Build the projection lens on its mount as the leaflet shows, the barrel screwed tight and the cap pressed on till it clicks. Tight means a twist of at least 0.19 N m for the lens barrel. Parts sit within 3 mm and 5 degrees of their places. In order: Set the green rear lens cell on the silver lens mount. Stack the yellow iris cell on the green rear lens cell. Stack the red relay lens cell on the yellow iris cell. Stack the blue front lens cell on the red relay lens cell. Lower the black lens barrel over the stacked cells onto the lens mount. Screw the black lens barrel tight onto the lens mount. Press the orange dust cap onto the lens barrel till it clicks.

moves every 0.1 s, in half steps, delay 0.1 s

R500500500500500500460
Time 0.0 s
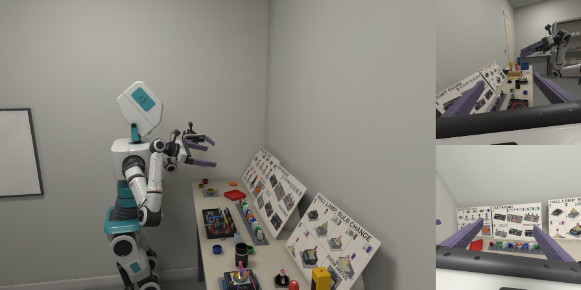C513 R493590587587529541531533411128e430638527 L479594669541507409409497459128e413650751

R507512484498504504460 L505494485
R518532461496510512460 L510486463
R524564440494514518462 L509476454
R523592434490518522500 L503464463503496501500
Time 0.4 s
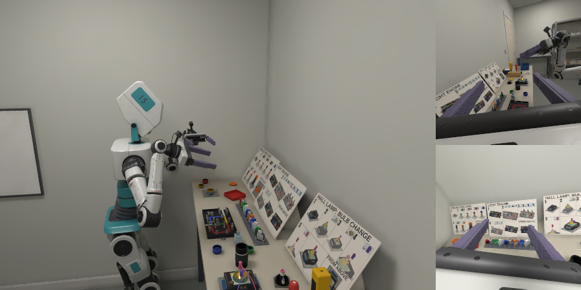C513 R496594581587535536525533409090e429639527 L480592663541507409409497459128e415649750

R524610440488522526500 L494440471507494500500
R533618451489524528500 L488414472510492501500
R544620457489524528500 L486400469513490502500
R549618458489524528500 L484392467513490502500e555376478
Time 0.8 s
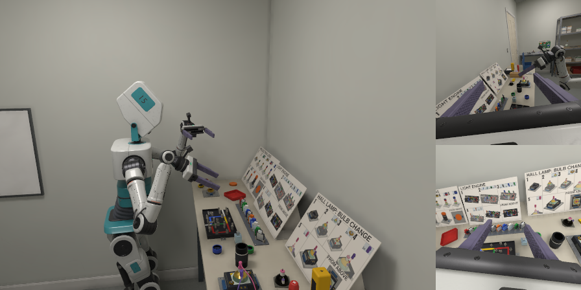C513 R503619569582554519503528404084e423648530 L479577656545513412411499454128e425636748

R551616457489524528500 L484390467513490502500
R554614457488524526500 L484388467513488502500
R556610458488524526500 L482386467512488500500
R558608457489522528500 L482386467512490500500
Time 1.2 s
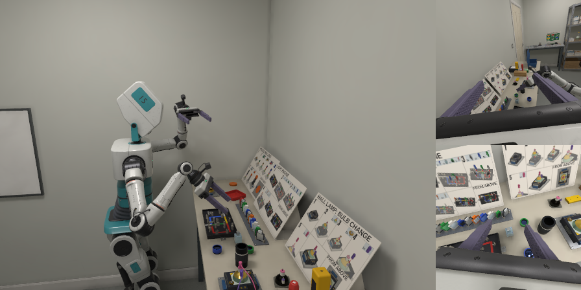C513 R514646559570571499480518404084e420648529 L475552649552523418415503447128e434606743

R556604458488522526500e543480509 L483388468513490502500
R555598459489522523500e552496524 L484386470513490502500
R546578467493518519500 L482388471512490500500
R533556477494512513500 L481394469511488498500
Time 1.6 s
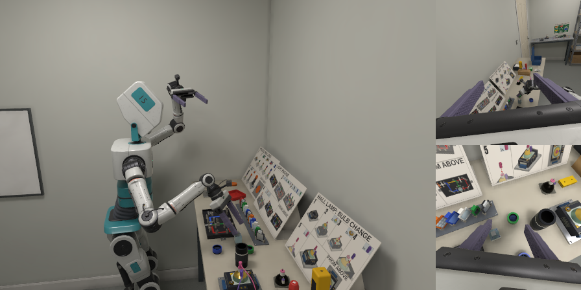C513 R526669550552583482462504407084e429644530 L471527642557532424419507442128e432575731

R519530488495508508500 L481408474511490498500
R508510498 L484430482507492500500
L492458491
L498482497501498497500
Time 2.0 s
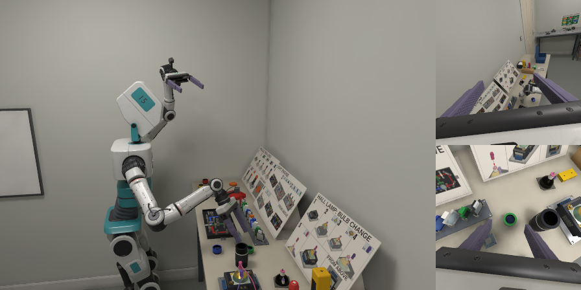C513 R530675548547585478458499409084e434645534 L467509636562538431423511437128e419552717

hold
hold
R502502496500500500486 L501500502
R515518486
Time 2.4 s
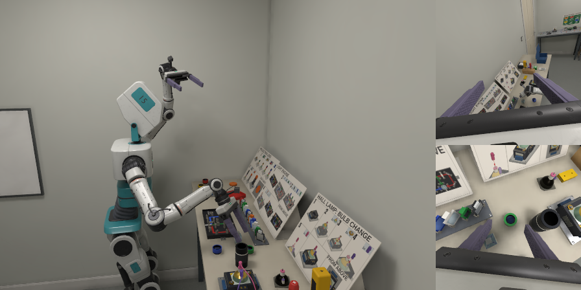C513 R530675548547585478458500409084e434645534 L467508636562537431423512437128e418550715

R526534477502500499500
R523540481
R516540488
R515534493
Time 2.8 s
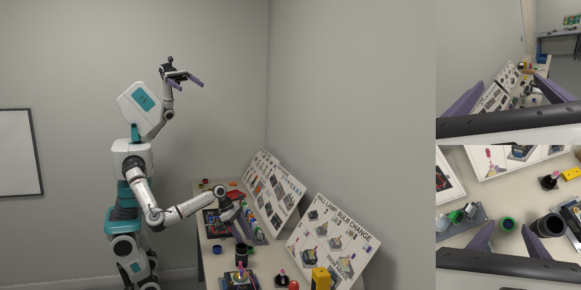C513 R534682544547586478458500409070e434646535 L468508636562537431423512437128e418551715

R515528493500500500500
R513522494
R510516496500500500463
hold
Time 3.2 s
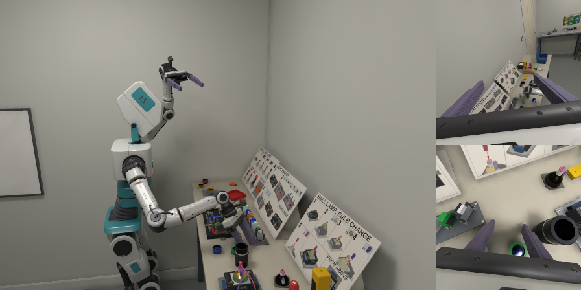C513 R537688542547586479458500409070e435648537 L468508636562537431423512437128e418551715

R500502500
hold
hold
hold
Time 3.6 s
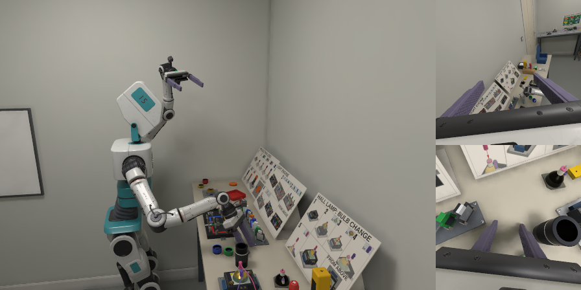C513 R537689542547586478458500409045e435648537 L468508636562537431423512437128e418551715

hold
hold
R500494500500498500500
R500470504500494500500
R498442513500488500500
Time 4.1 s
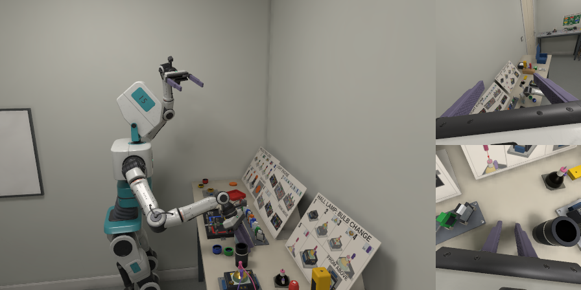C513 R537687543547586479459500409033e435648537 L468508636562537431423512437128e418551715

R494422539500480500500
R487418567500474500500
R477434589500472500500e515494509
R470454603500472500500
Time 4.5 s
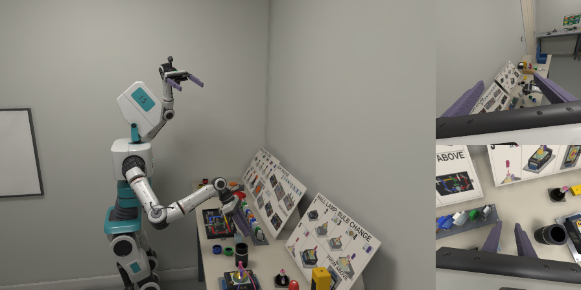C513 R535671553551585487474500403033e437643535 L467508636562537431423512437128e418551715

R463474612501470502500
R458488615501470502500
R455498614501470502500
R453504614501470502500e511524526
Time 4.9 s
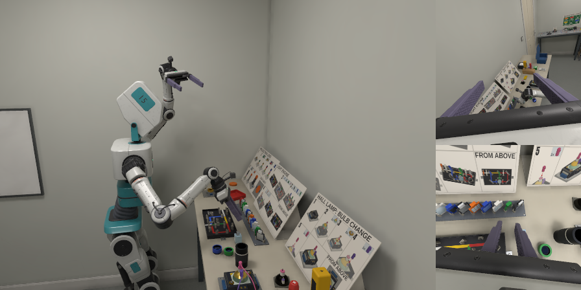C513 R527665578552585498497500400033e440644538 L468508636562537431423512437128e418551715

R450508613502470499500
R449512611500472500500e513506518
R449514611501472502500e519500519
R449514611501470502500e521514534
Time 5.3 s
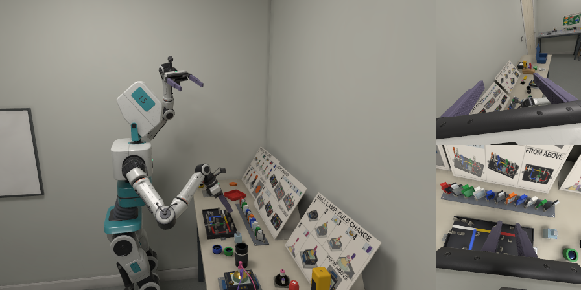C513 R516667603551585509519499402033e443648544 L467508636562537431423512437128e418551715

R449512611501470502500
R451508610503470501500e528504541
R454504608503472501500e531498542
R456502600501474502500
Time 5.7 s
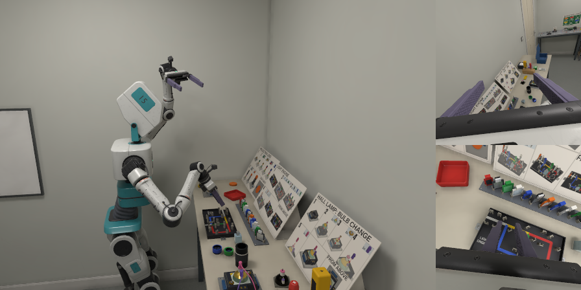C513 R504670628547585521540500409033e448650552 L468508636562537431423512437128e418551715

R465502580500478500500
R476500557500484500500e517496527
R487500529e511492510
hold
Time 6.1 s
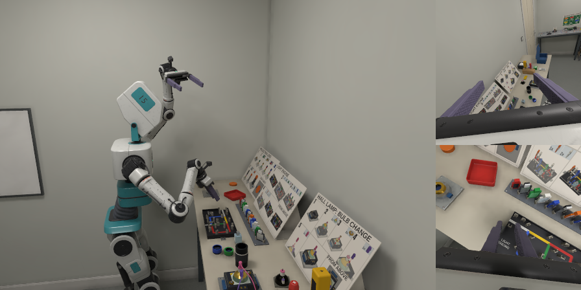C513 R498670644544586527553500415033e454650562 L467508636562537431423512437128e418551715

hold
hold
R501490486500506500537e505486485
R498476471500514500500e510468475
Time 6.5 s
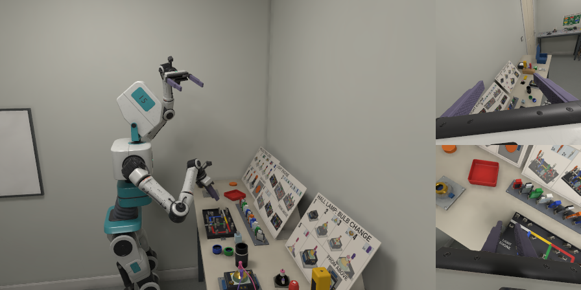C513 R497670644544586527553500415033e454650562 L468508637562537431423512437128e418551715

R496464455501522502500e512452467
R495456442501528502500e514440461
R494452433499532503500e512430455
R494450429499534503500e508422455
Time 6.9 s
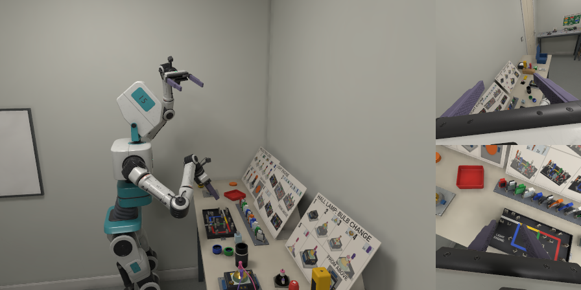C513 R496661633548586520536501407071e457640555 L468508637562537431423512437128e418551715

R495450428499534503500e500416455
R496454425499534503500e492420456
R497458422499534503500e482424455
R499462418499534503500e472430451
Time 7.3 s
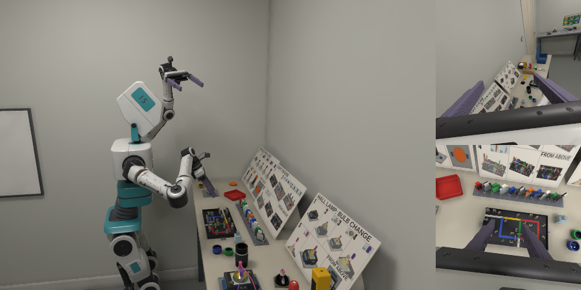C513 R495650616550586506510501401070e457622544 L467508636562537431423512437128e418551715

R502468416499536503500e469444458
R506478414499536503500
R510494414498534501500
R515508413498532501500
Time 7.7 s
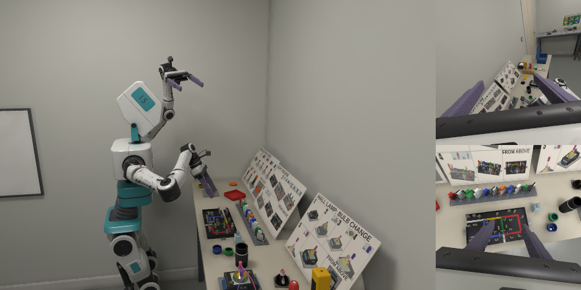C513 R496644598548587493483501401070e450611534 L468508637562537431423512437128e418551715

R520528415500528500500
R526546416500522500500
R530562416498512501500
R532574415
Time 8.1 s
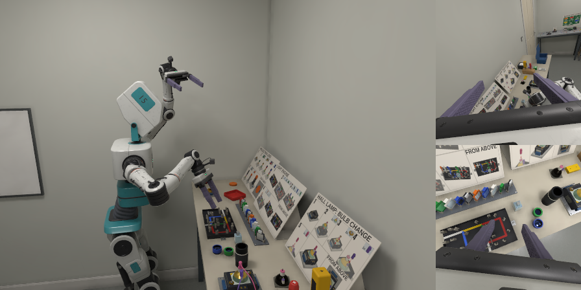C513 R501652579545588484464501407070e439611526 L467508636562537431423512437128e418551715

R528576412
R523572408
R517556405
R510540402
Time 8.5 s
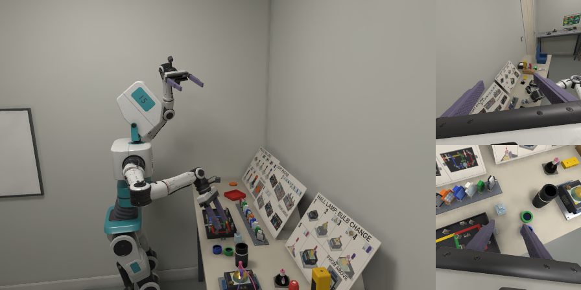C513 R507668558545588483464500407070e424609518 L468508636562537431423512437128e418551715

R503524418
R501510441
R500504469
R499502491
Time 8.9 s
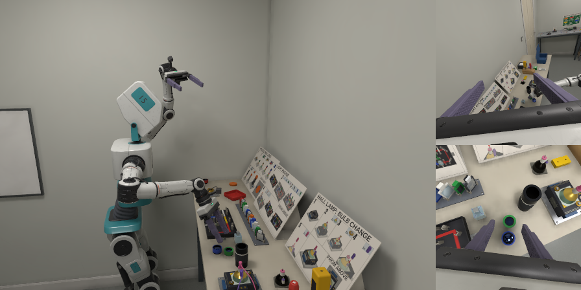C513 R507673542545588483464501407070e414604515 L467508636562537431423512437128e418551715

hold
hold
R508524498
R516548495
R519554493
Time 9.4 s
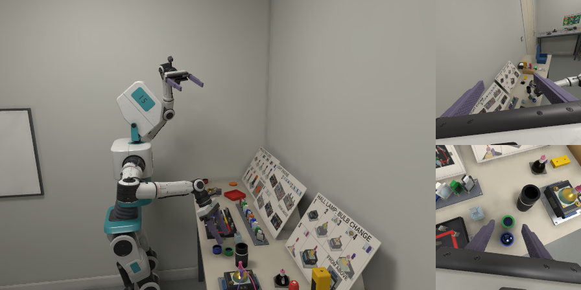C513 R508675541545587483464500407070e414604515 L467508637562537431423512437128e418551715

R519546493
R517534494
R514526496
R510520496
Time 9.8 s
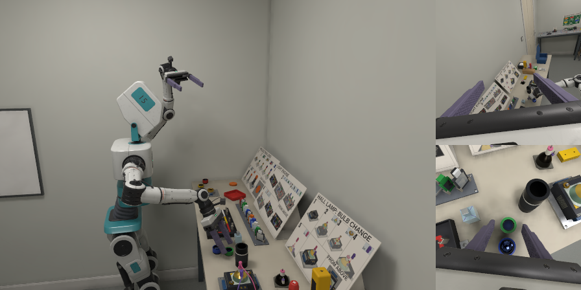C513 R512685540545588483464500407070e418607516 L468508636562537431423512437128e418551715

R508516498499502498463
R503508498
R502502499500500500500
hold
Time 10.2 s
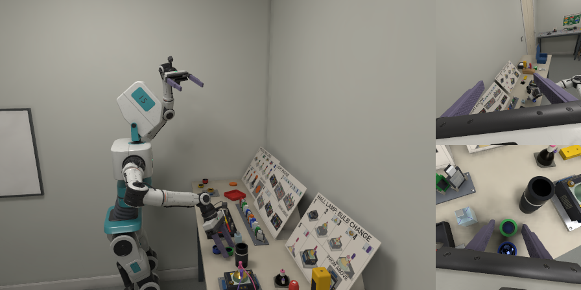C513 R514689539546587482463500407070e420609517 L468508636562537431423512437128e418551715

hold
hold
R499494503
R500466507500494500500
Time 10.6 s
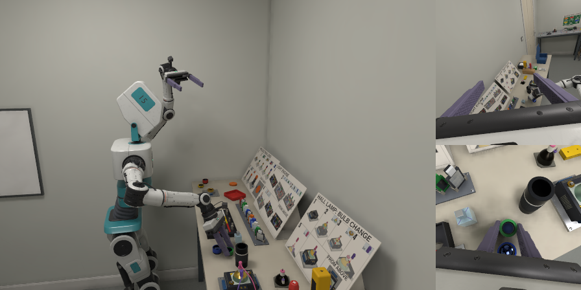C513 R514689539545587482463500407043e420609517 L468508636562537431423512437128e418551715

R497434518500486500500
R493420549500478500500
R488424583500474500500
R483442607500472500500
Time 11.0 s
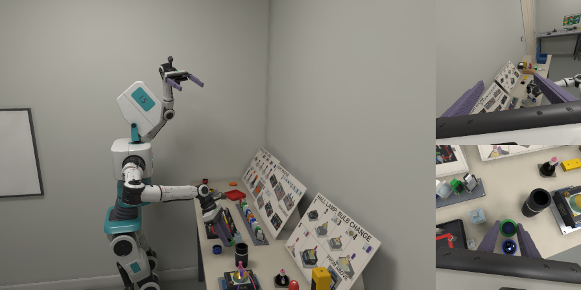C513 R513677545547587487473500404043e418606516 L467508636562537431423512437128e418551715

R480460620500470500500
R479474626501468502500
R481484629501468502500
R479494630500470500500e567526532
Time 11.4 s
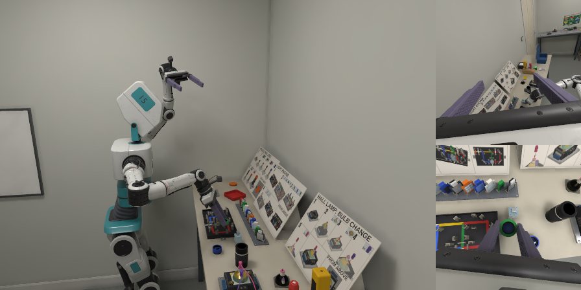C513 R509667571549587498496500400043e424609518 L468508636562537431423512437128e418551715

R479500630500470500500
R479502630502470499500
R477506630503470501500
R478510629501468502500
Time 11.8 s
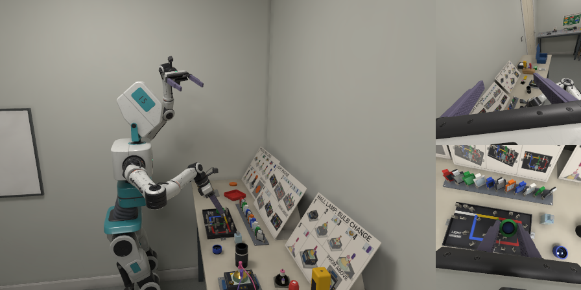C513 R504666600548587509519500402043e440616527 L468508636562537431423512437128e418551715

R481512629500468500500
R482512626502470499500
R482510619502472499500e556520579
R484508597500478500500e543512565
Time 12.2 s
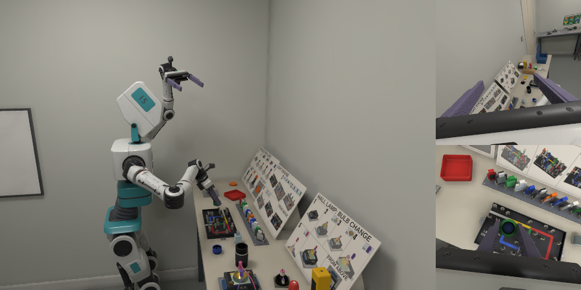C513 R500669628544588520542500409043e455623543 L468508637562537431423512437128e418551715

R489504570502484499500e528508549
R494502536
hold
R499500498500498500500
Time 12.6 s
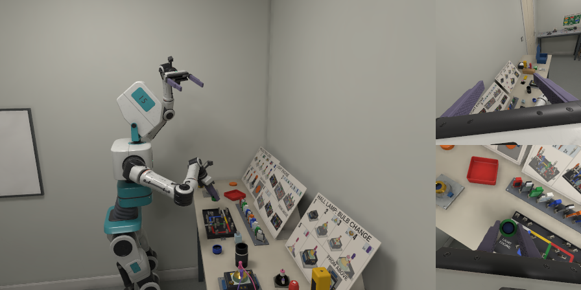C513 R497670645542587526553500415043e462625554 L468508637562537431423512437128e418551715

hold
hold
B500500501
B501500509
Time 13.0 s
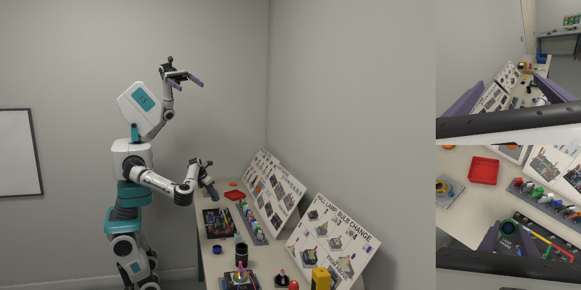C513 R497670645541587526553500415043e462625554 L468508637562537431423512437128e418551715

B504500523
R502500503 B507500538
B509500551
R499500503 L500500504 B510501561
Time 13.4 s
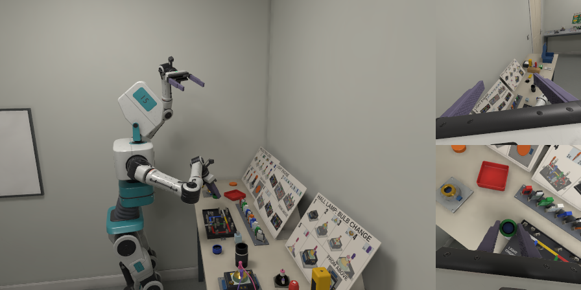C513 R499670656539587530560500420043e470625560 L470508645568537437429512431128e415551719

B510501566
B510501567
L500500500 B510501564
B509500557
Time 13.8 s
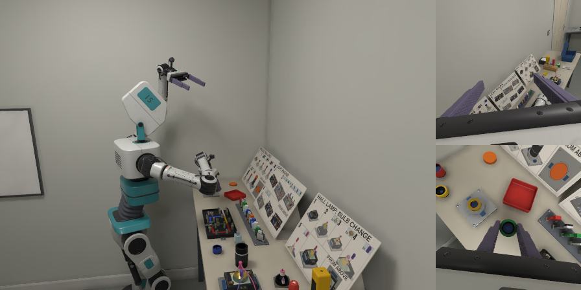C513 R498670685532587537575500434043e489625584 L472508668580537452445512418128e403551728

B508500545
B505500531
L501500497 B502500516
R501498497 L500500496
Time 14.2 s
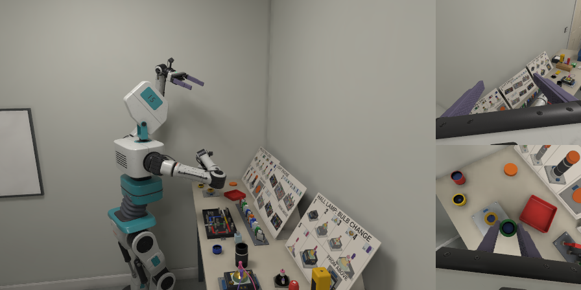C513 R495670701527587540583500444043e500625603 L471508682585537462455512411128e394551734

hold
hold
hold
R500500500
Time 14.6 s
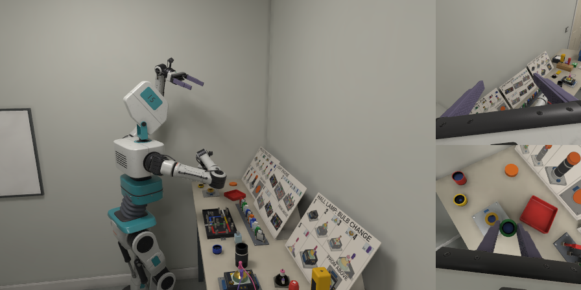C513 R495670701527587541583500444043e500625604 L471508681585537462455512411128e394551733

hold
hold
R485510526
R472520553
R469528559
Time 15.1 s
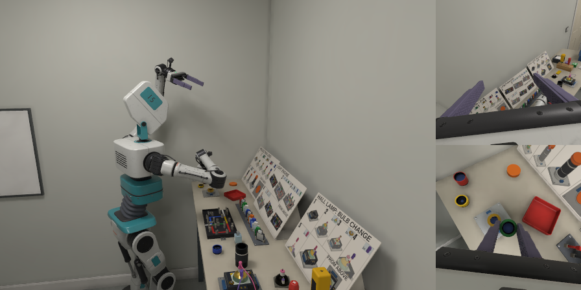C513 R493672705527587540583500444043e500626606 L471508681585537462455512411128e394551733

R473530552500500500500
R482528532
R491522515
R496516505
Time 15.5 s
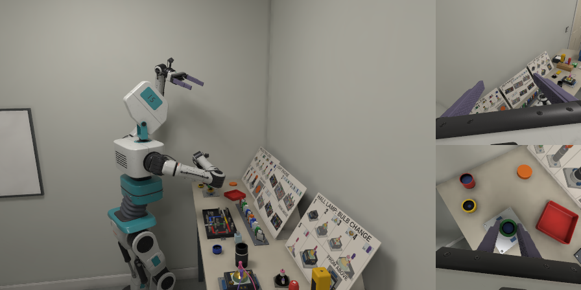C513 R488678714527588540583500444043e498630619 L471508682585537462456512411128e394551733

R498512501
R501510502
R502510499
R500510500
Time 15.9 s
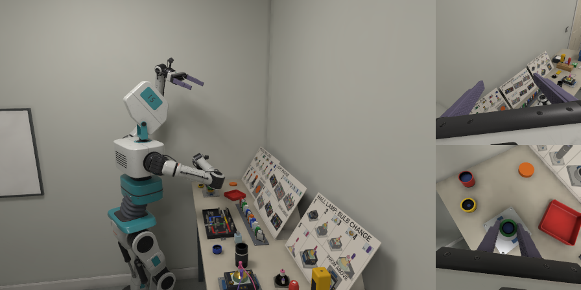C513 R488681715527587540583500444043e498632619 L471508682585537462455512411128e394551733

R500508500
hold
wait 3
R500502500500500500540
R500500500500500500540
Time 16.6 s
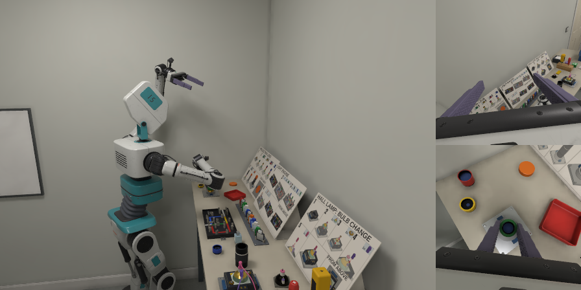C513 R488682715527587540583500444043e498633619 L471508682585537462455512411128e394551733

R500500500500500500540
R500500500500500500538
hold
hold
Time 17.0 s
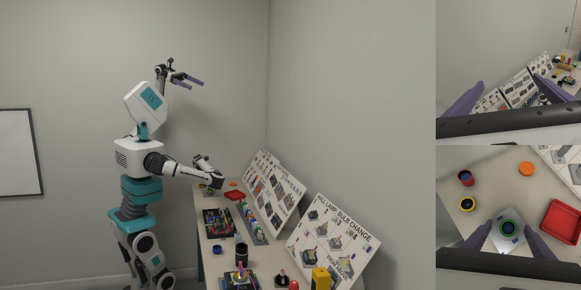C513 R488682715527587540583500444083e498633618 L471508682585537462455512411128e394551733

hold
R499496498
R493482493
R486466490500498500500
R473460505500494500500
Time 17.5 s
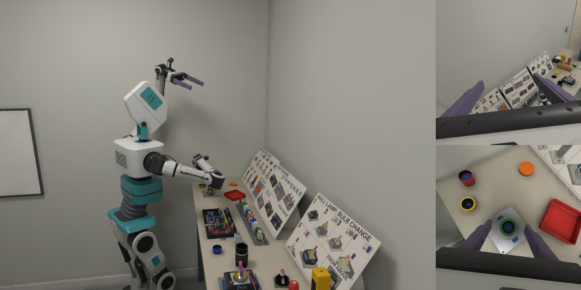C513 R487680714527587541583500444085e498632618 L471508682585537462455512411128e394551733

R459462525500490500500
R449476548500488500500
R447488566500486500500
R448500572500486500500
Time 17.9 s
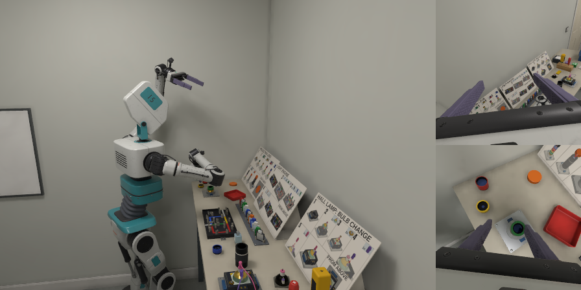C513 R479673719524587543587500450085e497630626 L471508682585537462455512411128e394551733

R453504572502486499500
R460504560502488499500
R469502545502492499500
R482500525
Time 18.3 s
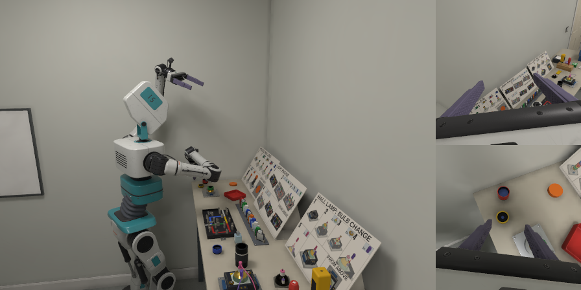C513 R469673734520587544591500459085e492630641 L471508682585537462456512411128e394551733

R495500508
hold
R500500500500498500500
R500500500
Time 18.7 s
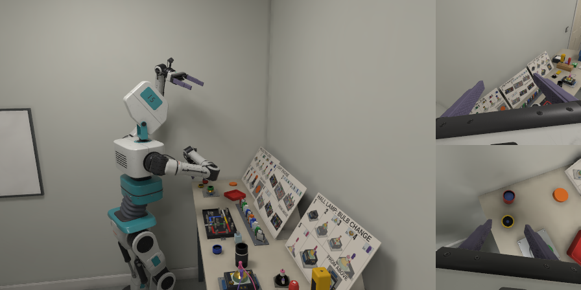C513 R467673738520587545592500460085e491630644 L471508682585537462455512411128e394551733

hold
hold
hold
R502524508501500502486
R506548517e494516501
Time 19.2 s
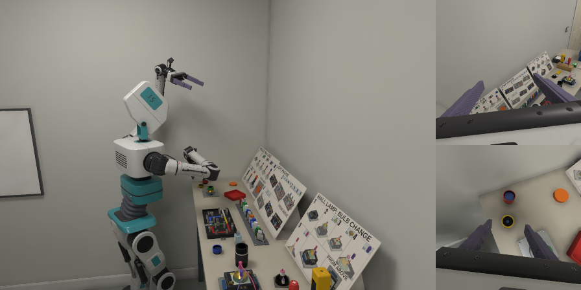C513 R466673738520587545592500461085e491630644 L471508682585537462455512411128e394551733

R508552521
R508546521
R506536517
R506526513
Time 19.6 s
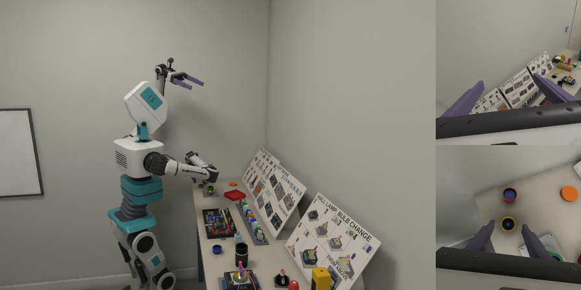C513 R468684742519587546592500461071e489633645 L471508682585537462455512411128e394551733

R505520509
R502516508
hold
R501502502
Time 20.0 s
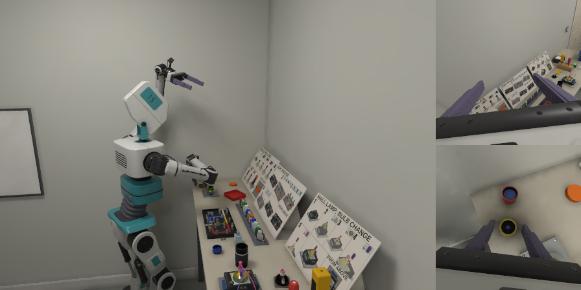C513 R469689744519587546592500461071e488636645 L471508682585537462455512411128e394551733

R500500500500502500463
R500500500
R500500500500500500500
hold
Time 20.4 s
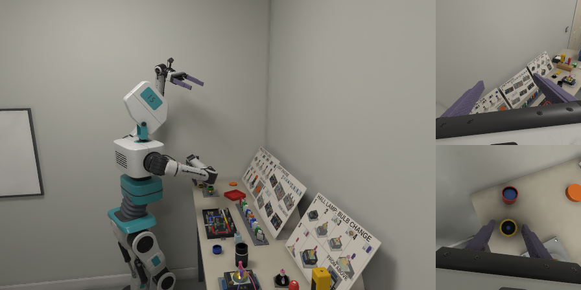C513 R469689744519587546592500460071e488636646 L471508682585537462455512411128e394551733

hold
hold
hold
hold
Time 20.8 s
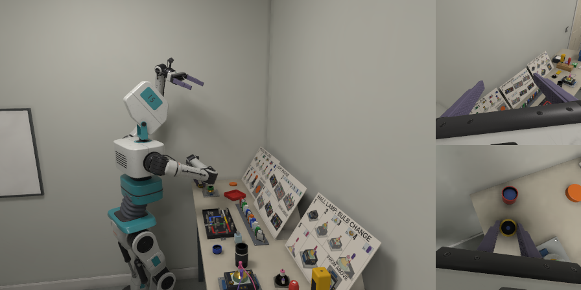C513 R469689744519587546592500461043e488636646 L471508682585537462455512411128e394551733

R502494499
R506470491500502500500
R513444480500504500500
R526434458500508500500
R539434438500510500500
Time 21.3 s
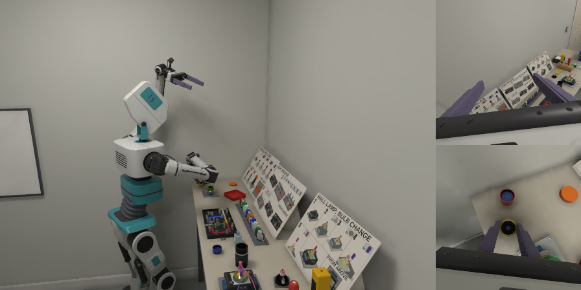C513 R471683742520587545591500459043e490633644 L471508682585537462455512411128e394551733

R548442426500510500500
R552454421498510501500
R551478419498510501500
R548502426499508498500
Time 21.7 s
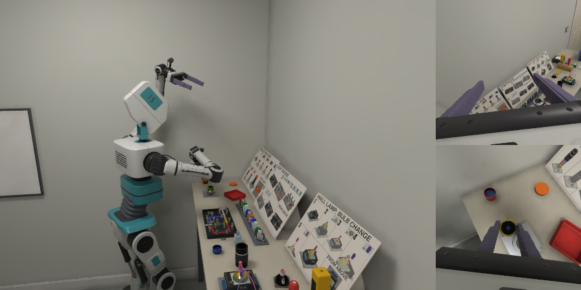C513 R481670727523587544588501452043e497628631 L471508682585537462455512411128e394551733

R532522450499506498500
R515532474498504501500
R505522492
R502508499
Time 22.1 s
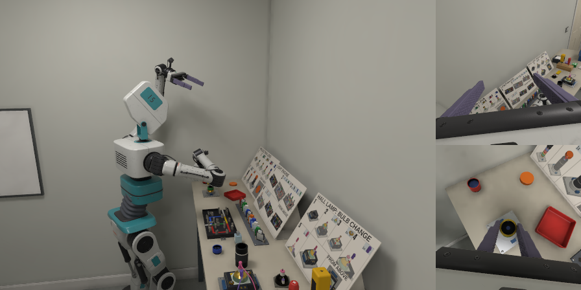C513 R488673715525587543586500448043e499629618 L471508681585537462455512411128e394551733

hold
hold
R500504500
R500508500
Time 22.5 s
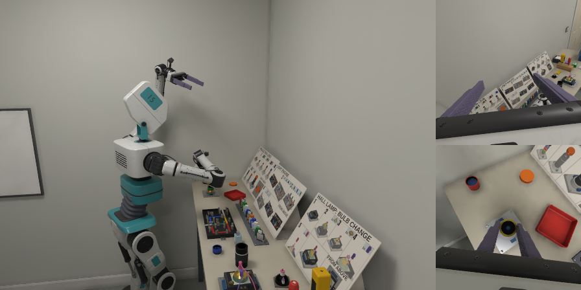C513 R488674715525587542586500448043e499629618 L471508682585537462455512411128e394551733

R502512499
R502512499
R500512500
R500510500
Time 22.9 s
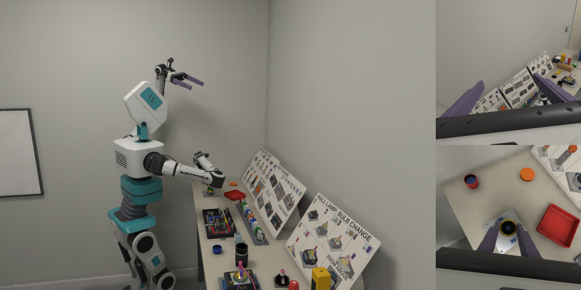C513 R488677715525587543586501448043e499630617 L471508682585537462455512411128e394551733

hold
hold
R500500500499502498527
hold
R500500500500500500500
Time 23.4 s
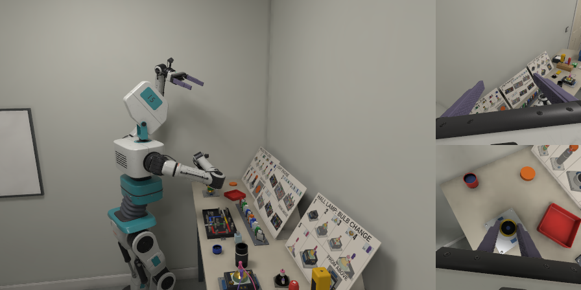C513 R488677715526587542585500448043e498631618 L471508682585537462455512411128e394551733

hold
hold
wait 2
R500496500
R496484498500498500500
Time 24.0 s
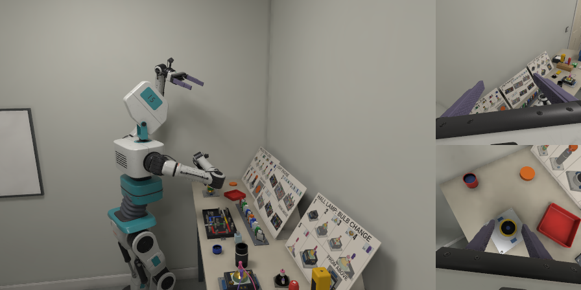C513 R488677715526587542585500448070e498631618 L471508682585537462455512411128e394551733

R494470501
R496466528500494500500
R497470560502488499500e499478548
R489482582502484499500
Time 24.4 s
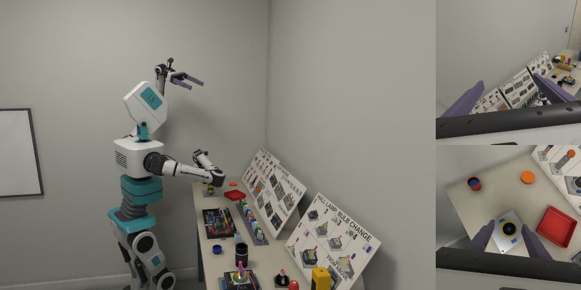C513 R487672717525587543587500450070e499629620 L471508681585537462455512411128e394551733

R477492589500482500500
R468502593502482499500
R464512590502482499500
R463516589502482499500
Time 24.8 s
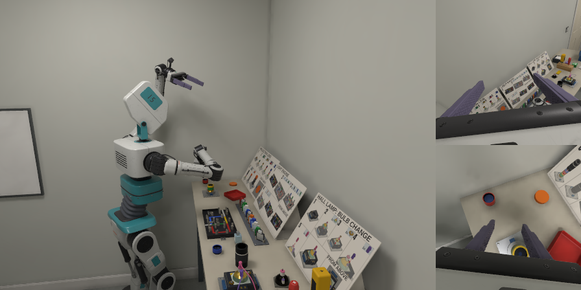C513 R483670736519587546592500462070e495626636 L471508682585537463456512411128e394551734

R464514586504482500500
R472510573504486500500
R481506556502490499500
R488502531502494499500
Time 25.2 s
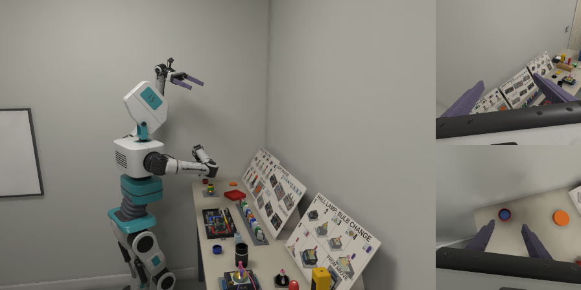C513 R476673755513586549596500474070e488626650 L471508682585537463456512411128e394551733

R496500509
hold
hold
R502524508
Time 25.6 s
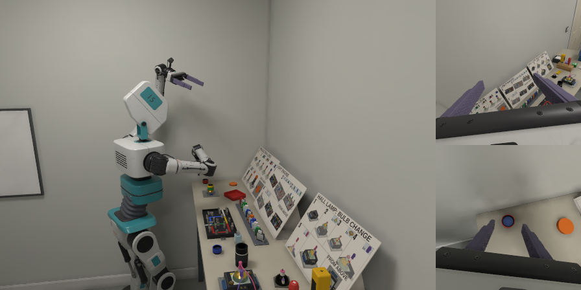C513 R474673759513586550597500476070e486626654 L471508681585537462455512411128e394551734

R504548518498498501500
R505552523
R505546520
R503536517
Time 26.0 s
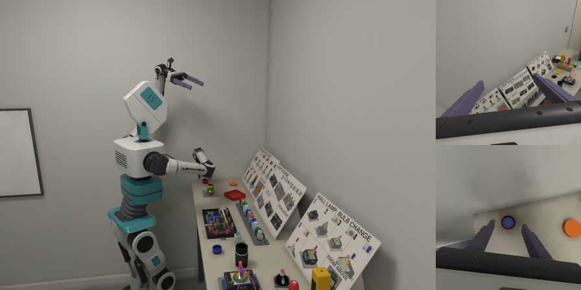C513 R475681762512586549597500477070e484629656 L471508682585537462456512411128e394551734

R504526514
R503518512
R504514510
R500508504
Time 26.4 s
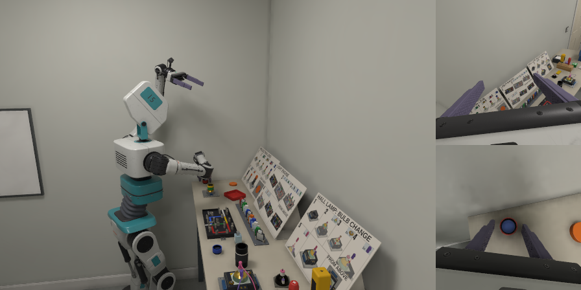C513 R476688765512586549597500477070e481632658 L471508682585537462456512411128e394551734

hold
R500500500
R500500500500500500463
hold
hold
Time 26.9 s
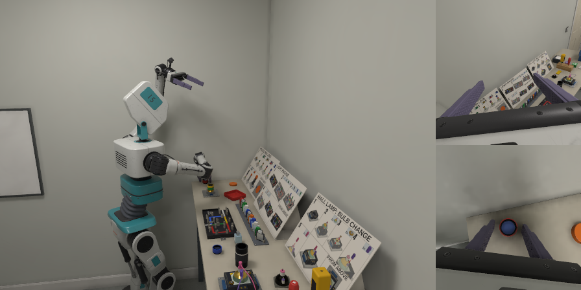C513 R476689766512586549597500477070e481632658 L471508682585537462455512411128e394551734

hold
hold
hold
hold
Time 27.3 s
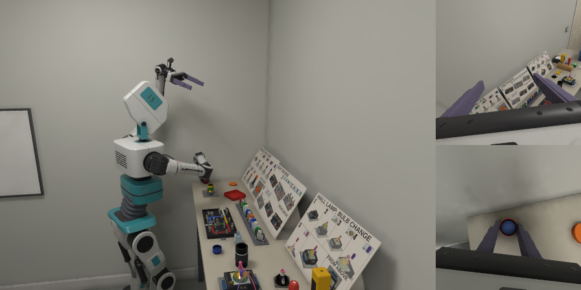C513 R476689766512586549597500477043e481632658 L471508682585537462455512411128e394551734

hold
R502496499
R503474493500502500500
R505450481500506500500
R512440455500512500500
R518444430500516500500
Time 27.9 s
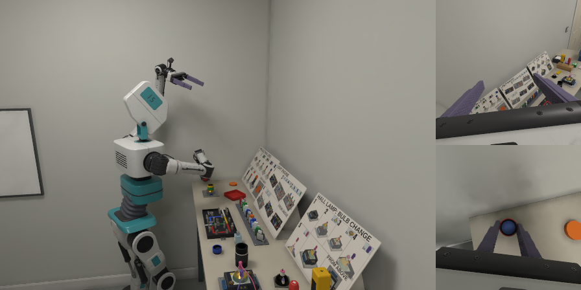C513 R477681763513586549596500474043e483630657 L471508682585537462455512411128e394551734

R521448419500516500500
R522454414498516501500
R523458411498516501500
R522462409498516501500
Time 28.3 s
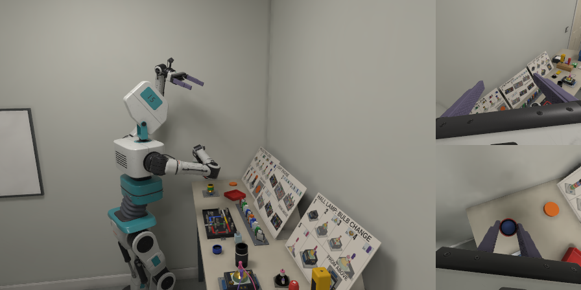C513 R481670744519586548593500462043e492626644 L471508682585537462455512411128e394551734

R522468406498516501500
R523476408498516501500
R522496414498516501500
R518518423498514501500
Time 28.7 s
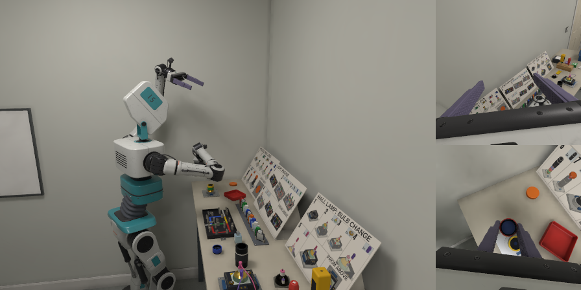C513 R486664724525586545587501451043e498624629 L471508682585537462455512411128e394551734

R512530450500510500500
R507532477499506498500
R502522492
hold
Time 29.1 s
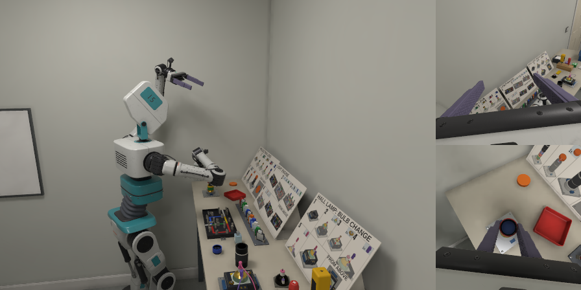C513 R488670715528586543584500446043e499627619 L471508682585537462455512411128e394551734

hold
hold
R498504501
R498510501499502503500
R497514499
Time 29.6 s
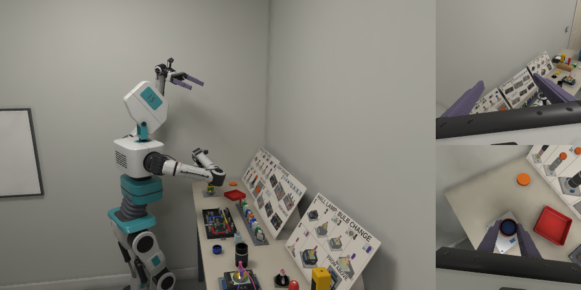C513 R488671715528586543584500446043e499628619 L471508682585537462455512411128e394551734

R497512499500500500500
R500510500
R500508500
R500506500
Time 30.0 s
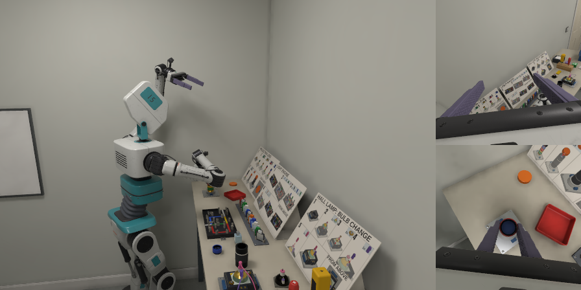C513 R488673715527586542584500445043e499629619 L471508682585537462455512411128e394551734

R500502500
hold
hold
R500502500500500500527
R500500500
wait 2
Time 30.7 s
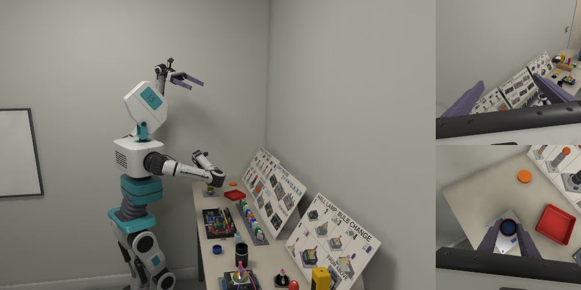C513 R488674715528586542584500445043e499629619 L471508682585537462455512411128e394551734

hold
hold
hold
R501496497
R495478484499504503500
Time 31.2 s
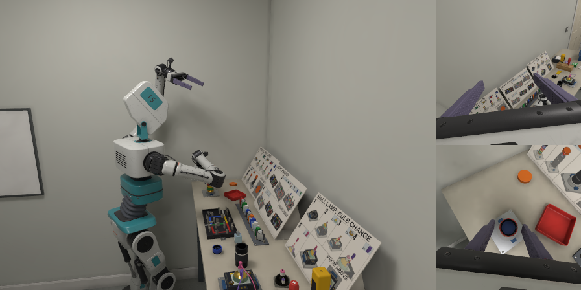C513 R488674715528586542584500445070e499630619 L471508682585537462455512411128e394551734

R492460468499510506500
R499462437496520509500
R507474409494532513500
R518486392495538515500
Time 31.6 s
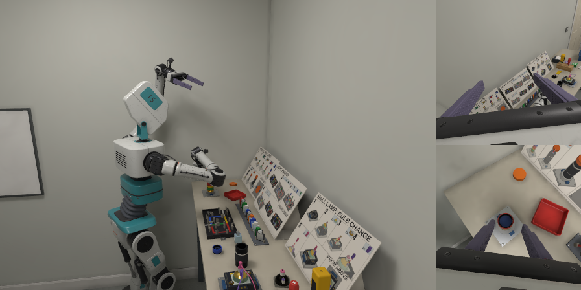C513 R487667707527588539579503438070e500627615 L471508682585537462455512411128e394551734

R525496384493542516500e501480410
R527502380492544514500e494478407
R530502381492544514500
R529506379491544512500
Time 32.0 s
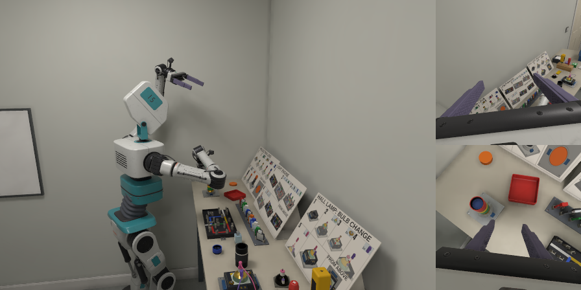C513 R492665682528592527555508417070e499623596 L471508682585537462455512411128e394551733

R530508381492544510500
R530510381494544509500
R530508381493544507500
R528508382491544505500
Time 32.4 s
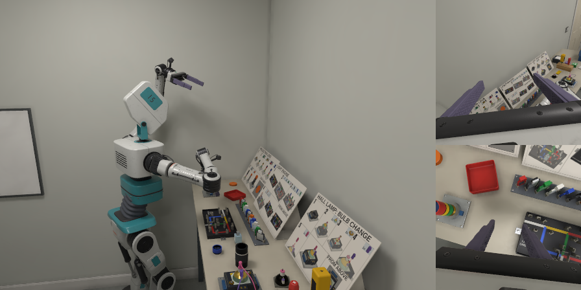C513 R498667655527595514524507403070e492618573 L471508682585537462455512411128e394551733

R526510383493544504500
R524508382493546504500
R520508380492546502500
R515508380493544500500
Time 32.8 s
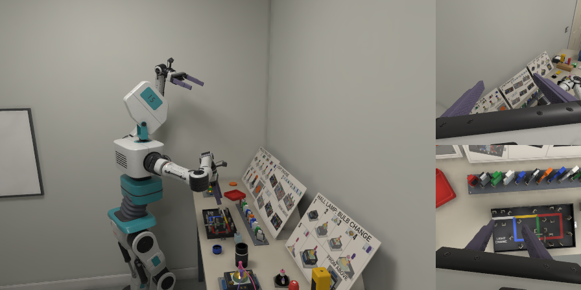C513 R504669629526597500489503401070e478608554 L471508682585537462455512411128e394551733

R510506379492544498500
R500506378491544496500e423456458
R494506379492544495500
R489506380491544494500
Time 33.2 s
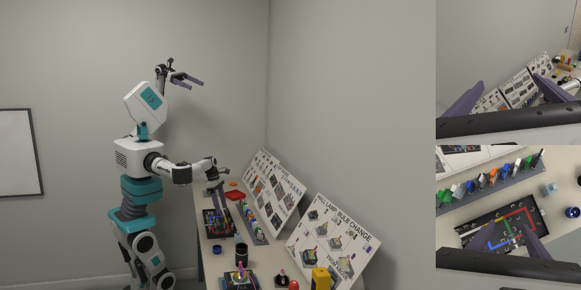C513 R506670602524596486456498410070e461597542 L471508682585537462455512411128e394551734

R482506379491544494500
R479504382490544492500
R479504382491542489500
R479506386491540489500e430476494
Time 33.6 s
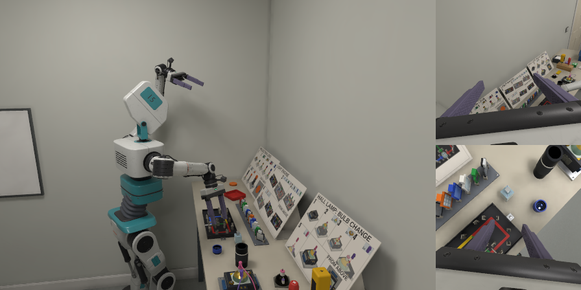C513 R502672575522594472428496431070e442587538 L471508682585537462455512411128e394551734

R478506396491538489500e444486497
R484504421492528491500
R490502445496520493500
R495500473
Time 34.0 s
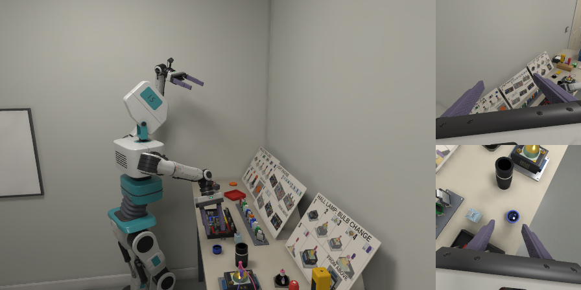C513 R498673552520590461412500453070e429582537 L471508681585537462455512411128e394551734

R499500491
R499500498498500501500
hold
hold
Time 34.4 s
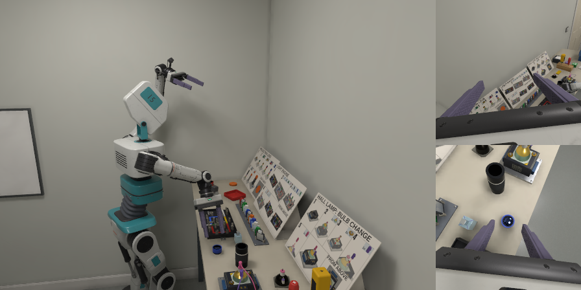C513 R497673548520589459410500457070e427582537 L471508682585537462455512411128e394551734

R506524494
R509548488
R509554485
R508546483
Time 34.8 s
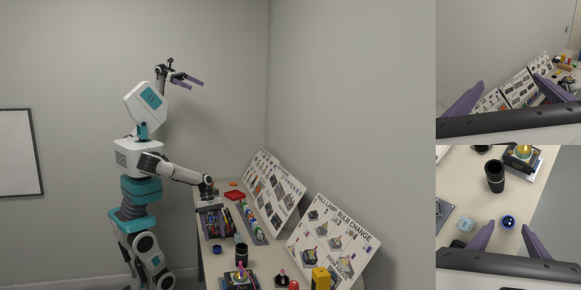C513 R498678547519589459410500457070e430583537 L471508682585537462455512411128e394551734

R507536484
R506526487
R505520492
R503516493500500500463
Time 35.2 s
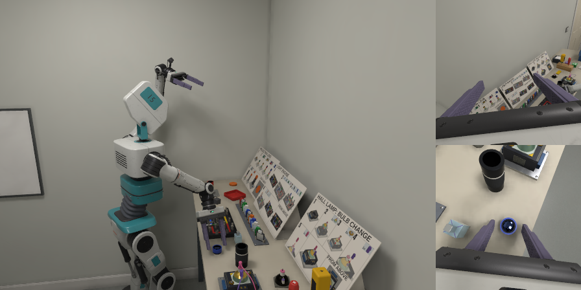C513 R500687544519589459410500457070e434585537 L471508682585537462455512411128e394551734

hold
R502502499
hold
hold
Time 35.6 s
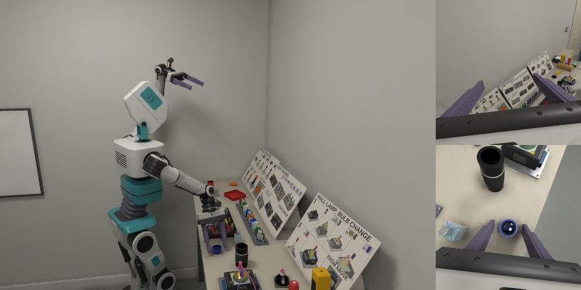C513 R500689543519589459410500457064e436586537 L471508682585537462455512411128e394551734

hold
R499496503500498500500
R502470511500492500500
R506444522500484500500
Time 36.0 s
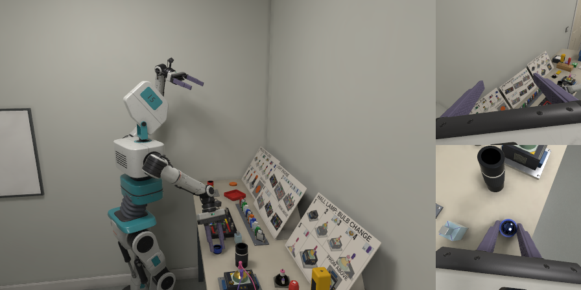C513 R500689543520589459410500457043e435586537 L471508682585537462455512411128e394551734

R515434554500476500500e482492502
R526438585500468500500e504504500
R534448601500464500500
R538458608500464500500
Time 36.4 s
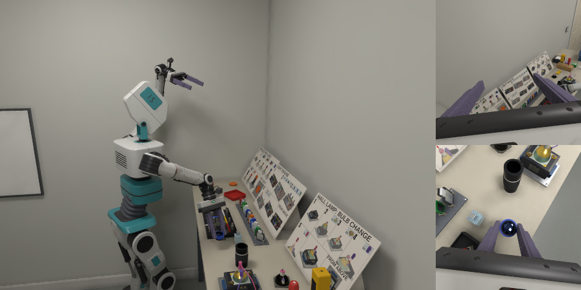C513 R504675555527589464419500441043e432584537 L471508682585537462455512411128e394551733

R540466611500464500500
R542472613500464500500
R539478617500464500500
R534482620502464499500
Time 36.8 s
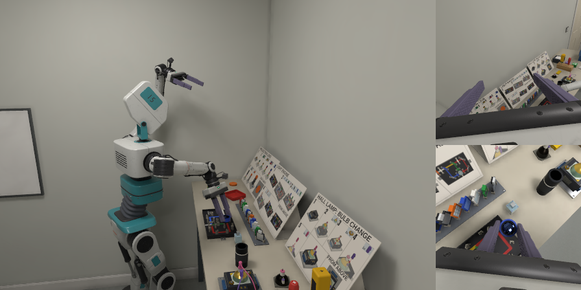C513 R513667579536589472439499421043e447588539 L471508682585537462456512411128e394551733

R524486619502464499500
R514488621502462499500
R501490624502462499500
R491494623500464500500
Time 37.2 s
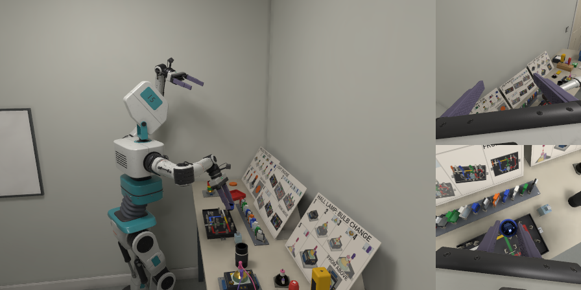C513 R518664606542589483464500407043e467599546 L471508682585537463456512411128e394551733

R484496623500464500500
R478496624502464499500e574556586
R472496623502464499500
R469496620500462500500
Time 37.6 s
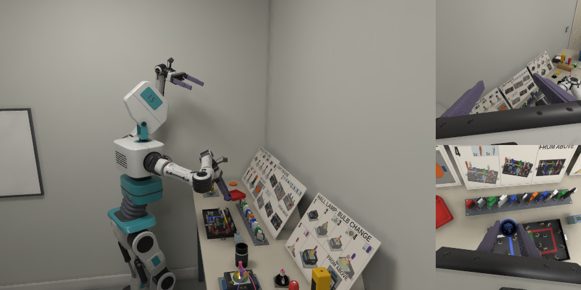C513 R515663634545589496491500400043e485614562 L471508682585537463456512411128e394551733

R466500620500462500500
R464500621502464499500e540518600
R461500620503464501500e533496595
R460498618501464502500e527484594
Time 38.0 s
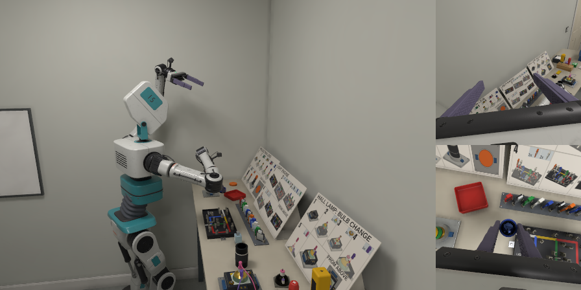C513 R507662661545589508519499402043e497621585 L471508682585537463456512411128e394551733

R460500618501462502500e517494593
R459500617502462499500e508504594
R457502616502464499500e503504592
R458502615503464501500
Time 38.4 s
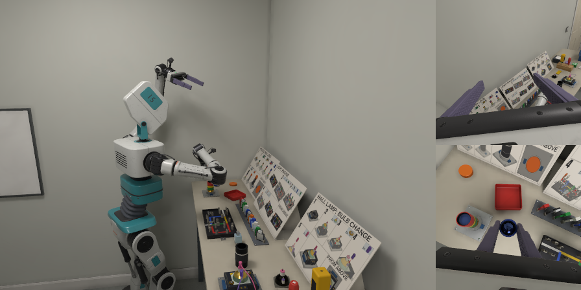C513 R499662687541589520546499411043e501620607 L471508682585537462456512411128e394551734

R463502603503468501500
R468504585503472501500
R478508560503480501500
R487510536501488502500
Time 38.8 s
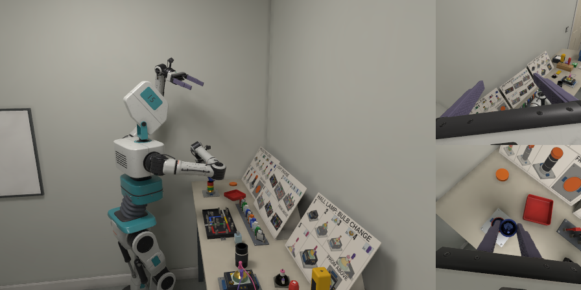C513 R490663710534589530566500425043e500620625 L471508682585537462456512411128e394551733

R493508516
hold
R499500498502500499500
hold
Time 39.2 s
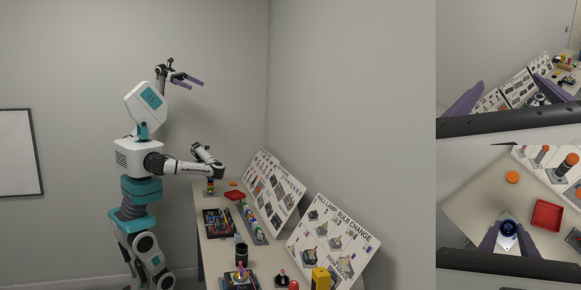C513 R488664715532589532570500429043e499621628 L471508682585537462455512411128e394551733

hold
R502504499498500501500
R502510499
R501512497
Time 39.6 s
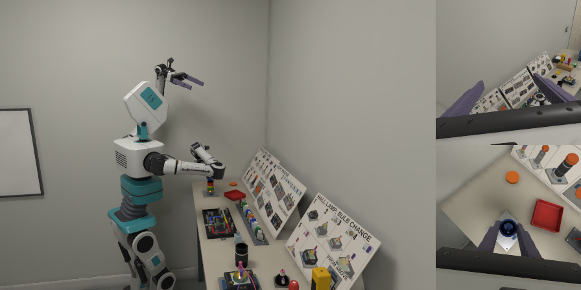C513 R488665715532589532570500429043e499622628 L471508682585537462455512411128e394551733

R501512497
R500510500
R500510500
hold
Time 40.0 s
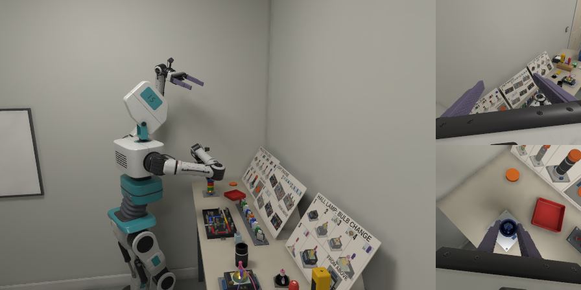C513 R488667715532589532570500429043e499623627 L471508682585537462455512411128e394551733

hold
R500502500498500501536
R500500500
hold
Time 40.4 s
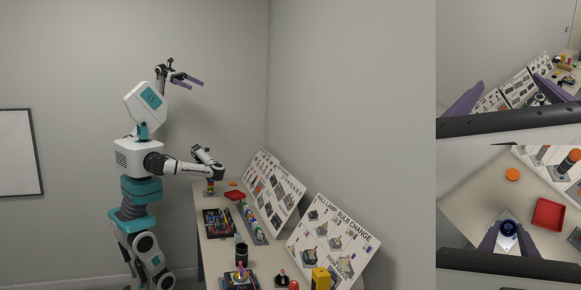C513 R488668715532589532570500429043e499623627 L471508682585537462455512411128e394551734

hold
hold
hold
hold
R499496498
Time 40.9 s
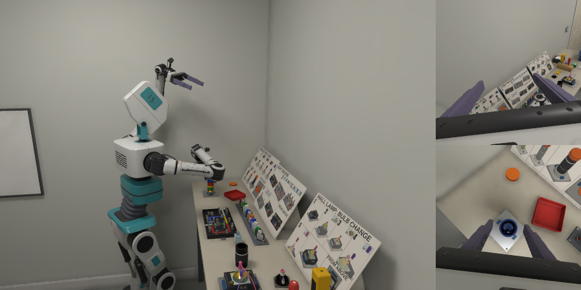C513 R488668715532589531570500429079e499623627 L471508682585537462455512411128e394551733

R495482491
R492468479500504500500
R498468452499510503500
R509476426499514506500
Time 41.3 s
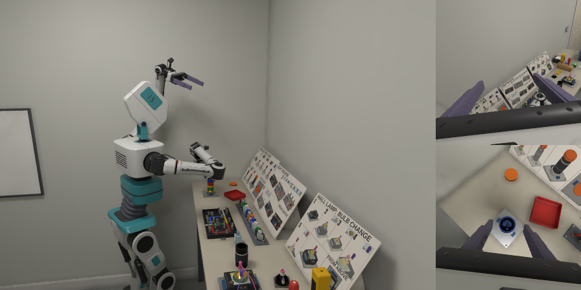C513 R487663711532590531569500427079e499621626 L471508682585537462455512411128e394551733

R517484402498518508500
R523490385498520508500
R527492375498522508500
R528494374496524509500
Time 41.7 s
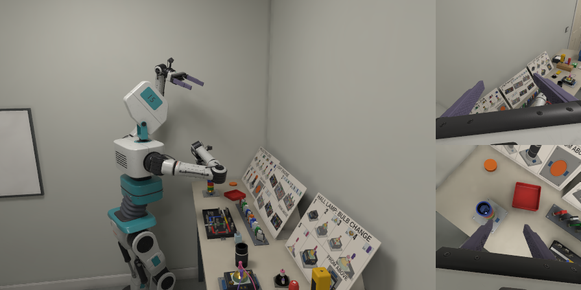C513 R491660688531591526558504419079e501620609 L471508682585537462455512411128e394551734

R529498376497524511500
R529498376497522511500
R529500376496522509500
R529500376496524509500
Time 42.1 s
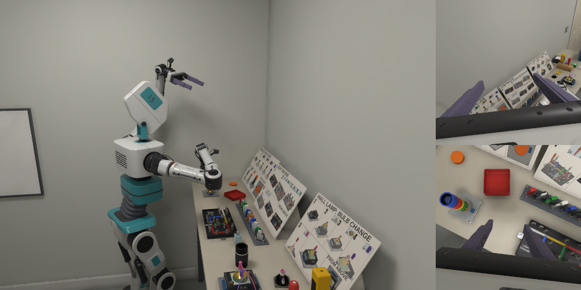C513 R498659661528594520542507410079e495617580 L471508682585537462455512411128e394551734

R529500376496524509500
R529502376496522509500
R530502378496522509500
R530502378496524509500e403458426
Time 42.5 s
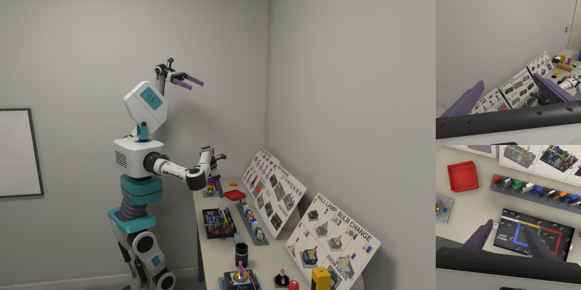C513 R504659633524596514525507404079e477607553 L471508682585537462455512411128e394551734

R529502376498524508500
R529502376498522508500
R528504377496522509500
R528506377496524509500
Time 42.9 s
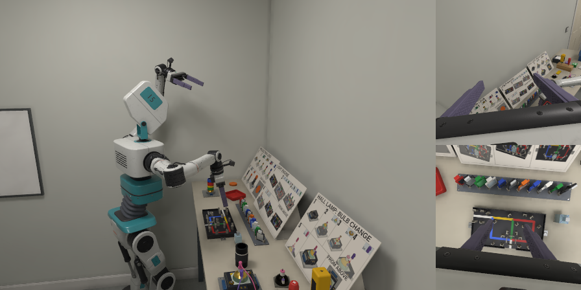C513 R511660606519598509508508401079e455598540 L471508682585537462455512411128e394551734

R525506377498524508500
R522506376498522508500e459492490
R520506377496522509500e470496493
R520506377496524509500e482494497
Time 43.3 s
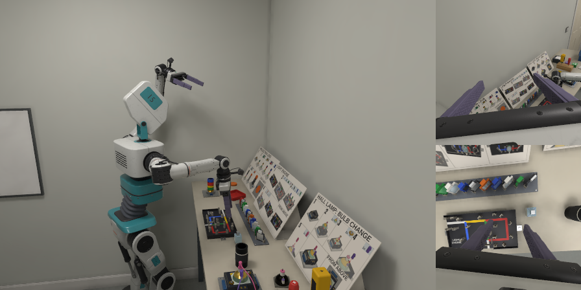C513 R516661578514599505489507401079e443594536 L471508682585537462455512411128e394551734

R520506377496524509500e493494500
R520504377496522509500e506500501
R523504378496522509500e517502504
R524504379497522507500e529504505
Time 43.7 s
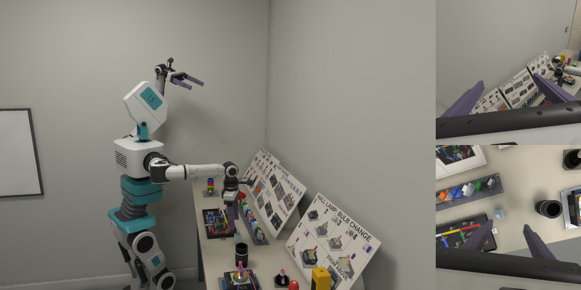C513 R520662550506600502472504404079e441593536 L471508682585537462455512411128e394551733

R524504387495522508500e536508508
R522504399495520508500
R517504424497514507500
R512502448498510504500
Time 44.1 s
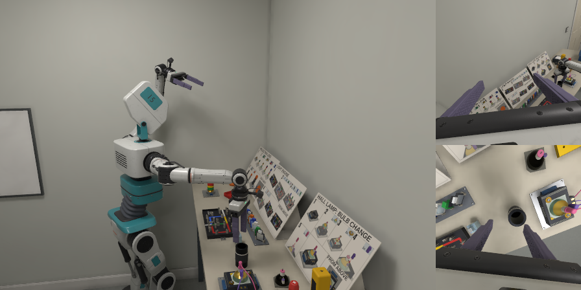C513 R525663526500600501457501410079e449595538 L471508682585537462456512411128e394551734

R508500474
hold
hold
R501526502499500498500
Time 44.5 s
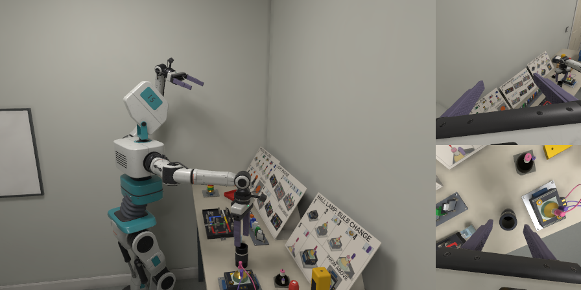C513 R526663521499600500454500411079e453596539 L471508682585537462455512411128e394551734

R501550502499500498500
R501552502
R501542502
R501532502
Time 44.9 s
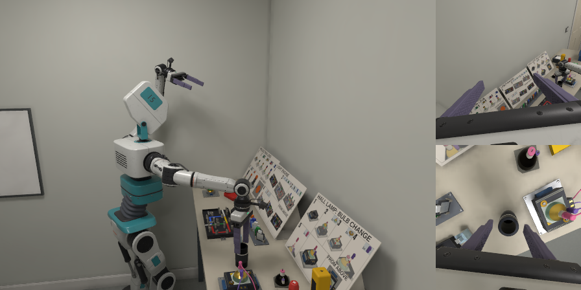C513 R526672522500600500454500411079e453597539 L471508682585537462455512411128e394551733

R500524500499500498463
R500512500
hold
hold
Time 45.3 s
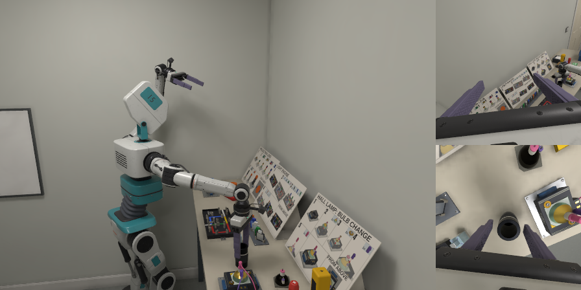C513 R526677522501600499454500411079e453597539 L471508682585537462455512411128e394551733

hold
hold
R501496502500498500500
R499474510500494500500
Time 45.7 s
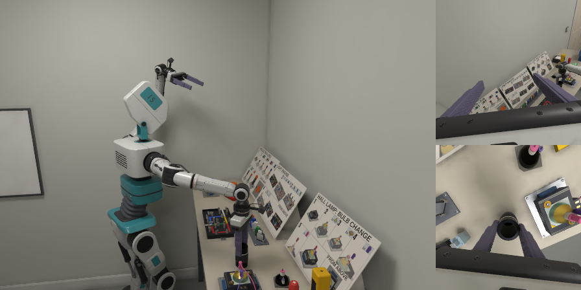C513 R526677522501600499454500411052e453597539 L471508682585537462455512411128e394551733

R494448525500490500500e485490495
R486434558500482500500e471488492
R480436593501474502500e470484493
R477446611501472502500e478488495
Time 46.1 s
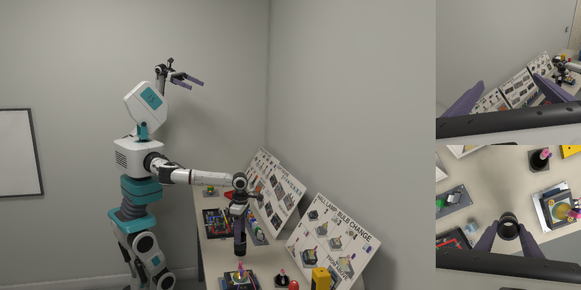C513 R524665531501600499464499407052e449595538 L471508681585537462455512411128e394551733

R475456619501472502500
R475464623501470502500
R473468625503470501500
R473474627503472501500
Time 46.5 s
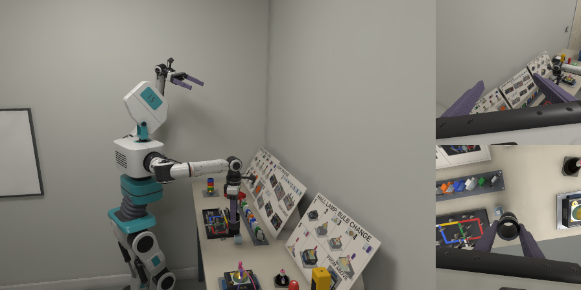C513 R519656558501600498486499401052e446592537 L471508682585537462455512411128e394551733

R474478629503472501500e537514510
R475482631501470502500e551524513
R477484630501470502500
R474490629502470503500
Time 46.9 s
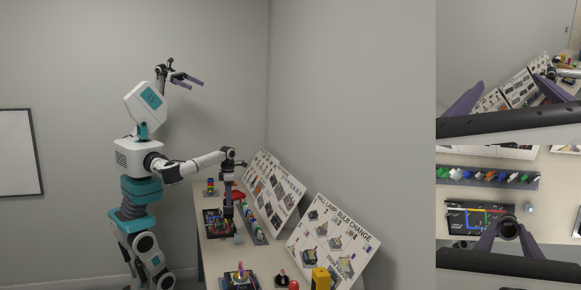C513 R513651586501600498509498400052e453595539 L471508682585537462456512411128e394551733

R474494629504470502500
R477496630503470501500
R476498628500472500500
R476500628500472500500
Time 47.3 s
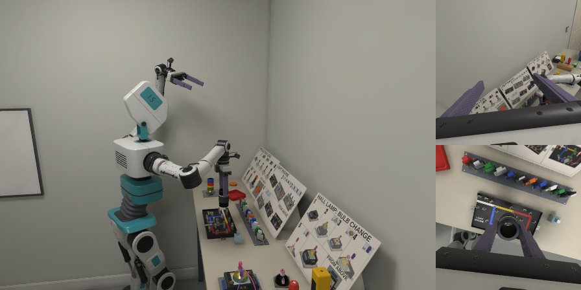C513 R508650614501600499531499405052e471603549 L471508682585537463456512411128e394551734

R477500630503470501500e590548604
R475498631503470501500e576522608
R474496629501470502500e564494611
R474494629500470500500e550470608 Le500500504
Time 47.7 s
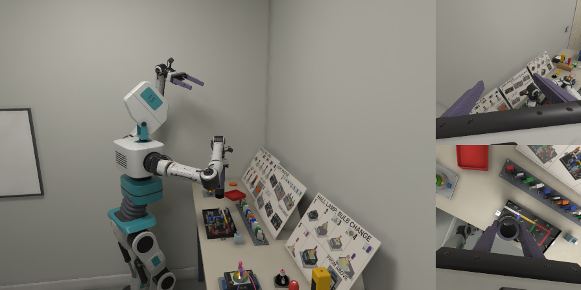C513 R502650643501600499552499415052e492612572 L471508681585537462455512411128e394551733

R476494628502472499500e537454606 Le498502501
R476492628503472501500e526446606
R476490628503470501500e515446608
R474490626503470501500e505454615
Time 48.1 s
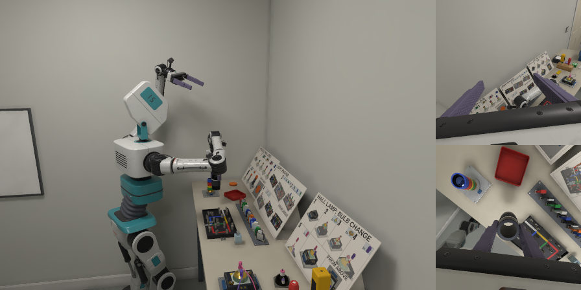C513 R497648671500600499570499428052e501603597 L471508682585537462456512411128e394551734

R475490623503472501500e495460606
R480492604503476501500
R485492582504480500500
R489494558504486500500
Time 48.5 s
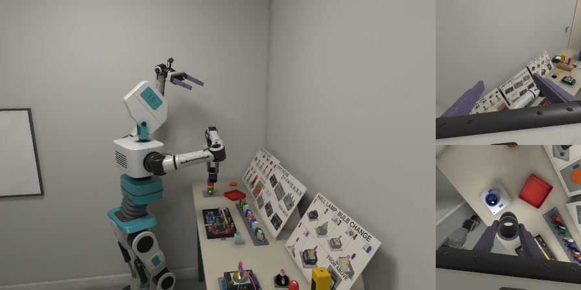C513 R492646696501600499583499444052e500594622 L471508682585537462456512411128e394551734

R493496537503492501500
R497498518
hold
R500500500
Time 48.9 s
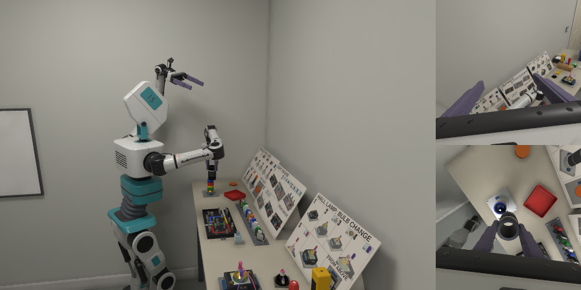C513 R490645703501600500585500448052e499594630 L471508682585537462456512411128e394551734

hold
R499500503
R494496520
R487496541
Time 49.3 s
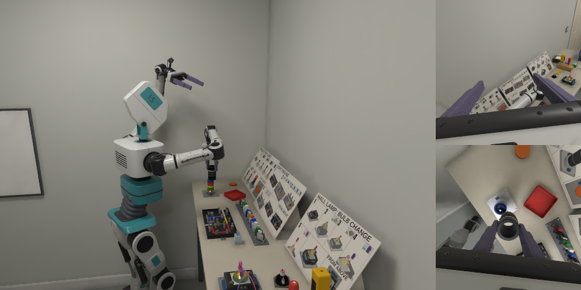C513 R490645704501600501585500448052e499594630 L471508682585537462455512411128e394551734

R486500546
R488506538
R493510523
R497514511502498499500
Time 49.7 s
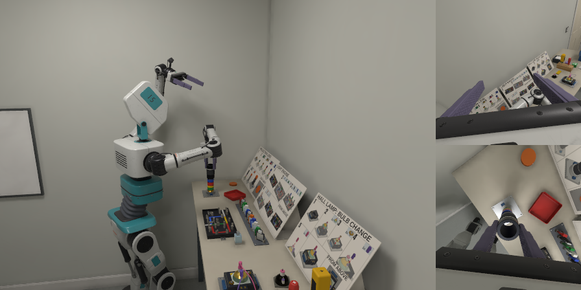C513 R487646713501600500585500448052e496593639 L471508682585537462456512411128e394551734

R500512504500494500500
R498506501500488500500
R498504501500476500500
R500504500500464500500
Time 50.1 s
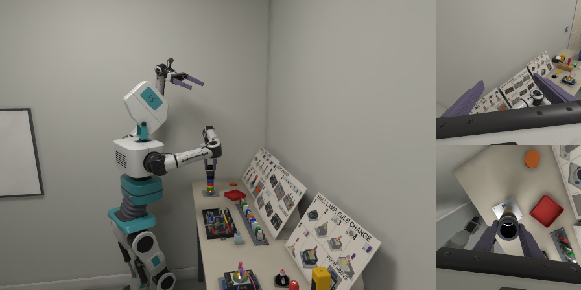C513 R487648714501600501589499455052e495595640 L471508682585537462455512411128e394551734

R500504500500454500500
R500504500500448500500
R500504500500446500500
R500502500500446500500
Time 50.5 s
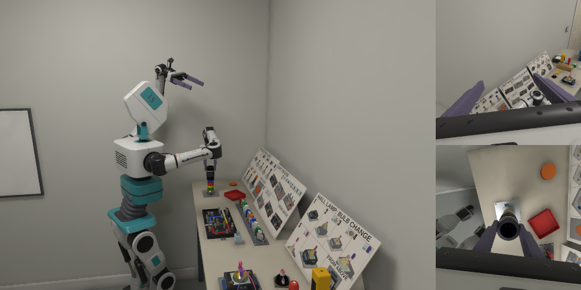C513 R487650714501600501599500490052e496596640 L471508682585537462455512411128e394551734

R500502500500446500500
R499502498500448500500
R499502498500452500500
R500502500500456500500
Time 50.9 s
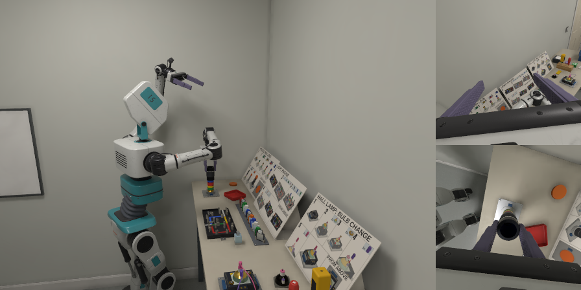C513 R487650714500600501595499530052e496597640 L471508682585537462455512411128e394551734

R500502500500474500500
hold
hold
R500506500500460500500
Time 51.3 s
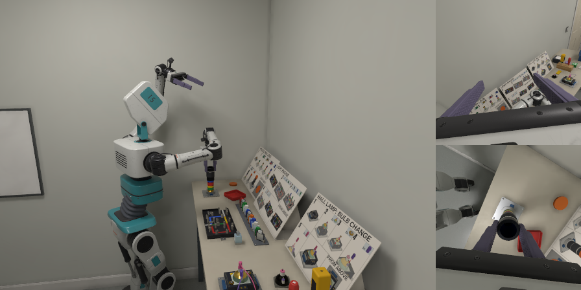C513 R487651714500600501589499545052e496598640 L471508682585537462455512411128e394551734

R500514500500420500500
R500520500500410500500
R500524500500410500500
R500528500500408500500
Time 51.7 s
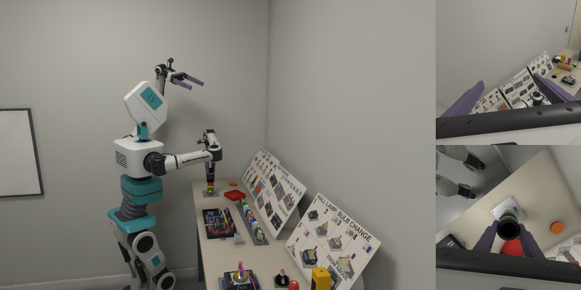C513 R487654714500600501552499586052e496600639 L471508682585537462455512411128e394551734

R500528500500408500500
R500526500500408500500
R499526498500408500500
R499526498500410500500
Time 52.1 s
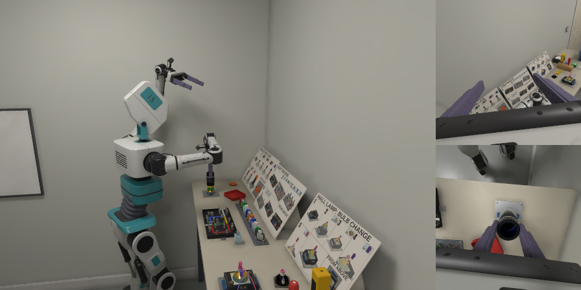C513 R487661714499600501483499599052e497603639 L471508682585537462455512411128e394551734

R500528500500410500500
R500528500500408500500
R500524500500408500500
R498518501500408500500
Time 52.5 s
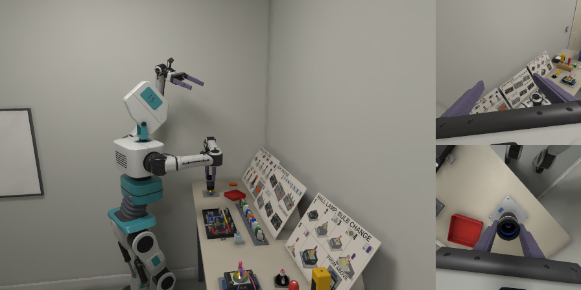C513 R487667714499600500423499564052e497607639 L471508682585537462455512411128e394551734

R500512500500412500500
R500506500500432500500
R499502498500464500500
R500502500500522500500
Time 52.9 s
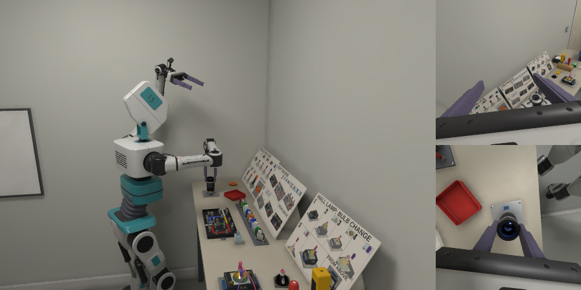C513 R487669714500600499401500515052e496608640 L471508682585537462455512411128e394551734

R500502500501574502500
R500502500501606502500
R500502500503612501500
R500502500502612499500e503496493
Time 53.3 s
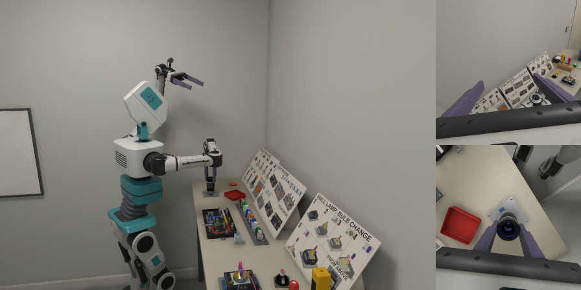C513 R487669714499600499426500567052e497608640 L471508682585537462455512411128e394551734

R500502500502612499500
R500502500502612499500
R500502500502612499500
R502502499502612499500
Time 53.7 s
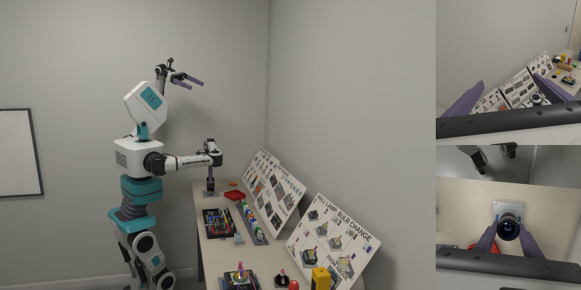C513 R487669714499600500503500600052e497608639 L471508682585537462455512411128e394551734

R502502499501612497500
R502502499501612497500
R502502499499612498500
R501502497499612498500
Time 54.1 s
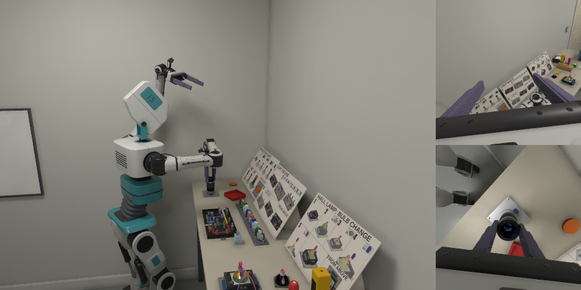C513 R487669714499600501578500563052e497608639 L471508682585537462455512411128e394551734

R501502497499610498500
R501502497499610498500
R501502497499612498500
R499502498497612499500
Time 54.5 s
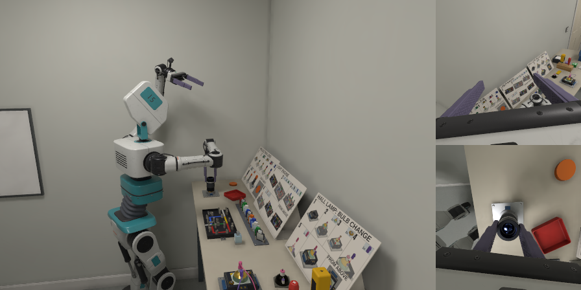C513 R487670714500600501599500483052e497609639 L471508682585537462455512411128e394551734

R499502498497612499500
R499502498497612499500
R499502498497612499500
R499502498498612501500e499494506
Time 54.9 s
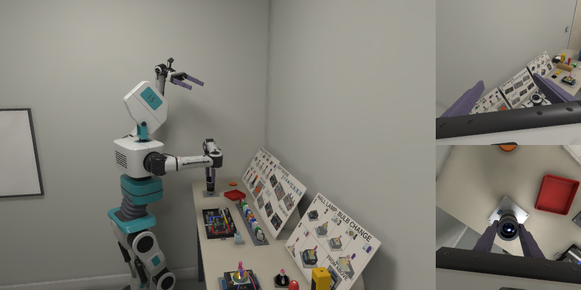C513 R487670714501600501551500414052e497609639 L471508682585537462455512411128e394551734

R499502498498612501500
R499502498498612501500
R499502498498612501500
R497502499498612501500
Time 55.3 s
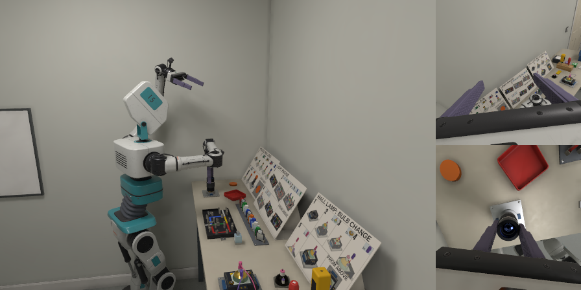C513 R487670714501600500468500405052e497609640 L471508682585537462455512411128e394551733

R497502499499608503500
R497502499499584503500
R497502499499554503500
R498502501501528502500
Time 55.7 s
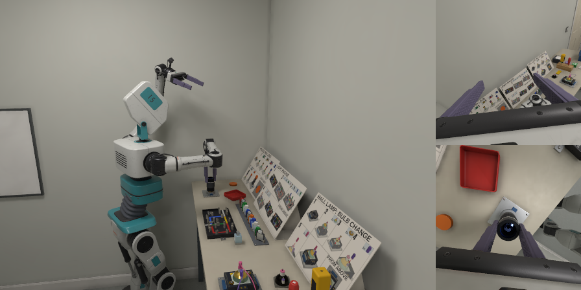C513 R487670714501600499414500448052e496609640 L471508682585537462455512411128e394551733

hold
hold
R500500500500500500500
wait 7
R500500500500500500512
R500502500500494500500
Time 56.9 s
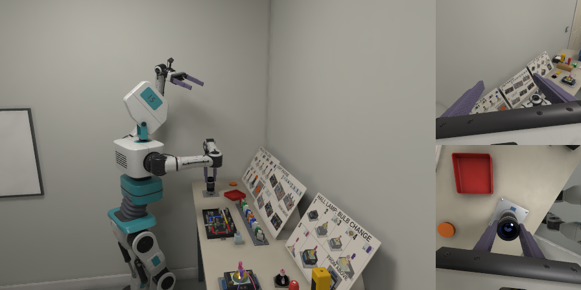C513 R487670714501600499410500456052e496609640 L471508682585537462455512411128e394551733

R500502500501482502500
R500502500499444503500
R497502499499406503500
R498500501501388502500
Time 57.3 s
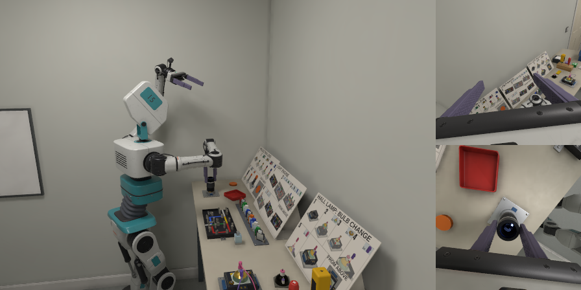C513 R487670713500600498422499438064e496609640 L471508682585537462455512411128e394551733

R501500502502384503500
R501500502502384503500
R498500501503384501500
R498498501502384499500
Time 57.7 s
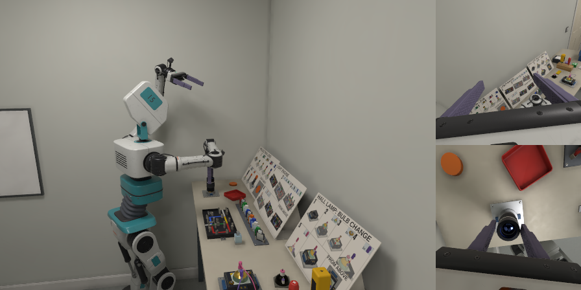C513 R487670714499600499497499400064e496609640 L471508682585537462455512411128e394551733

R500498500500384500500
R500500500500384500500
R500502500501384502500
R502500499501386502500
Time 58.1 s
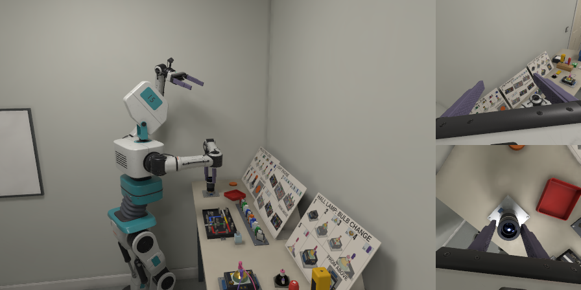C513 R487670714500600500576500435064e496609640 L471508682585537462455512411128e394551733

R502500499502386499500
R500500500502384499500
R500500500500384500500
R500500500500384500500
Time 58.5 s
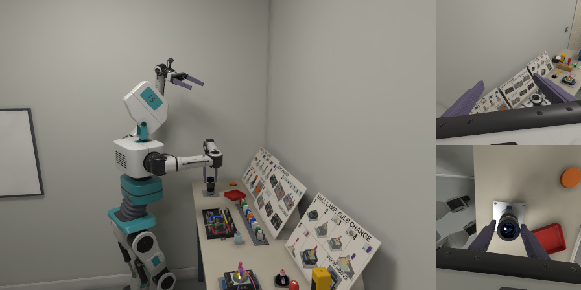C513 R487670714500600500598500518064e497609639 L471508682585537462455512411128e394551733

R500500500500384500500
R500500500500384500500
R500500500500384500500
R500500500500384500500
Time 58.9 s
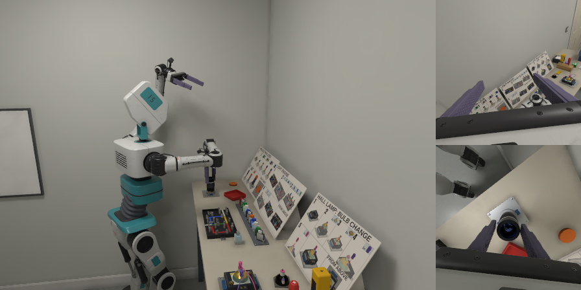C513 R487670714500600500548500588064e497609639 L471508682585537462455512411128e394551733

R500500500500388500500
R500500500500408500500
R500500500500432500478
R500500500500458500500
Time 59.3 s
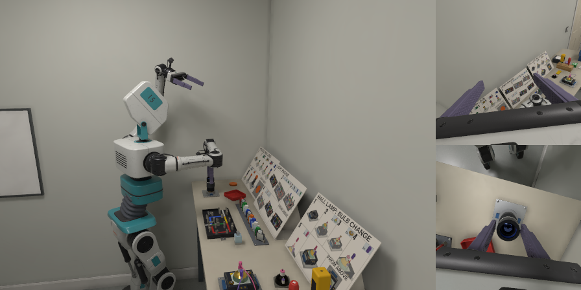C513 R487670714500600500469500595064e497608639 L471508682585537462455512411128e394551733

R500500500500488500500
R500500500500544500500
R498500501500594500500
R500500500500614500500
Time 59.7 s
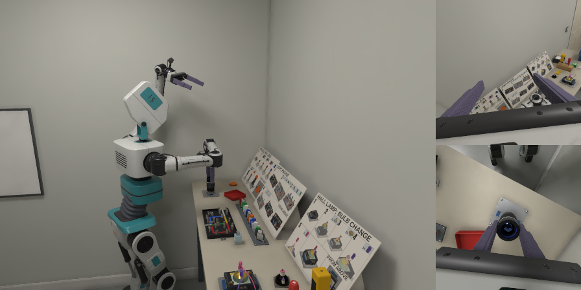C513 R487670714500600500465500594052e497608639 L471508682585537462455512411128e394551733

R500500500500616500500
R500500500500616500500
R500500500500616500500
R500500500500616500500
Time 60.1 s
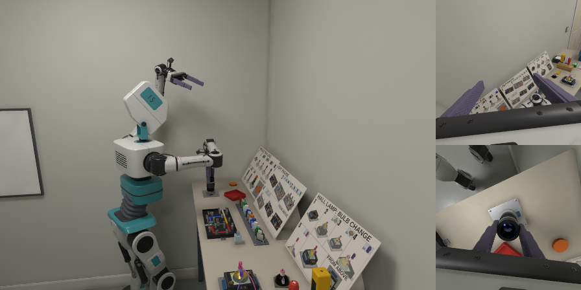C513 R487670714500600500550500587052e497609639 L471508682585537462455512411128e394551733

R500500500500618500500
R500500500500618500500
R499500498498616501500
R499500498498616501500e500494500
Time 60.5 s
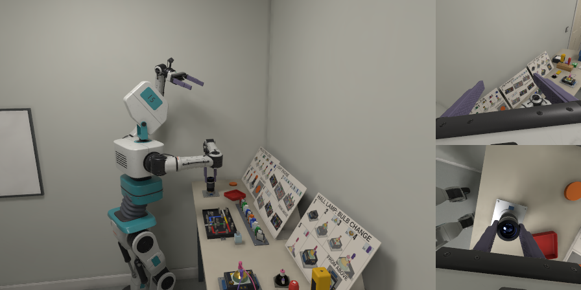C513 R487670714500600500599500515052e497609639 L471508682585537462455512411128e394551733

R499500498498616501500
R497500499498618501500
R497500499498618501500
R497500499498616501500
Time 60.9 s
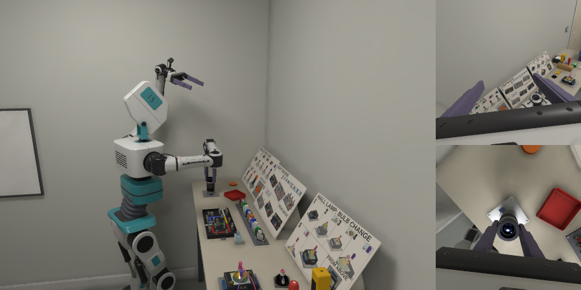C513 R487670714500600500573500432052e497609639 L471508682585537462455512411128e394551734

R497500499499616503500
R497500499499616503500
R497500499499616503500
R497500499499618503500
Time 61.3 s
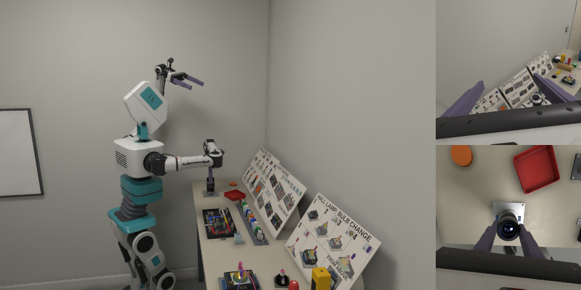C513 R487670714500600500493500400052e497609639 L471508682585537462455512411128e394551734

R498500501499614503500
R498500501499598503500
R498500501501576502500
R498500501501542502500
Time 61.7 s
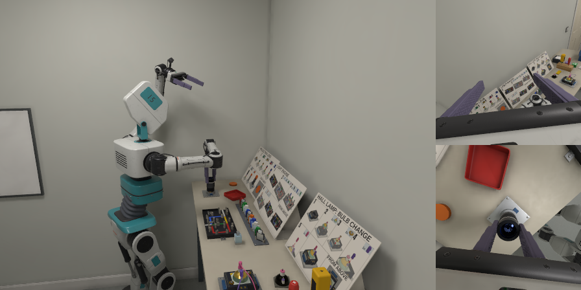C513 R487670714500600500421500439052e497610640 L471508682585537462455512411128e394551734

R498500501501514502500
hold
hold
R498500501501496502512
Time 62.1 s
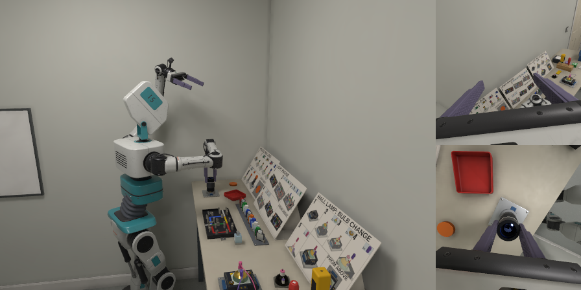C513 R487670714500600500411500455052e497610639 L471508682585537462455512411128e394551734

R498500501501484502500
R498500501501444502500
R498500501501404502500
R497500502501388502500
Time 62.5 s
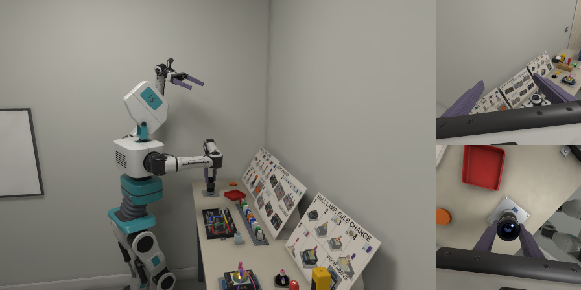C513 R487670714500600500428500430055e497610639 L471508682585537462455512411128e394551734

R500500500500386500500
R500502500500384500500
R501502502500384500500
R501500502500384500500
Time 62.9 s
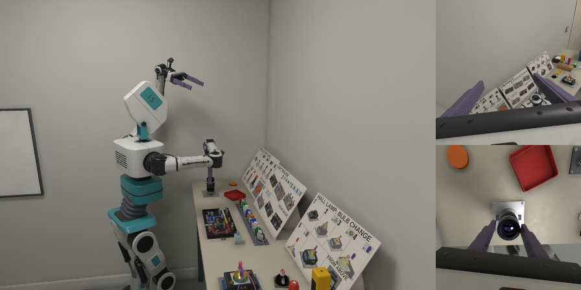C513 R487670714500600500508500400064e496610640 L471508682585537462455512411128e394551734

R500500500500384500500
R500500500501384502500
R500500500501384502500
R502500499502386499500
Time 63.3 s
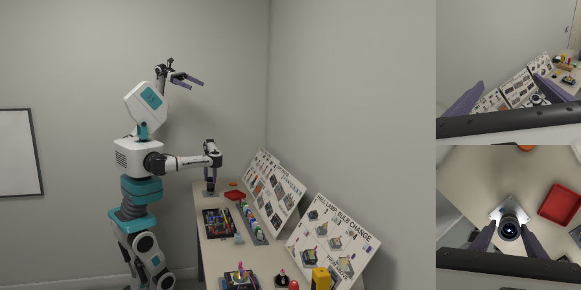C513 R487670714499600500583500444064e496609640 L471508682585537462455512411128e394551734

R500500500502386499500
R500500500500384500500
R500500500500384500500
R500500500500384500500
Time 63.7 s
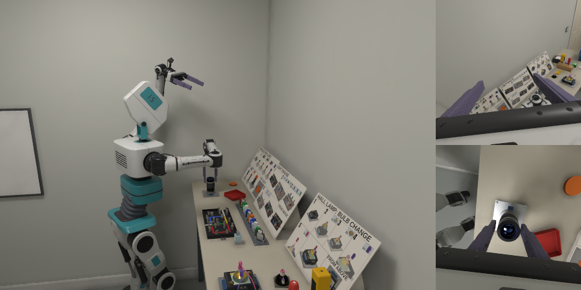C513 R487670714500600500596500529064e497609640 L471508682585537462455512411128e394551734

R500500500500384500500
R500500500500384500500
R500500500500384500500
R500500500500384500500
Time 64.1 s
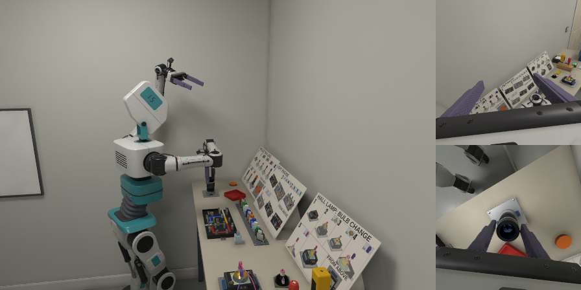C513 R487670714500600500538500593064e497609640 L471508682585537462455512411128e394551734

R500500500500388500500
R500500500500408500500
R500500500500432500478
R500500500500458500500
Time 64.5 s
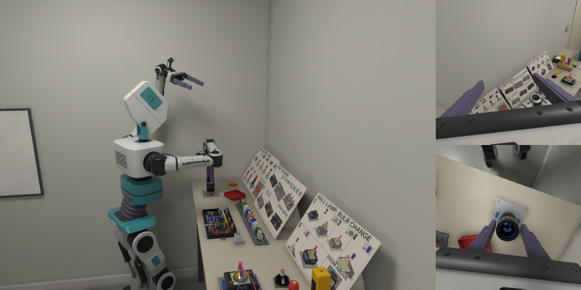C513 R487670714500600500463500593064e497609639 L471508682585537462455512411128e394551734

R500500500500488500500
R500500500500544500500
R500500500500594500500
R497500502501614502500
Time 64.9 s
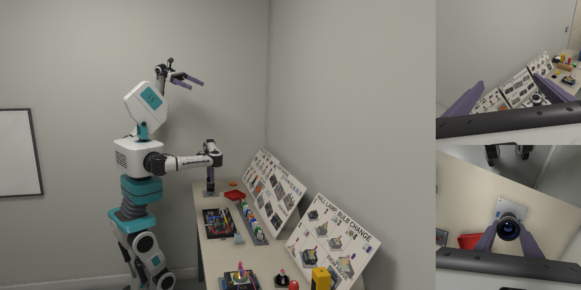C513 R487670714500600500475500597052e497609639 L471508681585537462455512411128e394551734

R497500502501616502500
R497500502501616502500
R497500502501616502500
R497500502500616500500
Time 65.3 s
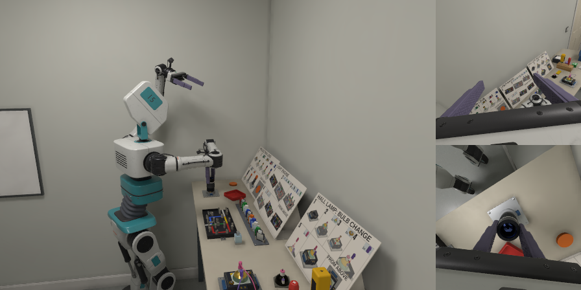C513 R487671714500600500559500581052e497609639 L471508682585537462455512411128e394551734

R497500502500618500500
R497500502500618500500
R497500502500616500500e500496500
R497500502500616500500
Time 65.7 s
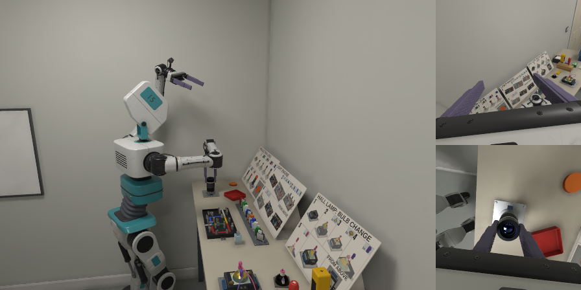C513 R487671714500600500600500504052e497610640 L471508681585537462455512411128e394551734

R498500504500616500500
R498500504500618500500
R497500502500618500500
R498500501500616500500
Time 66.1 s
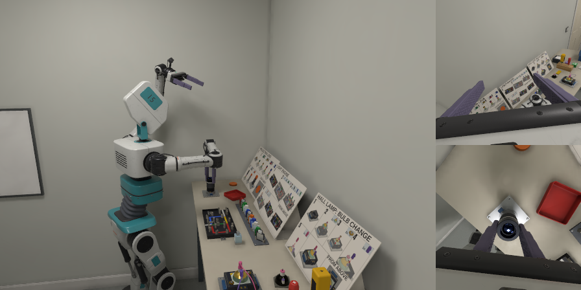C513 R487671714500600500565500424052e497609640 L471508681585537462455512411128e394551734

R498500501498616501500
R498500501498618501500
R498500501498616501500
R498500501498616501500
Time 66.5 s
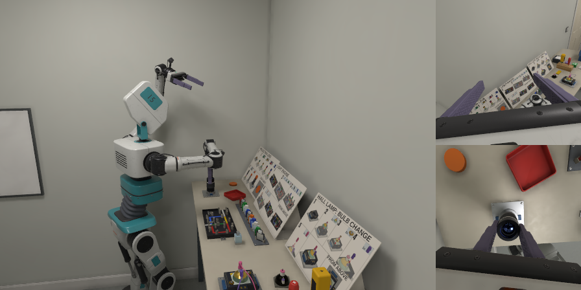C513 R487671714500600500481500402052e497610639 L471508682585537462455512411128e394551734

R498500501498614501500
R498500501498598501500
R498500501498576501500
R498500501499542503500
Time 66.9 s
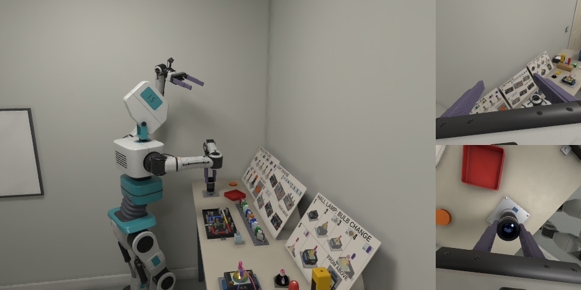C513 R487671714500600500417500444052e497611640 L471508682585537462455512411128e394551734

R498500501499514503500
hold
hold
R498500501499496503512
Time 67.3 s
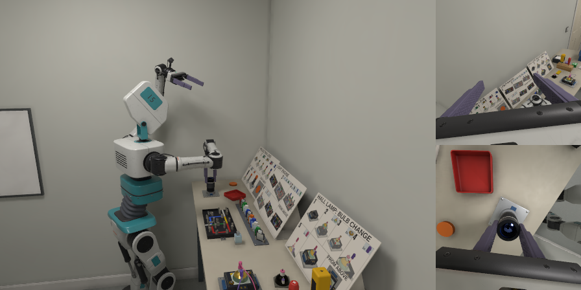C513 R487671714500600500411500455052e497611640 L471508682585537462455512411128e394551734

R498500501499484503500
R498500501499446503500
R500500500500406500500
R500500500500390500500
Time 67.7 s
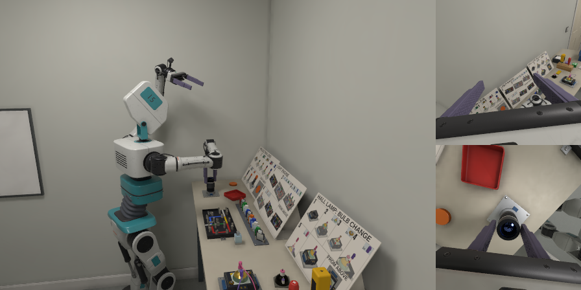C513 R487671714499600500428499431064e496611640 L471508682585537462455512411128e394551734

R500500500500388500500
R500502500500386500500
R500502500500386500500
R500500500500386500500
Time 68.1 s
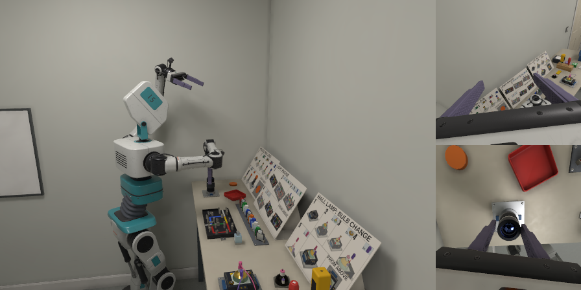C513 R487671714499600499506499400064e496610640 L471508682585537462455512411128e394551734

R500500500500386500500
R500500500500386500500
R500500500501386502500
R500500500501388502500
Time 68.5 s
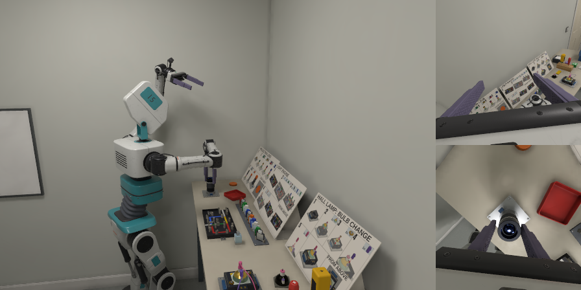C513 R487671714500600499581500441064e496610640 L471508682585537462455512411128e394551734

R502500499500388500500
R500500500502386499500
R500500500501386502500
R500500500500386500500
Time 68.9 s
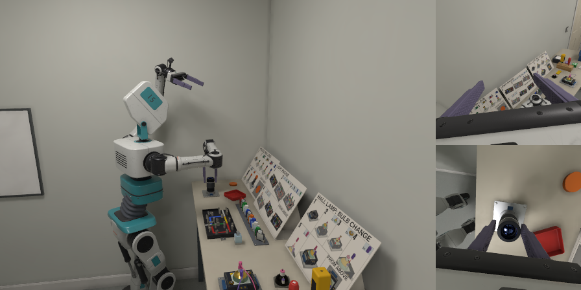C513 R487671714500600500597500524064e496609640 L471508682585537462455512411128e394551734

R500500500500386500500
R500500500500388500500
R500500500501388502500
R500500500501386502500
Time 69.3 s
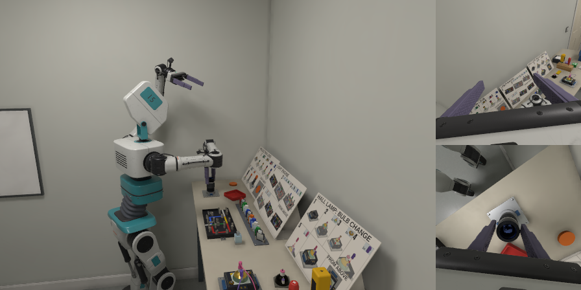C513 R487671714500600500545500590064e497609640 L471508682585537462455512411128e394551734

R500500500500390500500
R500500500500408500500
R500500500500430500481
R500500500500458500500
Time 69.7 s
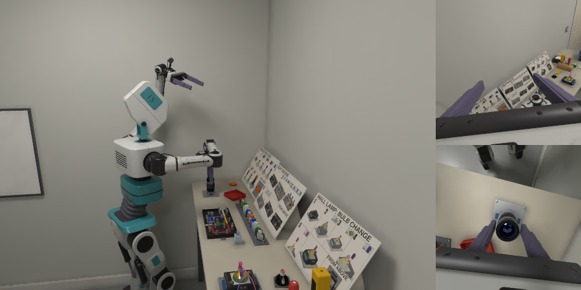C513 R487671714499600500471500596064e497609640 L471508682585537462455512411128e394551734

R500500500500482500500
R500500500500494500500
hold
hold
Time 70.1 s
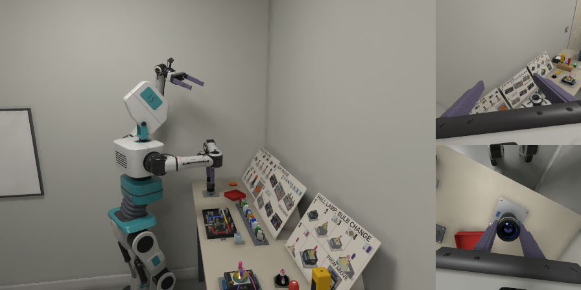C513 R487671714500600500457500590052e497609639 L471508681585537462455512411128e394551734

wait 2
R499500503500546500504
R499500503500592500500
R499500503500606500500
R499500503500608500500
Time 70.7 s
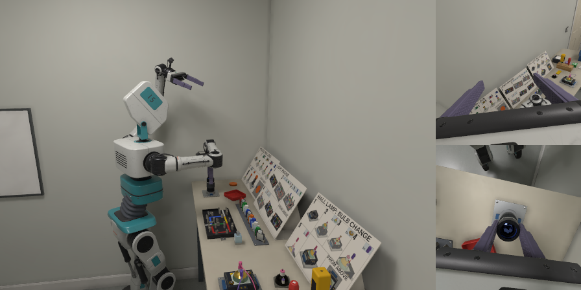C513 R487671714499600500490500599052e497609639 L471508681585537462455512411128e394551734

R499500503500608500500
R499500503499608498500
R498500501499608498500
R498500501499608498500
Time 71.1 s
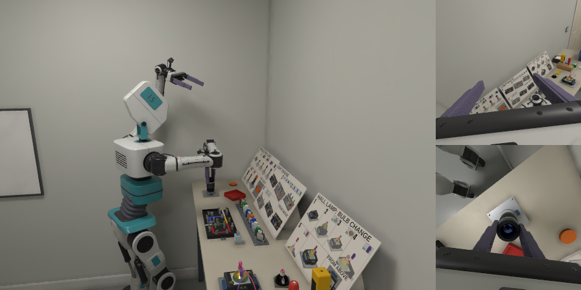C513 R487671714500600500565500576052e497609639 L471508681585537462455512411128e394551734

R498500501500608500500e500492504
R498500501498608501500
R498500501498608501500
R498498501498608501500
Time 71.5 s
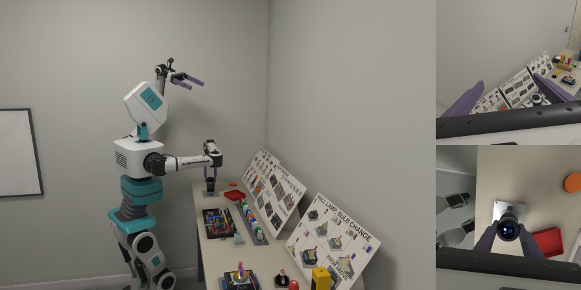C513 R487671714500600500600500504052e497609639 L471508682585537462455512411128e394551733

R498498501498608501500
R498498501498608501500
R497498502498608501500
R497498502498608501500
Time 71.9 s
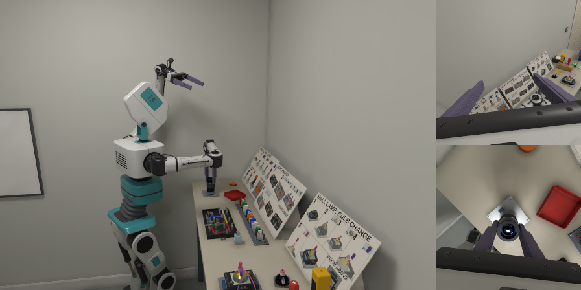C513 R487671714500600500571500429052e497609639 L471508681585537462455512411128e393551733

R497498502498606501500
R497498502498606501500
R497498502498600501500
R497498502499594503500
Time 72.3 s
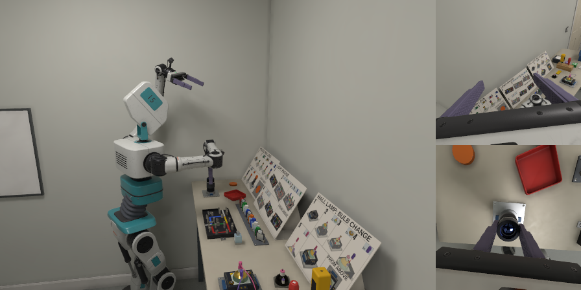C513 R487671714500600500497500400052e497609639 L471508681585537462455512411128e393551733

R497498502499586503500
R497498502499578503500
R497498502499566503500
R497498502498556501500
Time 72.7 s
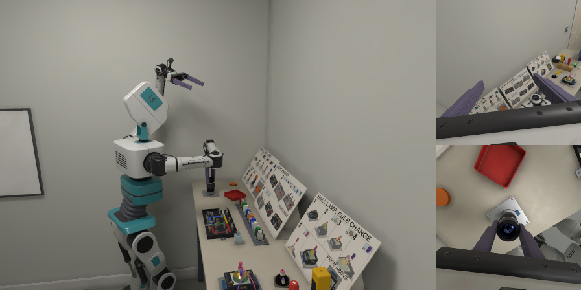C513 R487671714500600500438500421053e497610640 L471508682585537462455512411128e393551733

R502498499498542501500
R500498500498530501500
R500498500498518501500
R500498500498510501500
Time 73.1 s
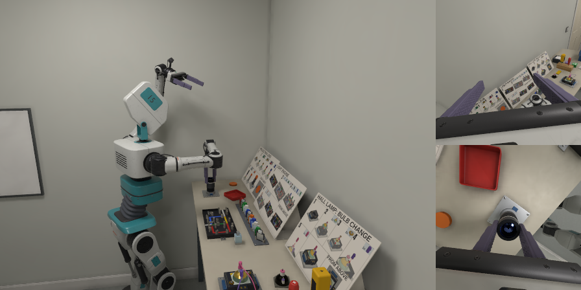C513 R487671714500600500417500444052e497610640 L471508682585537462455512411128e393551733

hold
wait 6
R501496497498506501534
R501494497
hold
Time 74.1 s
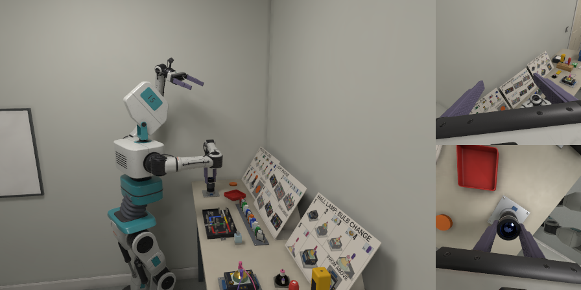C513 R487671714500600500416500446052e497610640 L471508682585537462455512411128e393551733

hold
hold
R498502501
hold
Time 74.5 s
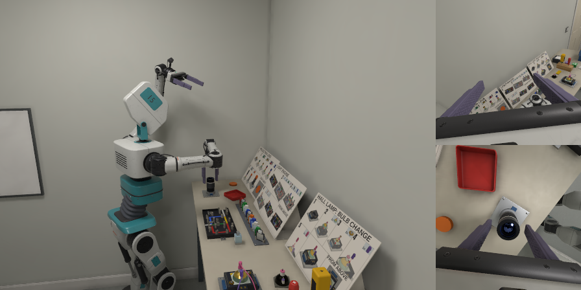C513 R487670714499600500415499448086e497610640 L471508681585537462455512411128e393551733

R500496500
R500474500
R502450503502496499500
R512444512506476494500
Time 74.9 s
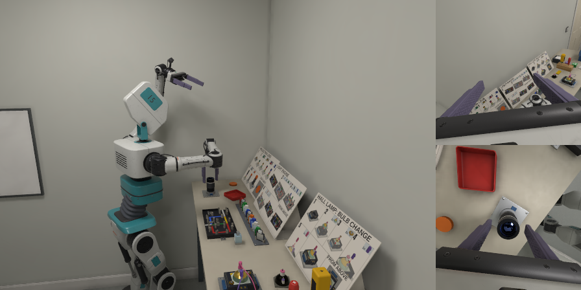C513 R487668714499600499414499448086e496608640 L471508682585537462455512411128e394551733

R524452523510452489500
R540466539514434484500
R556484552516424481500
R561502557513420475500
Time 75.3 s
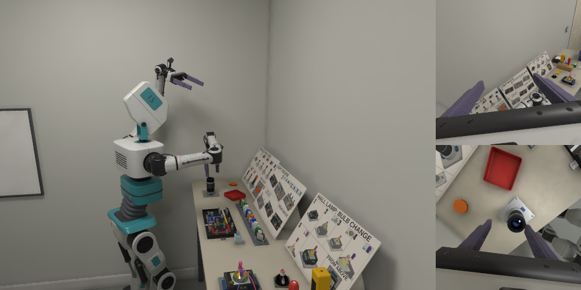C513 R492658719506600507436509424086e496603640 L471508682585537462455512411128e393551733

R559518558511418472500
R558528556511420468500
R557536554508422464500
R555542551505424462500
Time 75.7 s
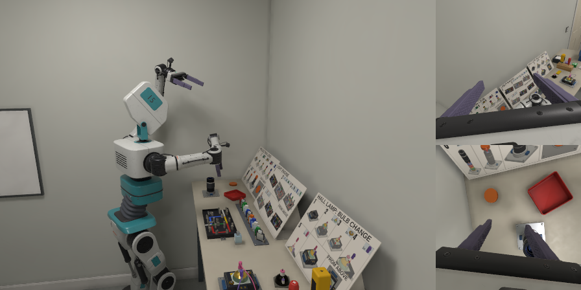C513 R506660732516596523495524403086e496605642 L471508682585537462456512411128e393551733

R550544551503424458500
R550544551502426457500
R549542549500430455500
R540536541499442461500
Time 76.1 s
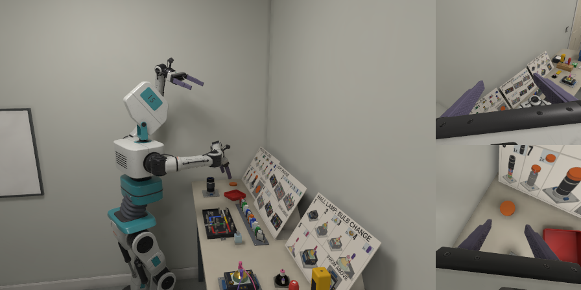C513 R517669743527589537556517419086e495610643 L471508682585537462456512411128e393551733

R529526532499458468500
R517516516500476481500
R505506504
hold
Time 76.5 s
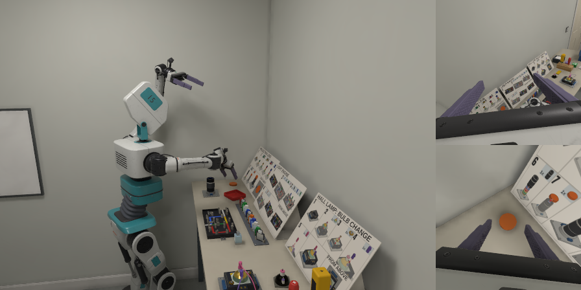C513 R524675750533582546581500442086e494614644 L471508682585537462456512411128e393551733

hold
R500500500
hold
hold
R498502501
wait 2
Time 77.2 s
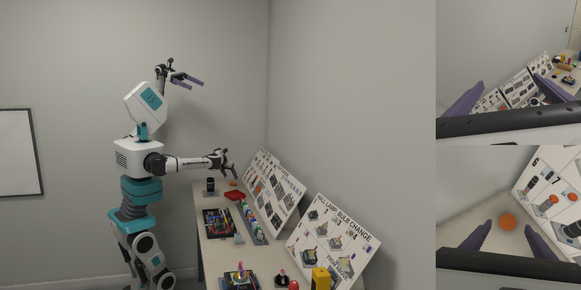C513 R524675750533582547582500442086e495614644 L471508682585537462455512411128e393551733

hold
R510530513
R517558524
R517560527
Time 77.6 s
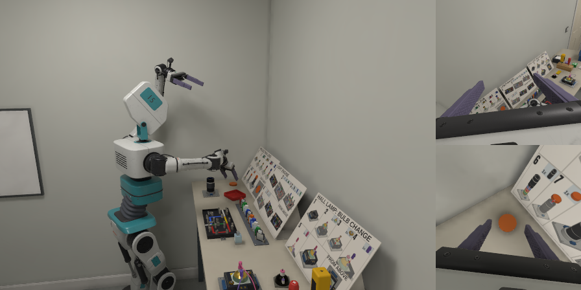C513 R526680752533582547582500442086e494615645 L471508681585537462455512411128e393551733

R516544523
R513530518
R507522512
R504512507
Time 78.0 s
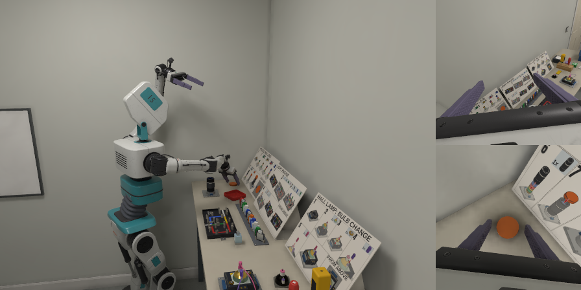C513 R529689756533582547582500442086e489621653 L471508682585537462456512411128e393551733

hold
hold
R500500500500500500463
R500500500
hold
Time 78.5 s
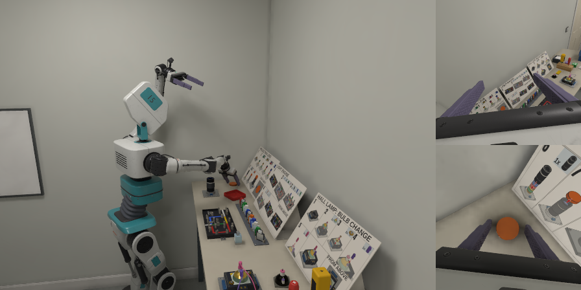C513 R529690757533582547582500442086e487622654 L471508682585537462455512411128e393551733

hold
hold
hold
R500496500
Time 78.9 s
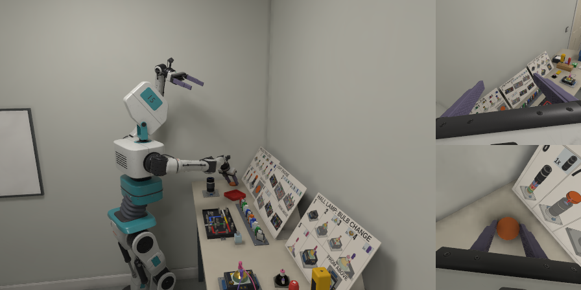C513 R529690757533582547582500442058e487622654 L471508682585537462455512411128e393551733

R494474494
R487450487
R472436470500498500500
R454436453
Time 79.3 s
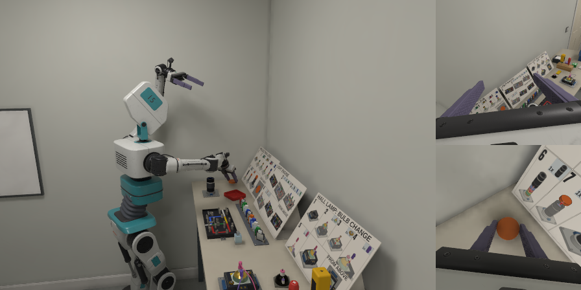C513 R527683755533582547582500442058e490619651 L471508682585537462455512411128e394551733

R446440444498496501500e535456434
R444444443
R443446441498498501500
R442448440498496501500
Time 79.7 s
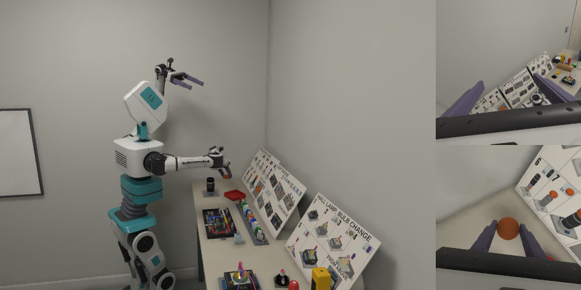C513 R515669743533582548583500444058e497610637 L471508682585537462455512411128e394550734

R441448438
R441450438498498501500
R438456437498498501500
R437466436499496503500e504474457
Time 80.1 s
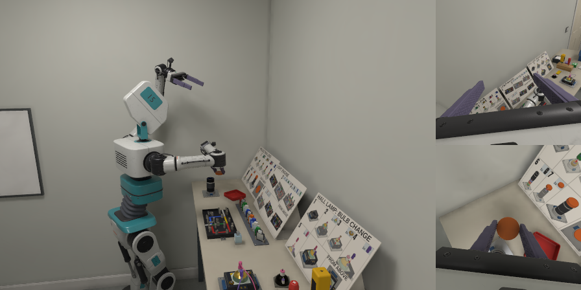C513 R502658729532581549584499446058e501604625 L471508682585537462455512411128e394551734

R439488439
R448512445498498501500
R465528465498498501500
R482532483
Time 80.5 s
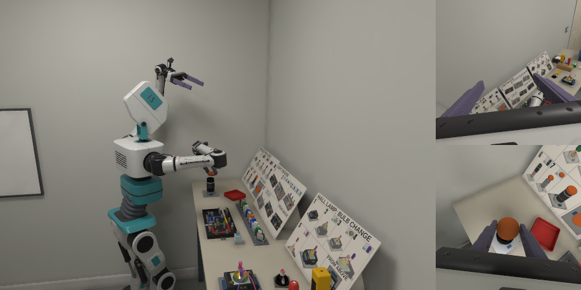C513 R490656716531582549585500448058e502602616 L471508682585537462455512411128e394551734

R494520494
hold
hold
hold
R500504500500510500500
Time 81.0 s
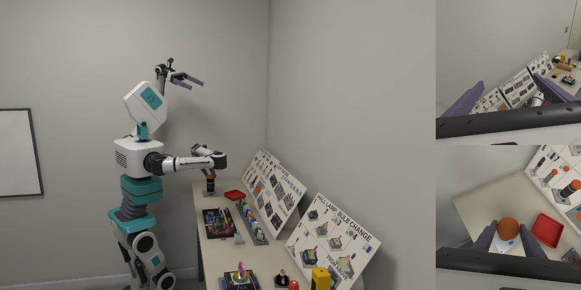C513 R488660715530582549585500448058e502604615 L471508682585537462455512411128e394551734

R500508500500520500500
R501508502499528498500
R502508499499534498500
R502506499502536499500
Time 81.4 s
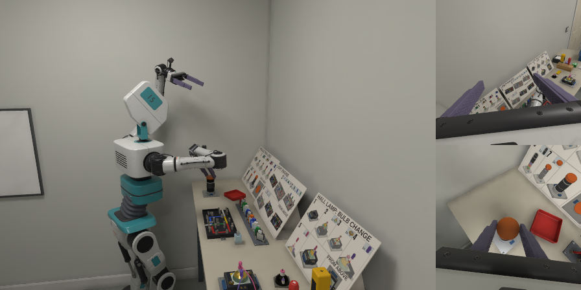C513 R488661715536582544577500437058e502604620 L471508682585537462455512411128e394551734

R502506499500534500500
R502506499500532500500
R500506500500528500500e492494533
R500512500500516500500
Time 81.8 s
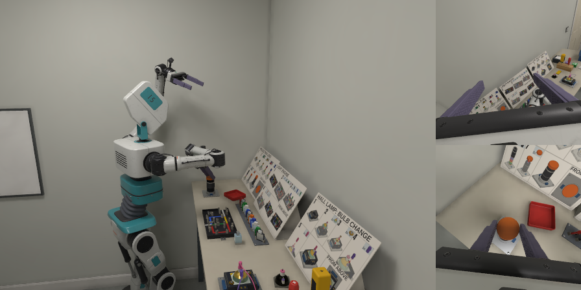C513 R488662715547582533558500419058e500605630 L471508682585537462456512411128e394551734

R500518500
R500526500
R500532500
R500534500
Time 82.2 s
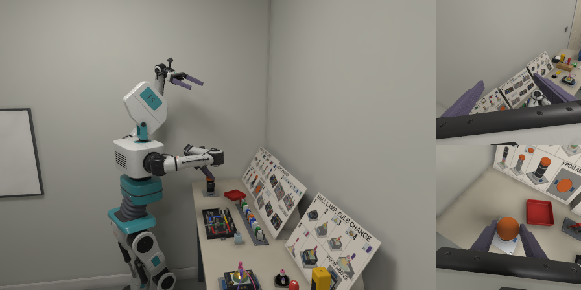C513 R489663715551581531552500414058e499605633 L471508681585537462455512411128e394551733

hold
R501526502
R501518502
R501512502
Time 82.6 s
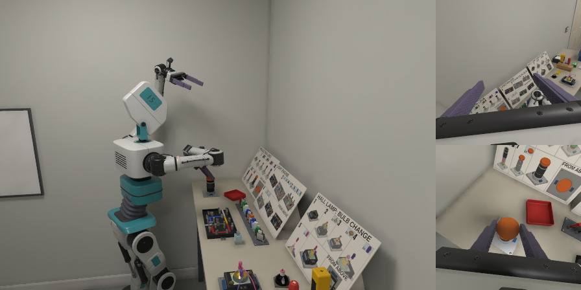C513 R488663714551580531552500414058e499605634 L471508681585537462456512411128e394551733

R501506502
R501504502
hold
hold
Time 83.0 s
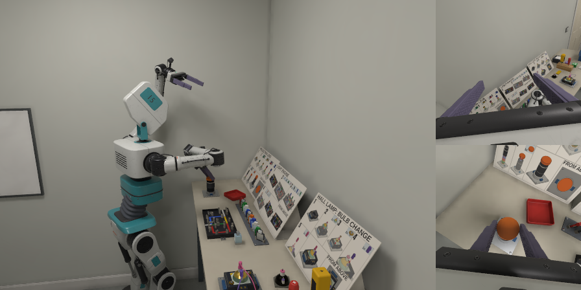C513 R488663714550582530552500415058e499605633 L471508681585537462455512411128e393551733

R501504502498498501532
R501502502
hold
hold
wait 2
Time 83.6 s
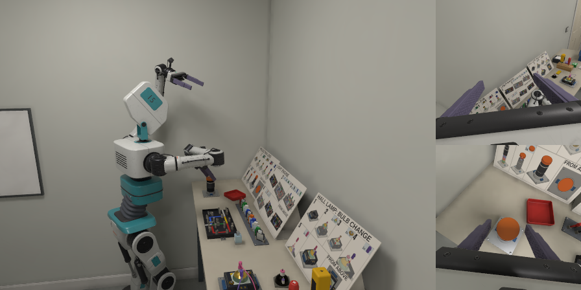C513 R489664715549582530552500415090e499605633 L471508682585537462455512411128e393551733

hold
R497496499
R488480491
R476460484
R466446476
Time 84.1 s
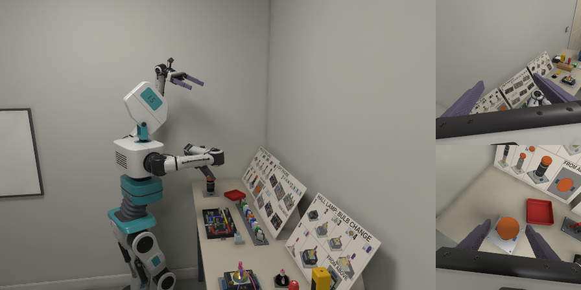C513 R487662714549582530553499415090e499604633 L471508682585537462455512411128e394551733

R457438472
R455434469500500500500e492446502
R458436470e487426498
R464448473e485432498
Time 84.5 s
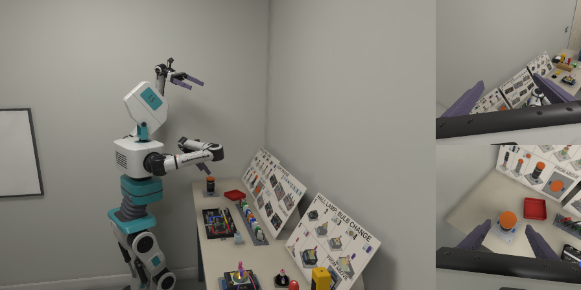C513 R479648708549582530553500415090e498595633 L471508682585537462455512411128e394551733

R473462479e485446495
R486480490e491468496
hold
R500500500
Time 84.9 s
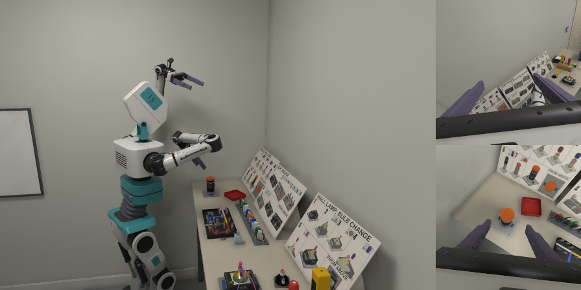C513 R473639703549582530553500415090e495583632 L471508682585537462455512411128e394551733

hold
hold
hold
hold
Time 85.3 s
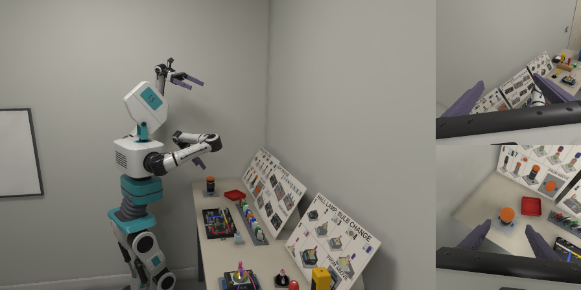C513 R473639703549582530553500415090e495583632 L471508682585537462455512411128e394551733

hold
hold
hold
hold
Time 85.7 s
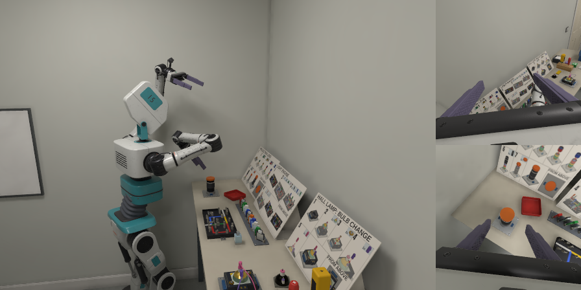C513 R473639703549582530553500415090e495583632 L471508682585537462455512411128e394551733

done
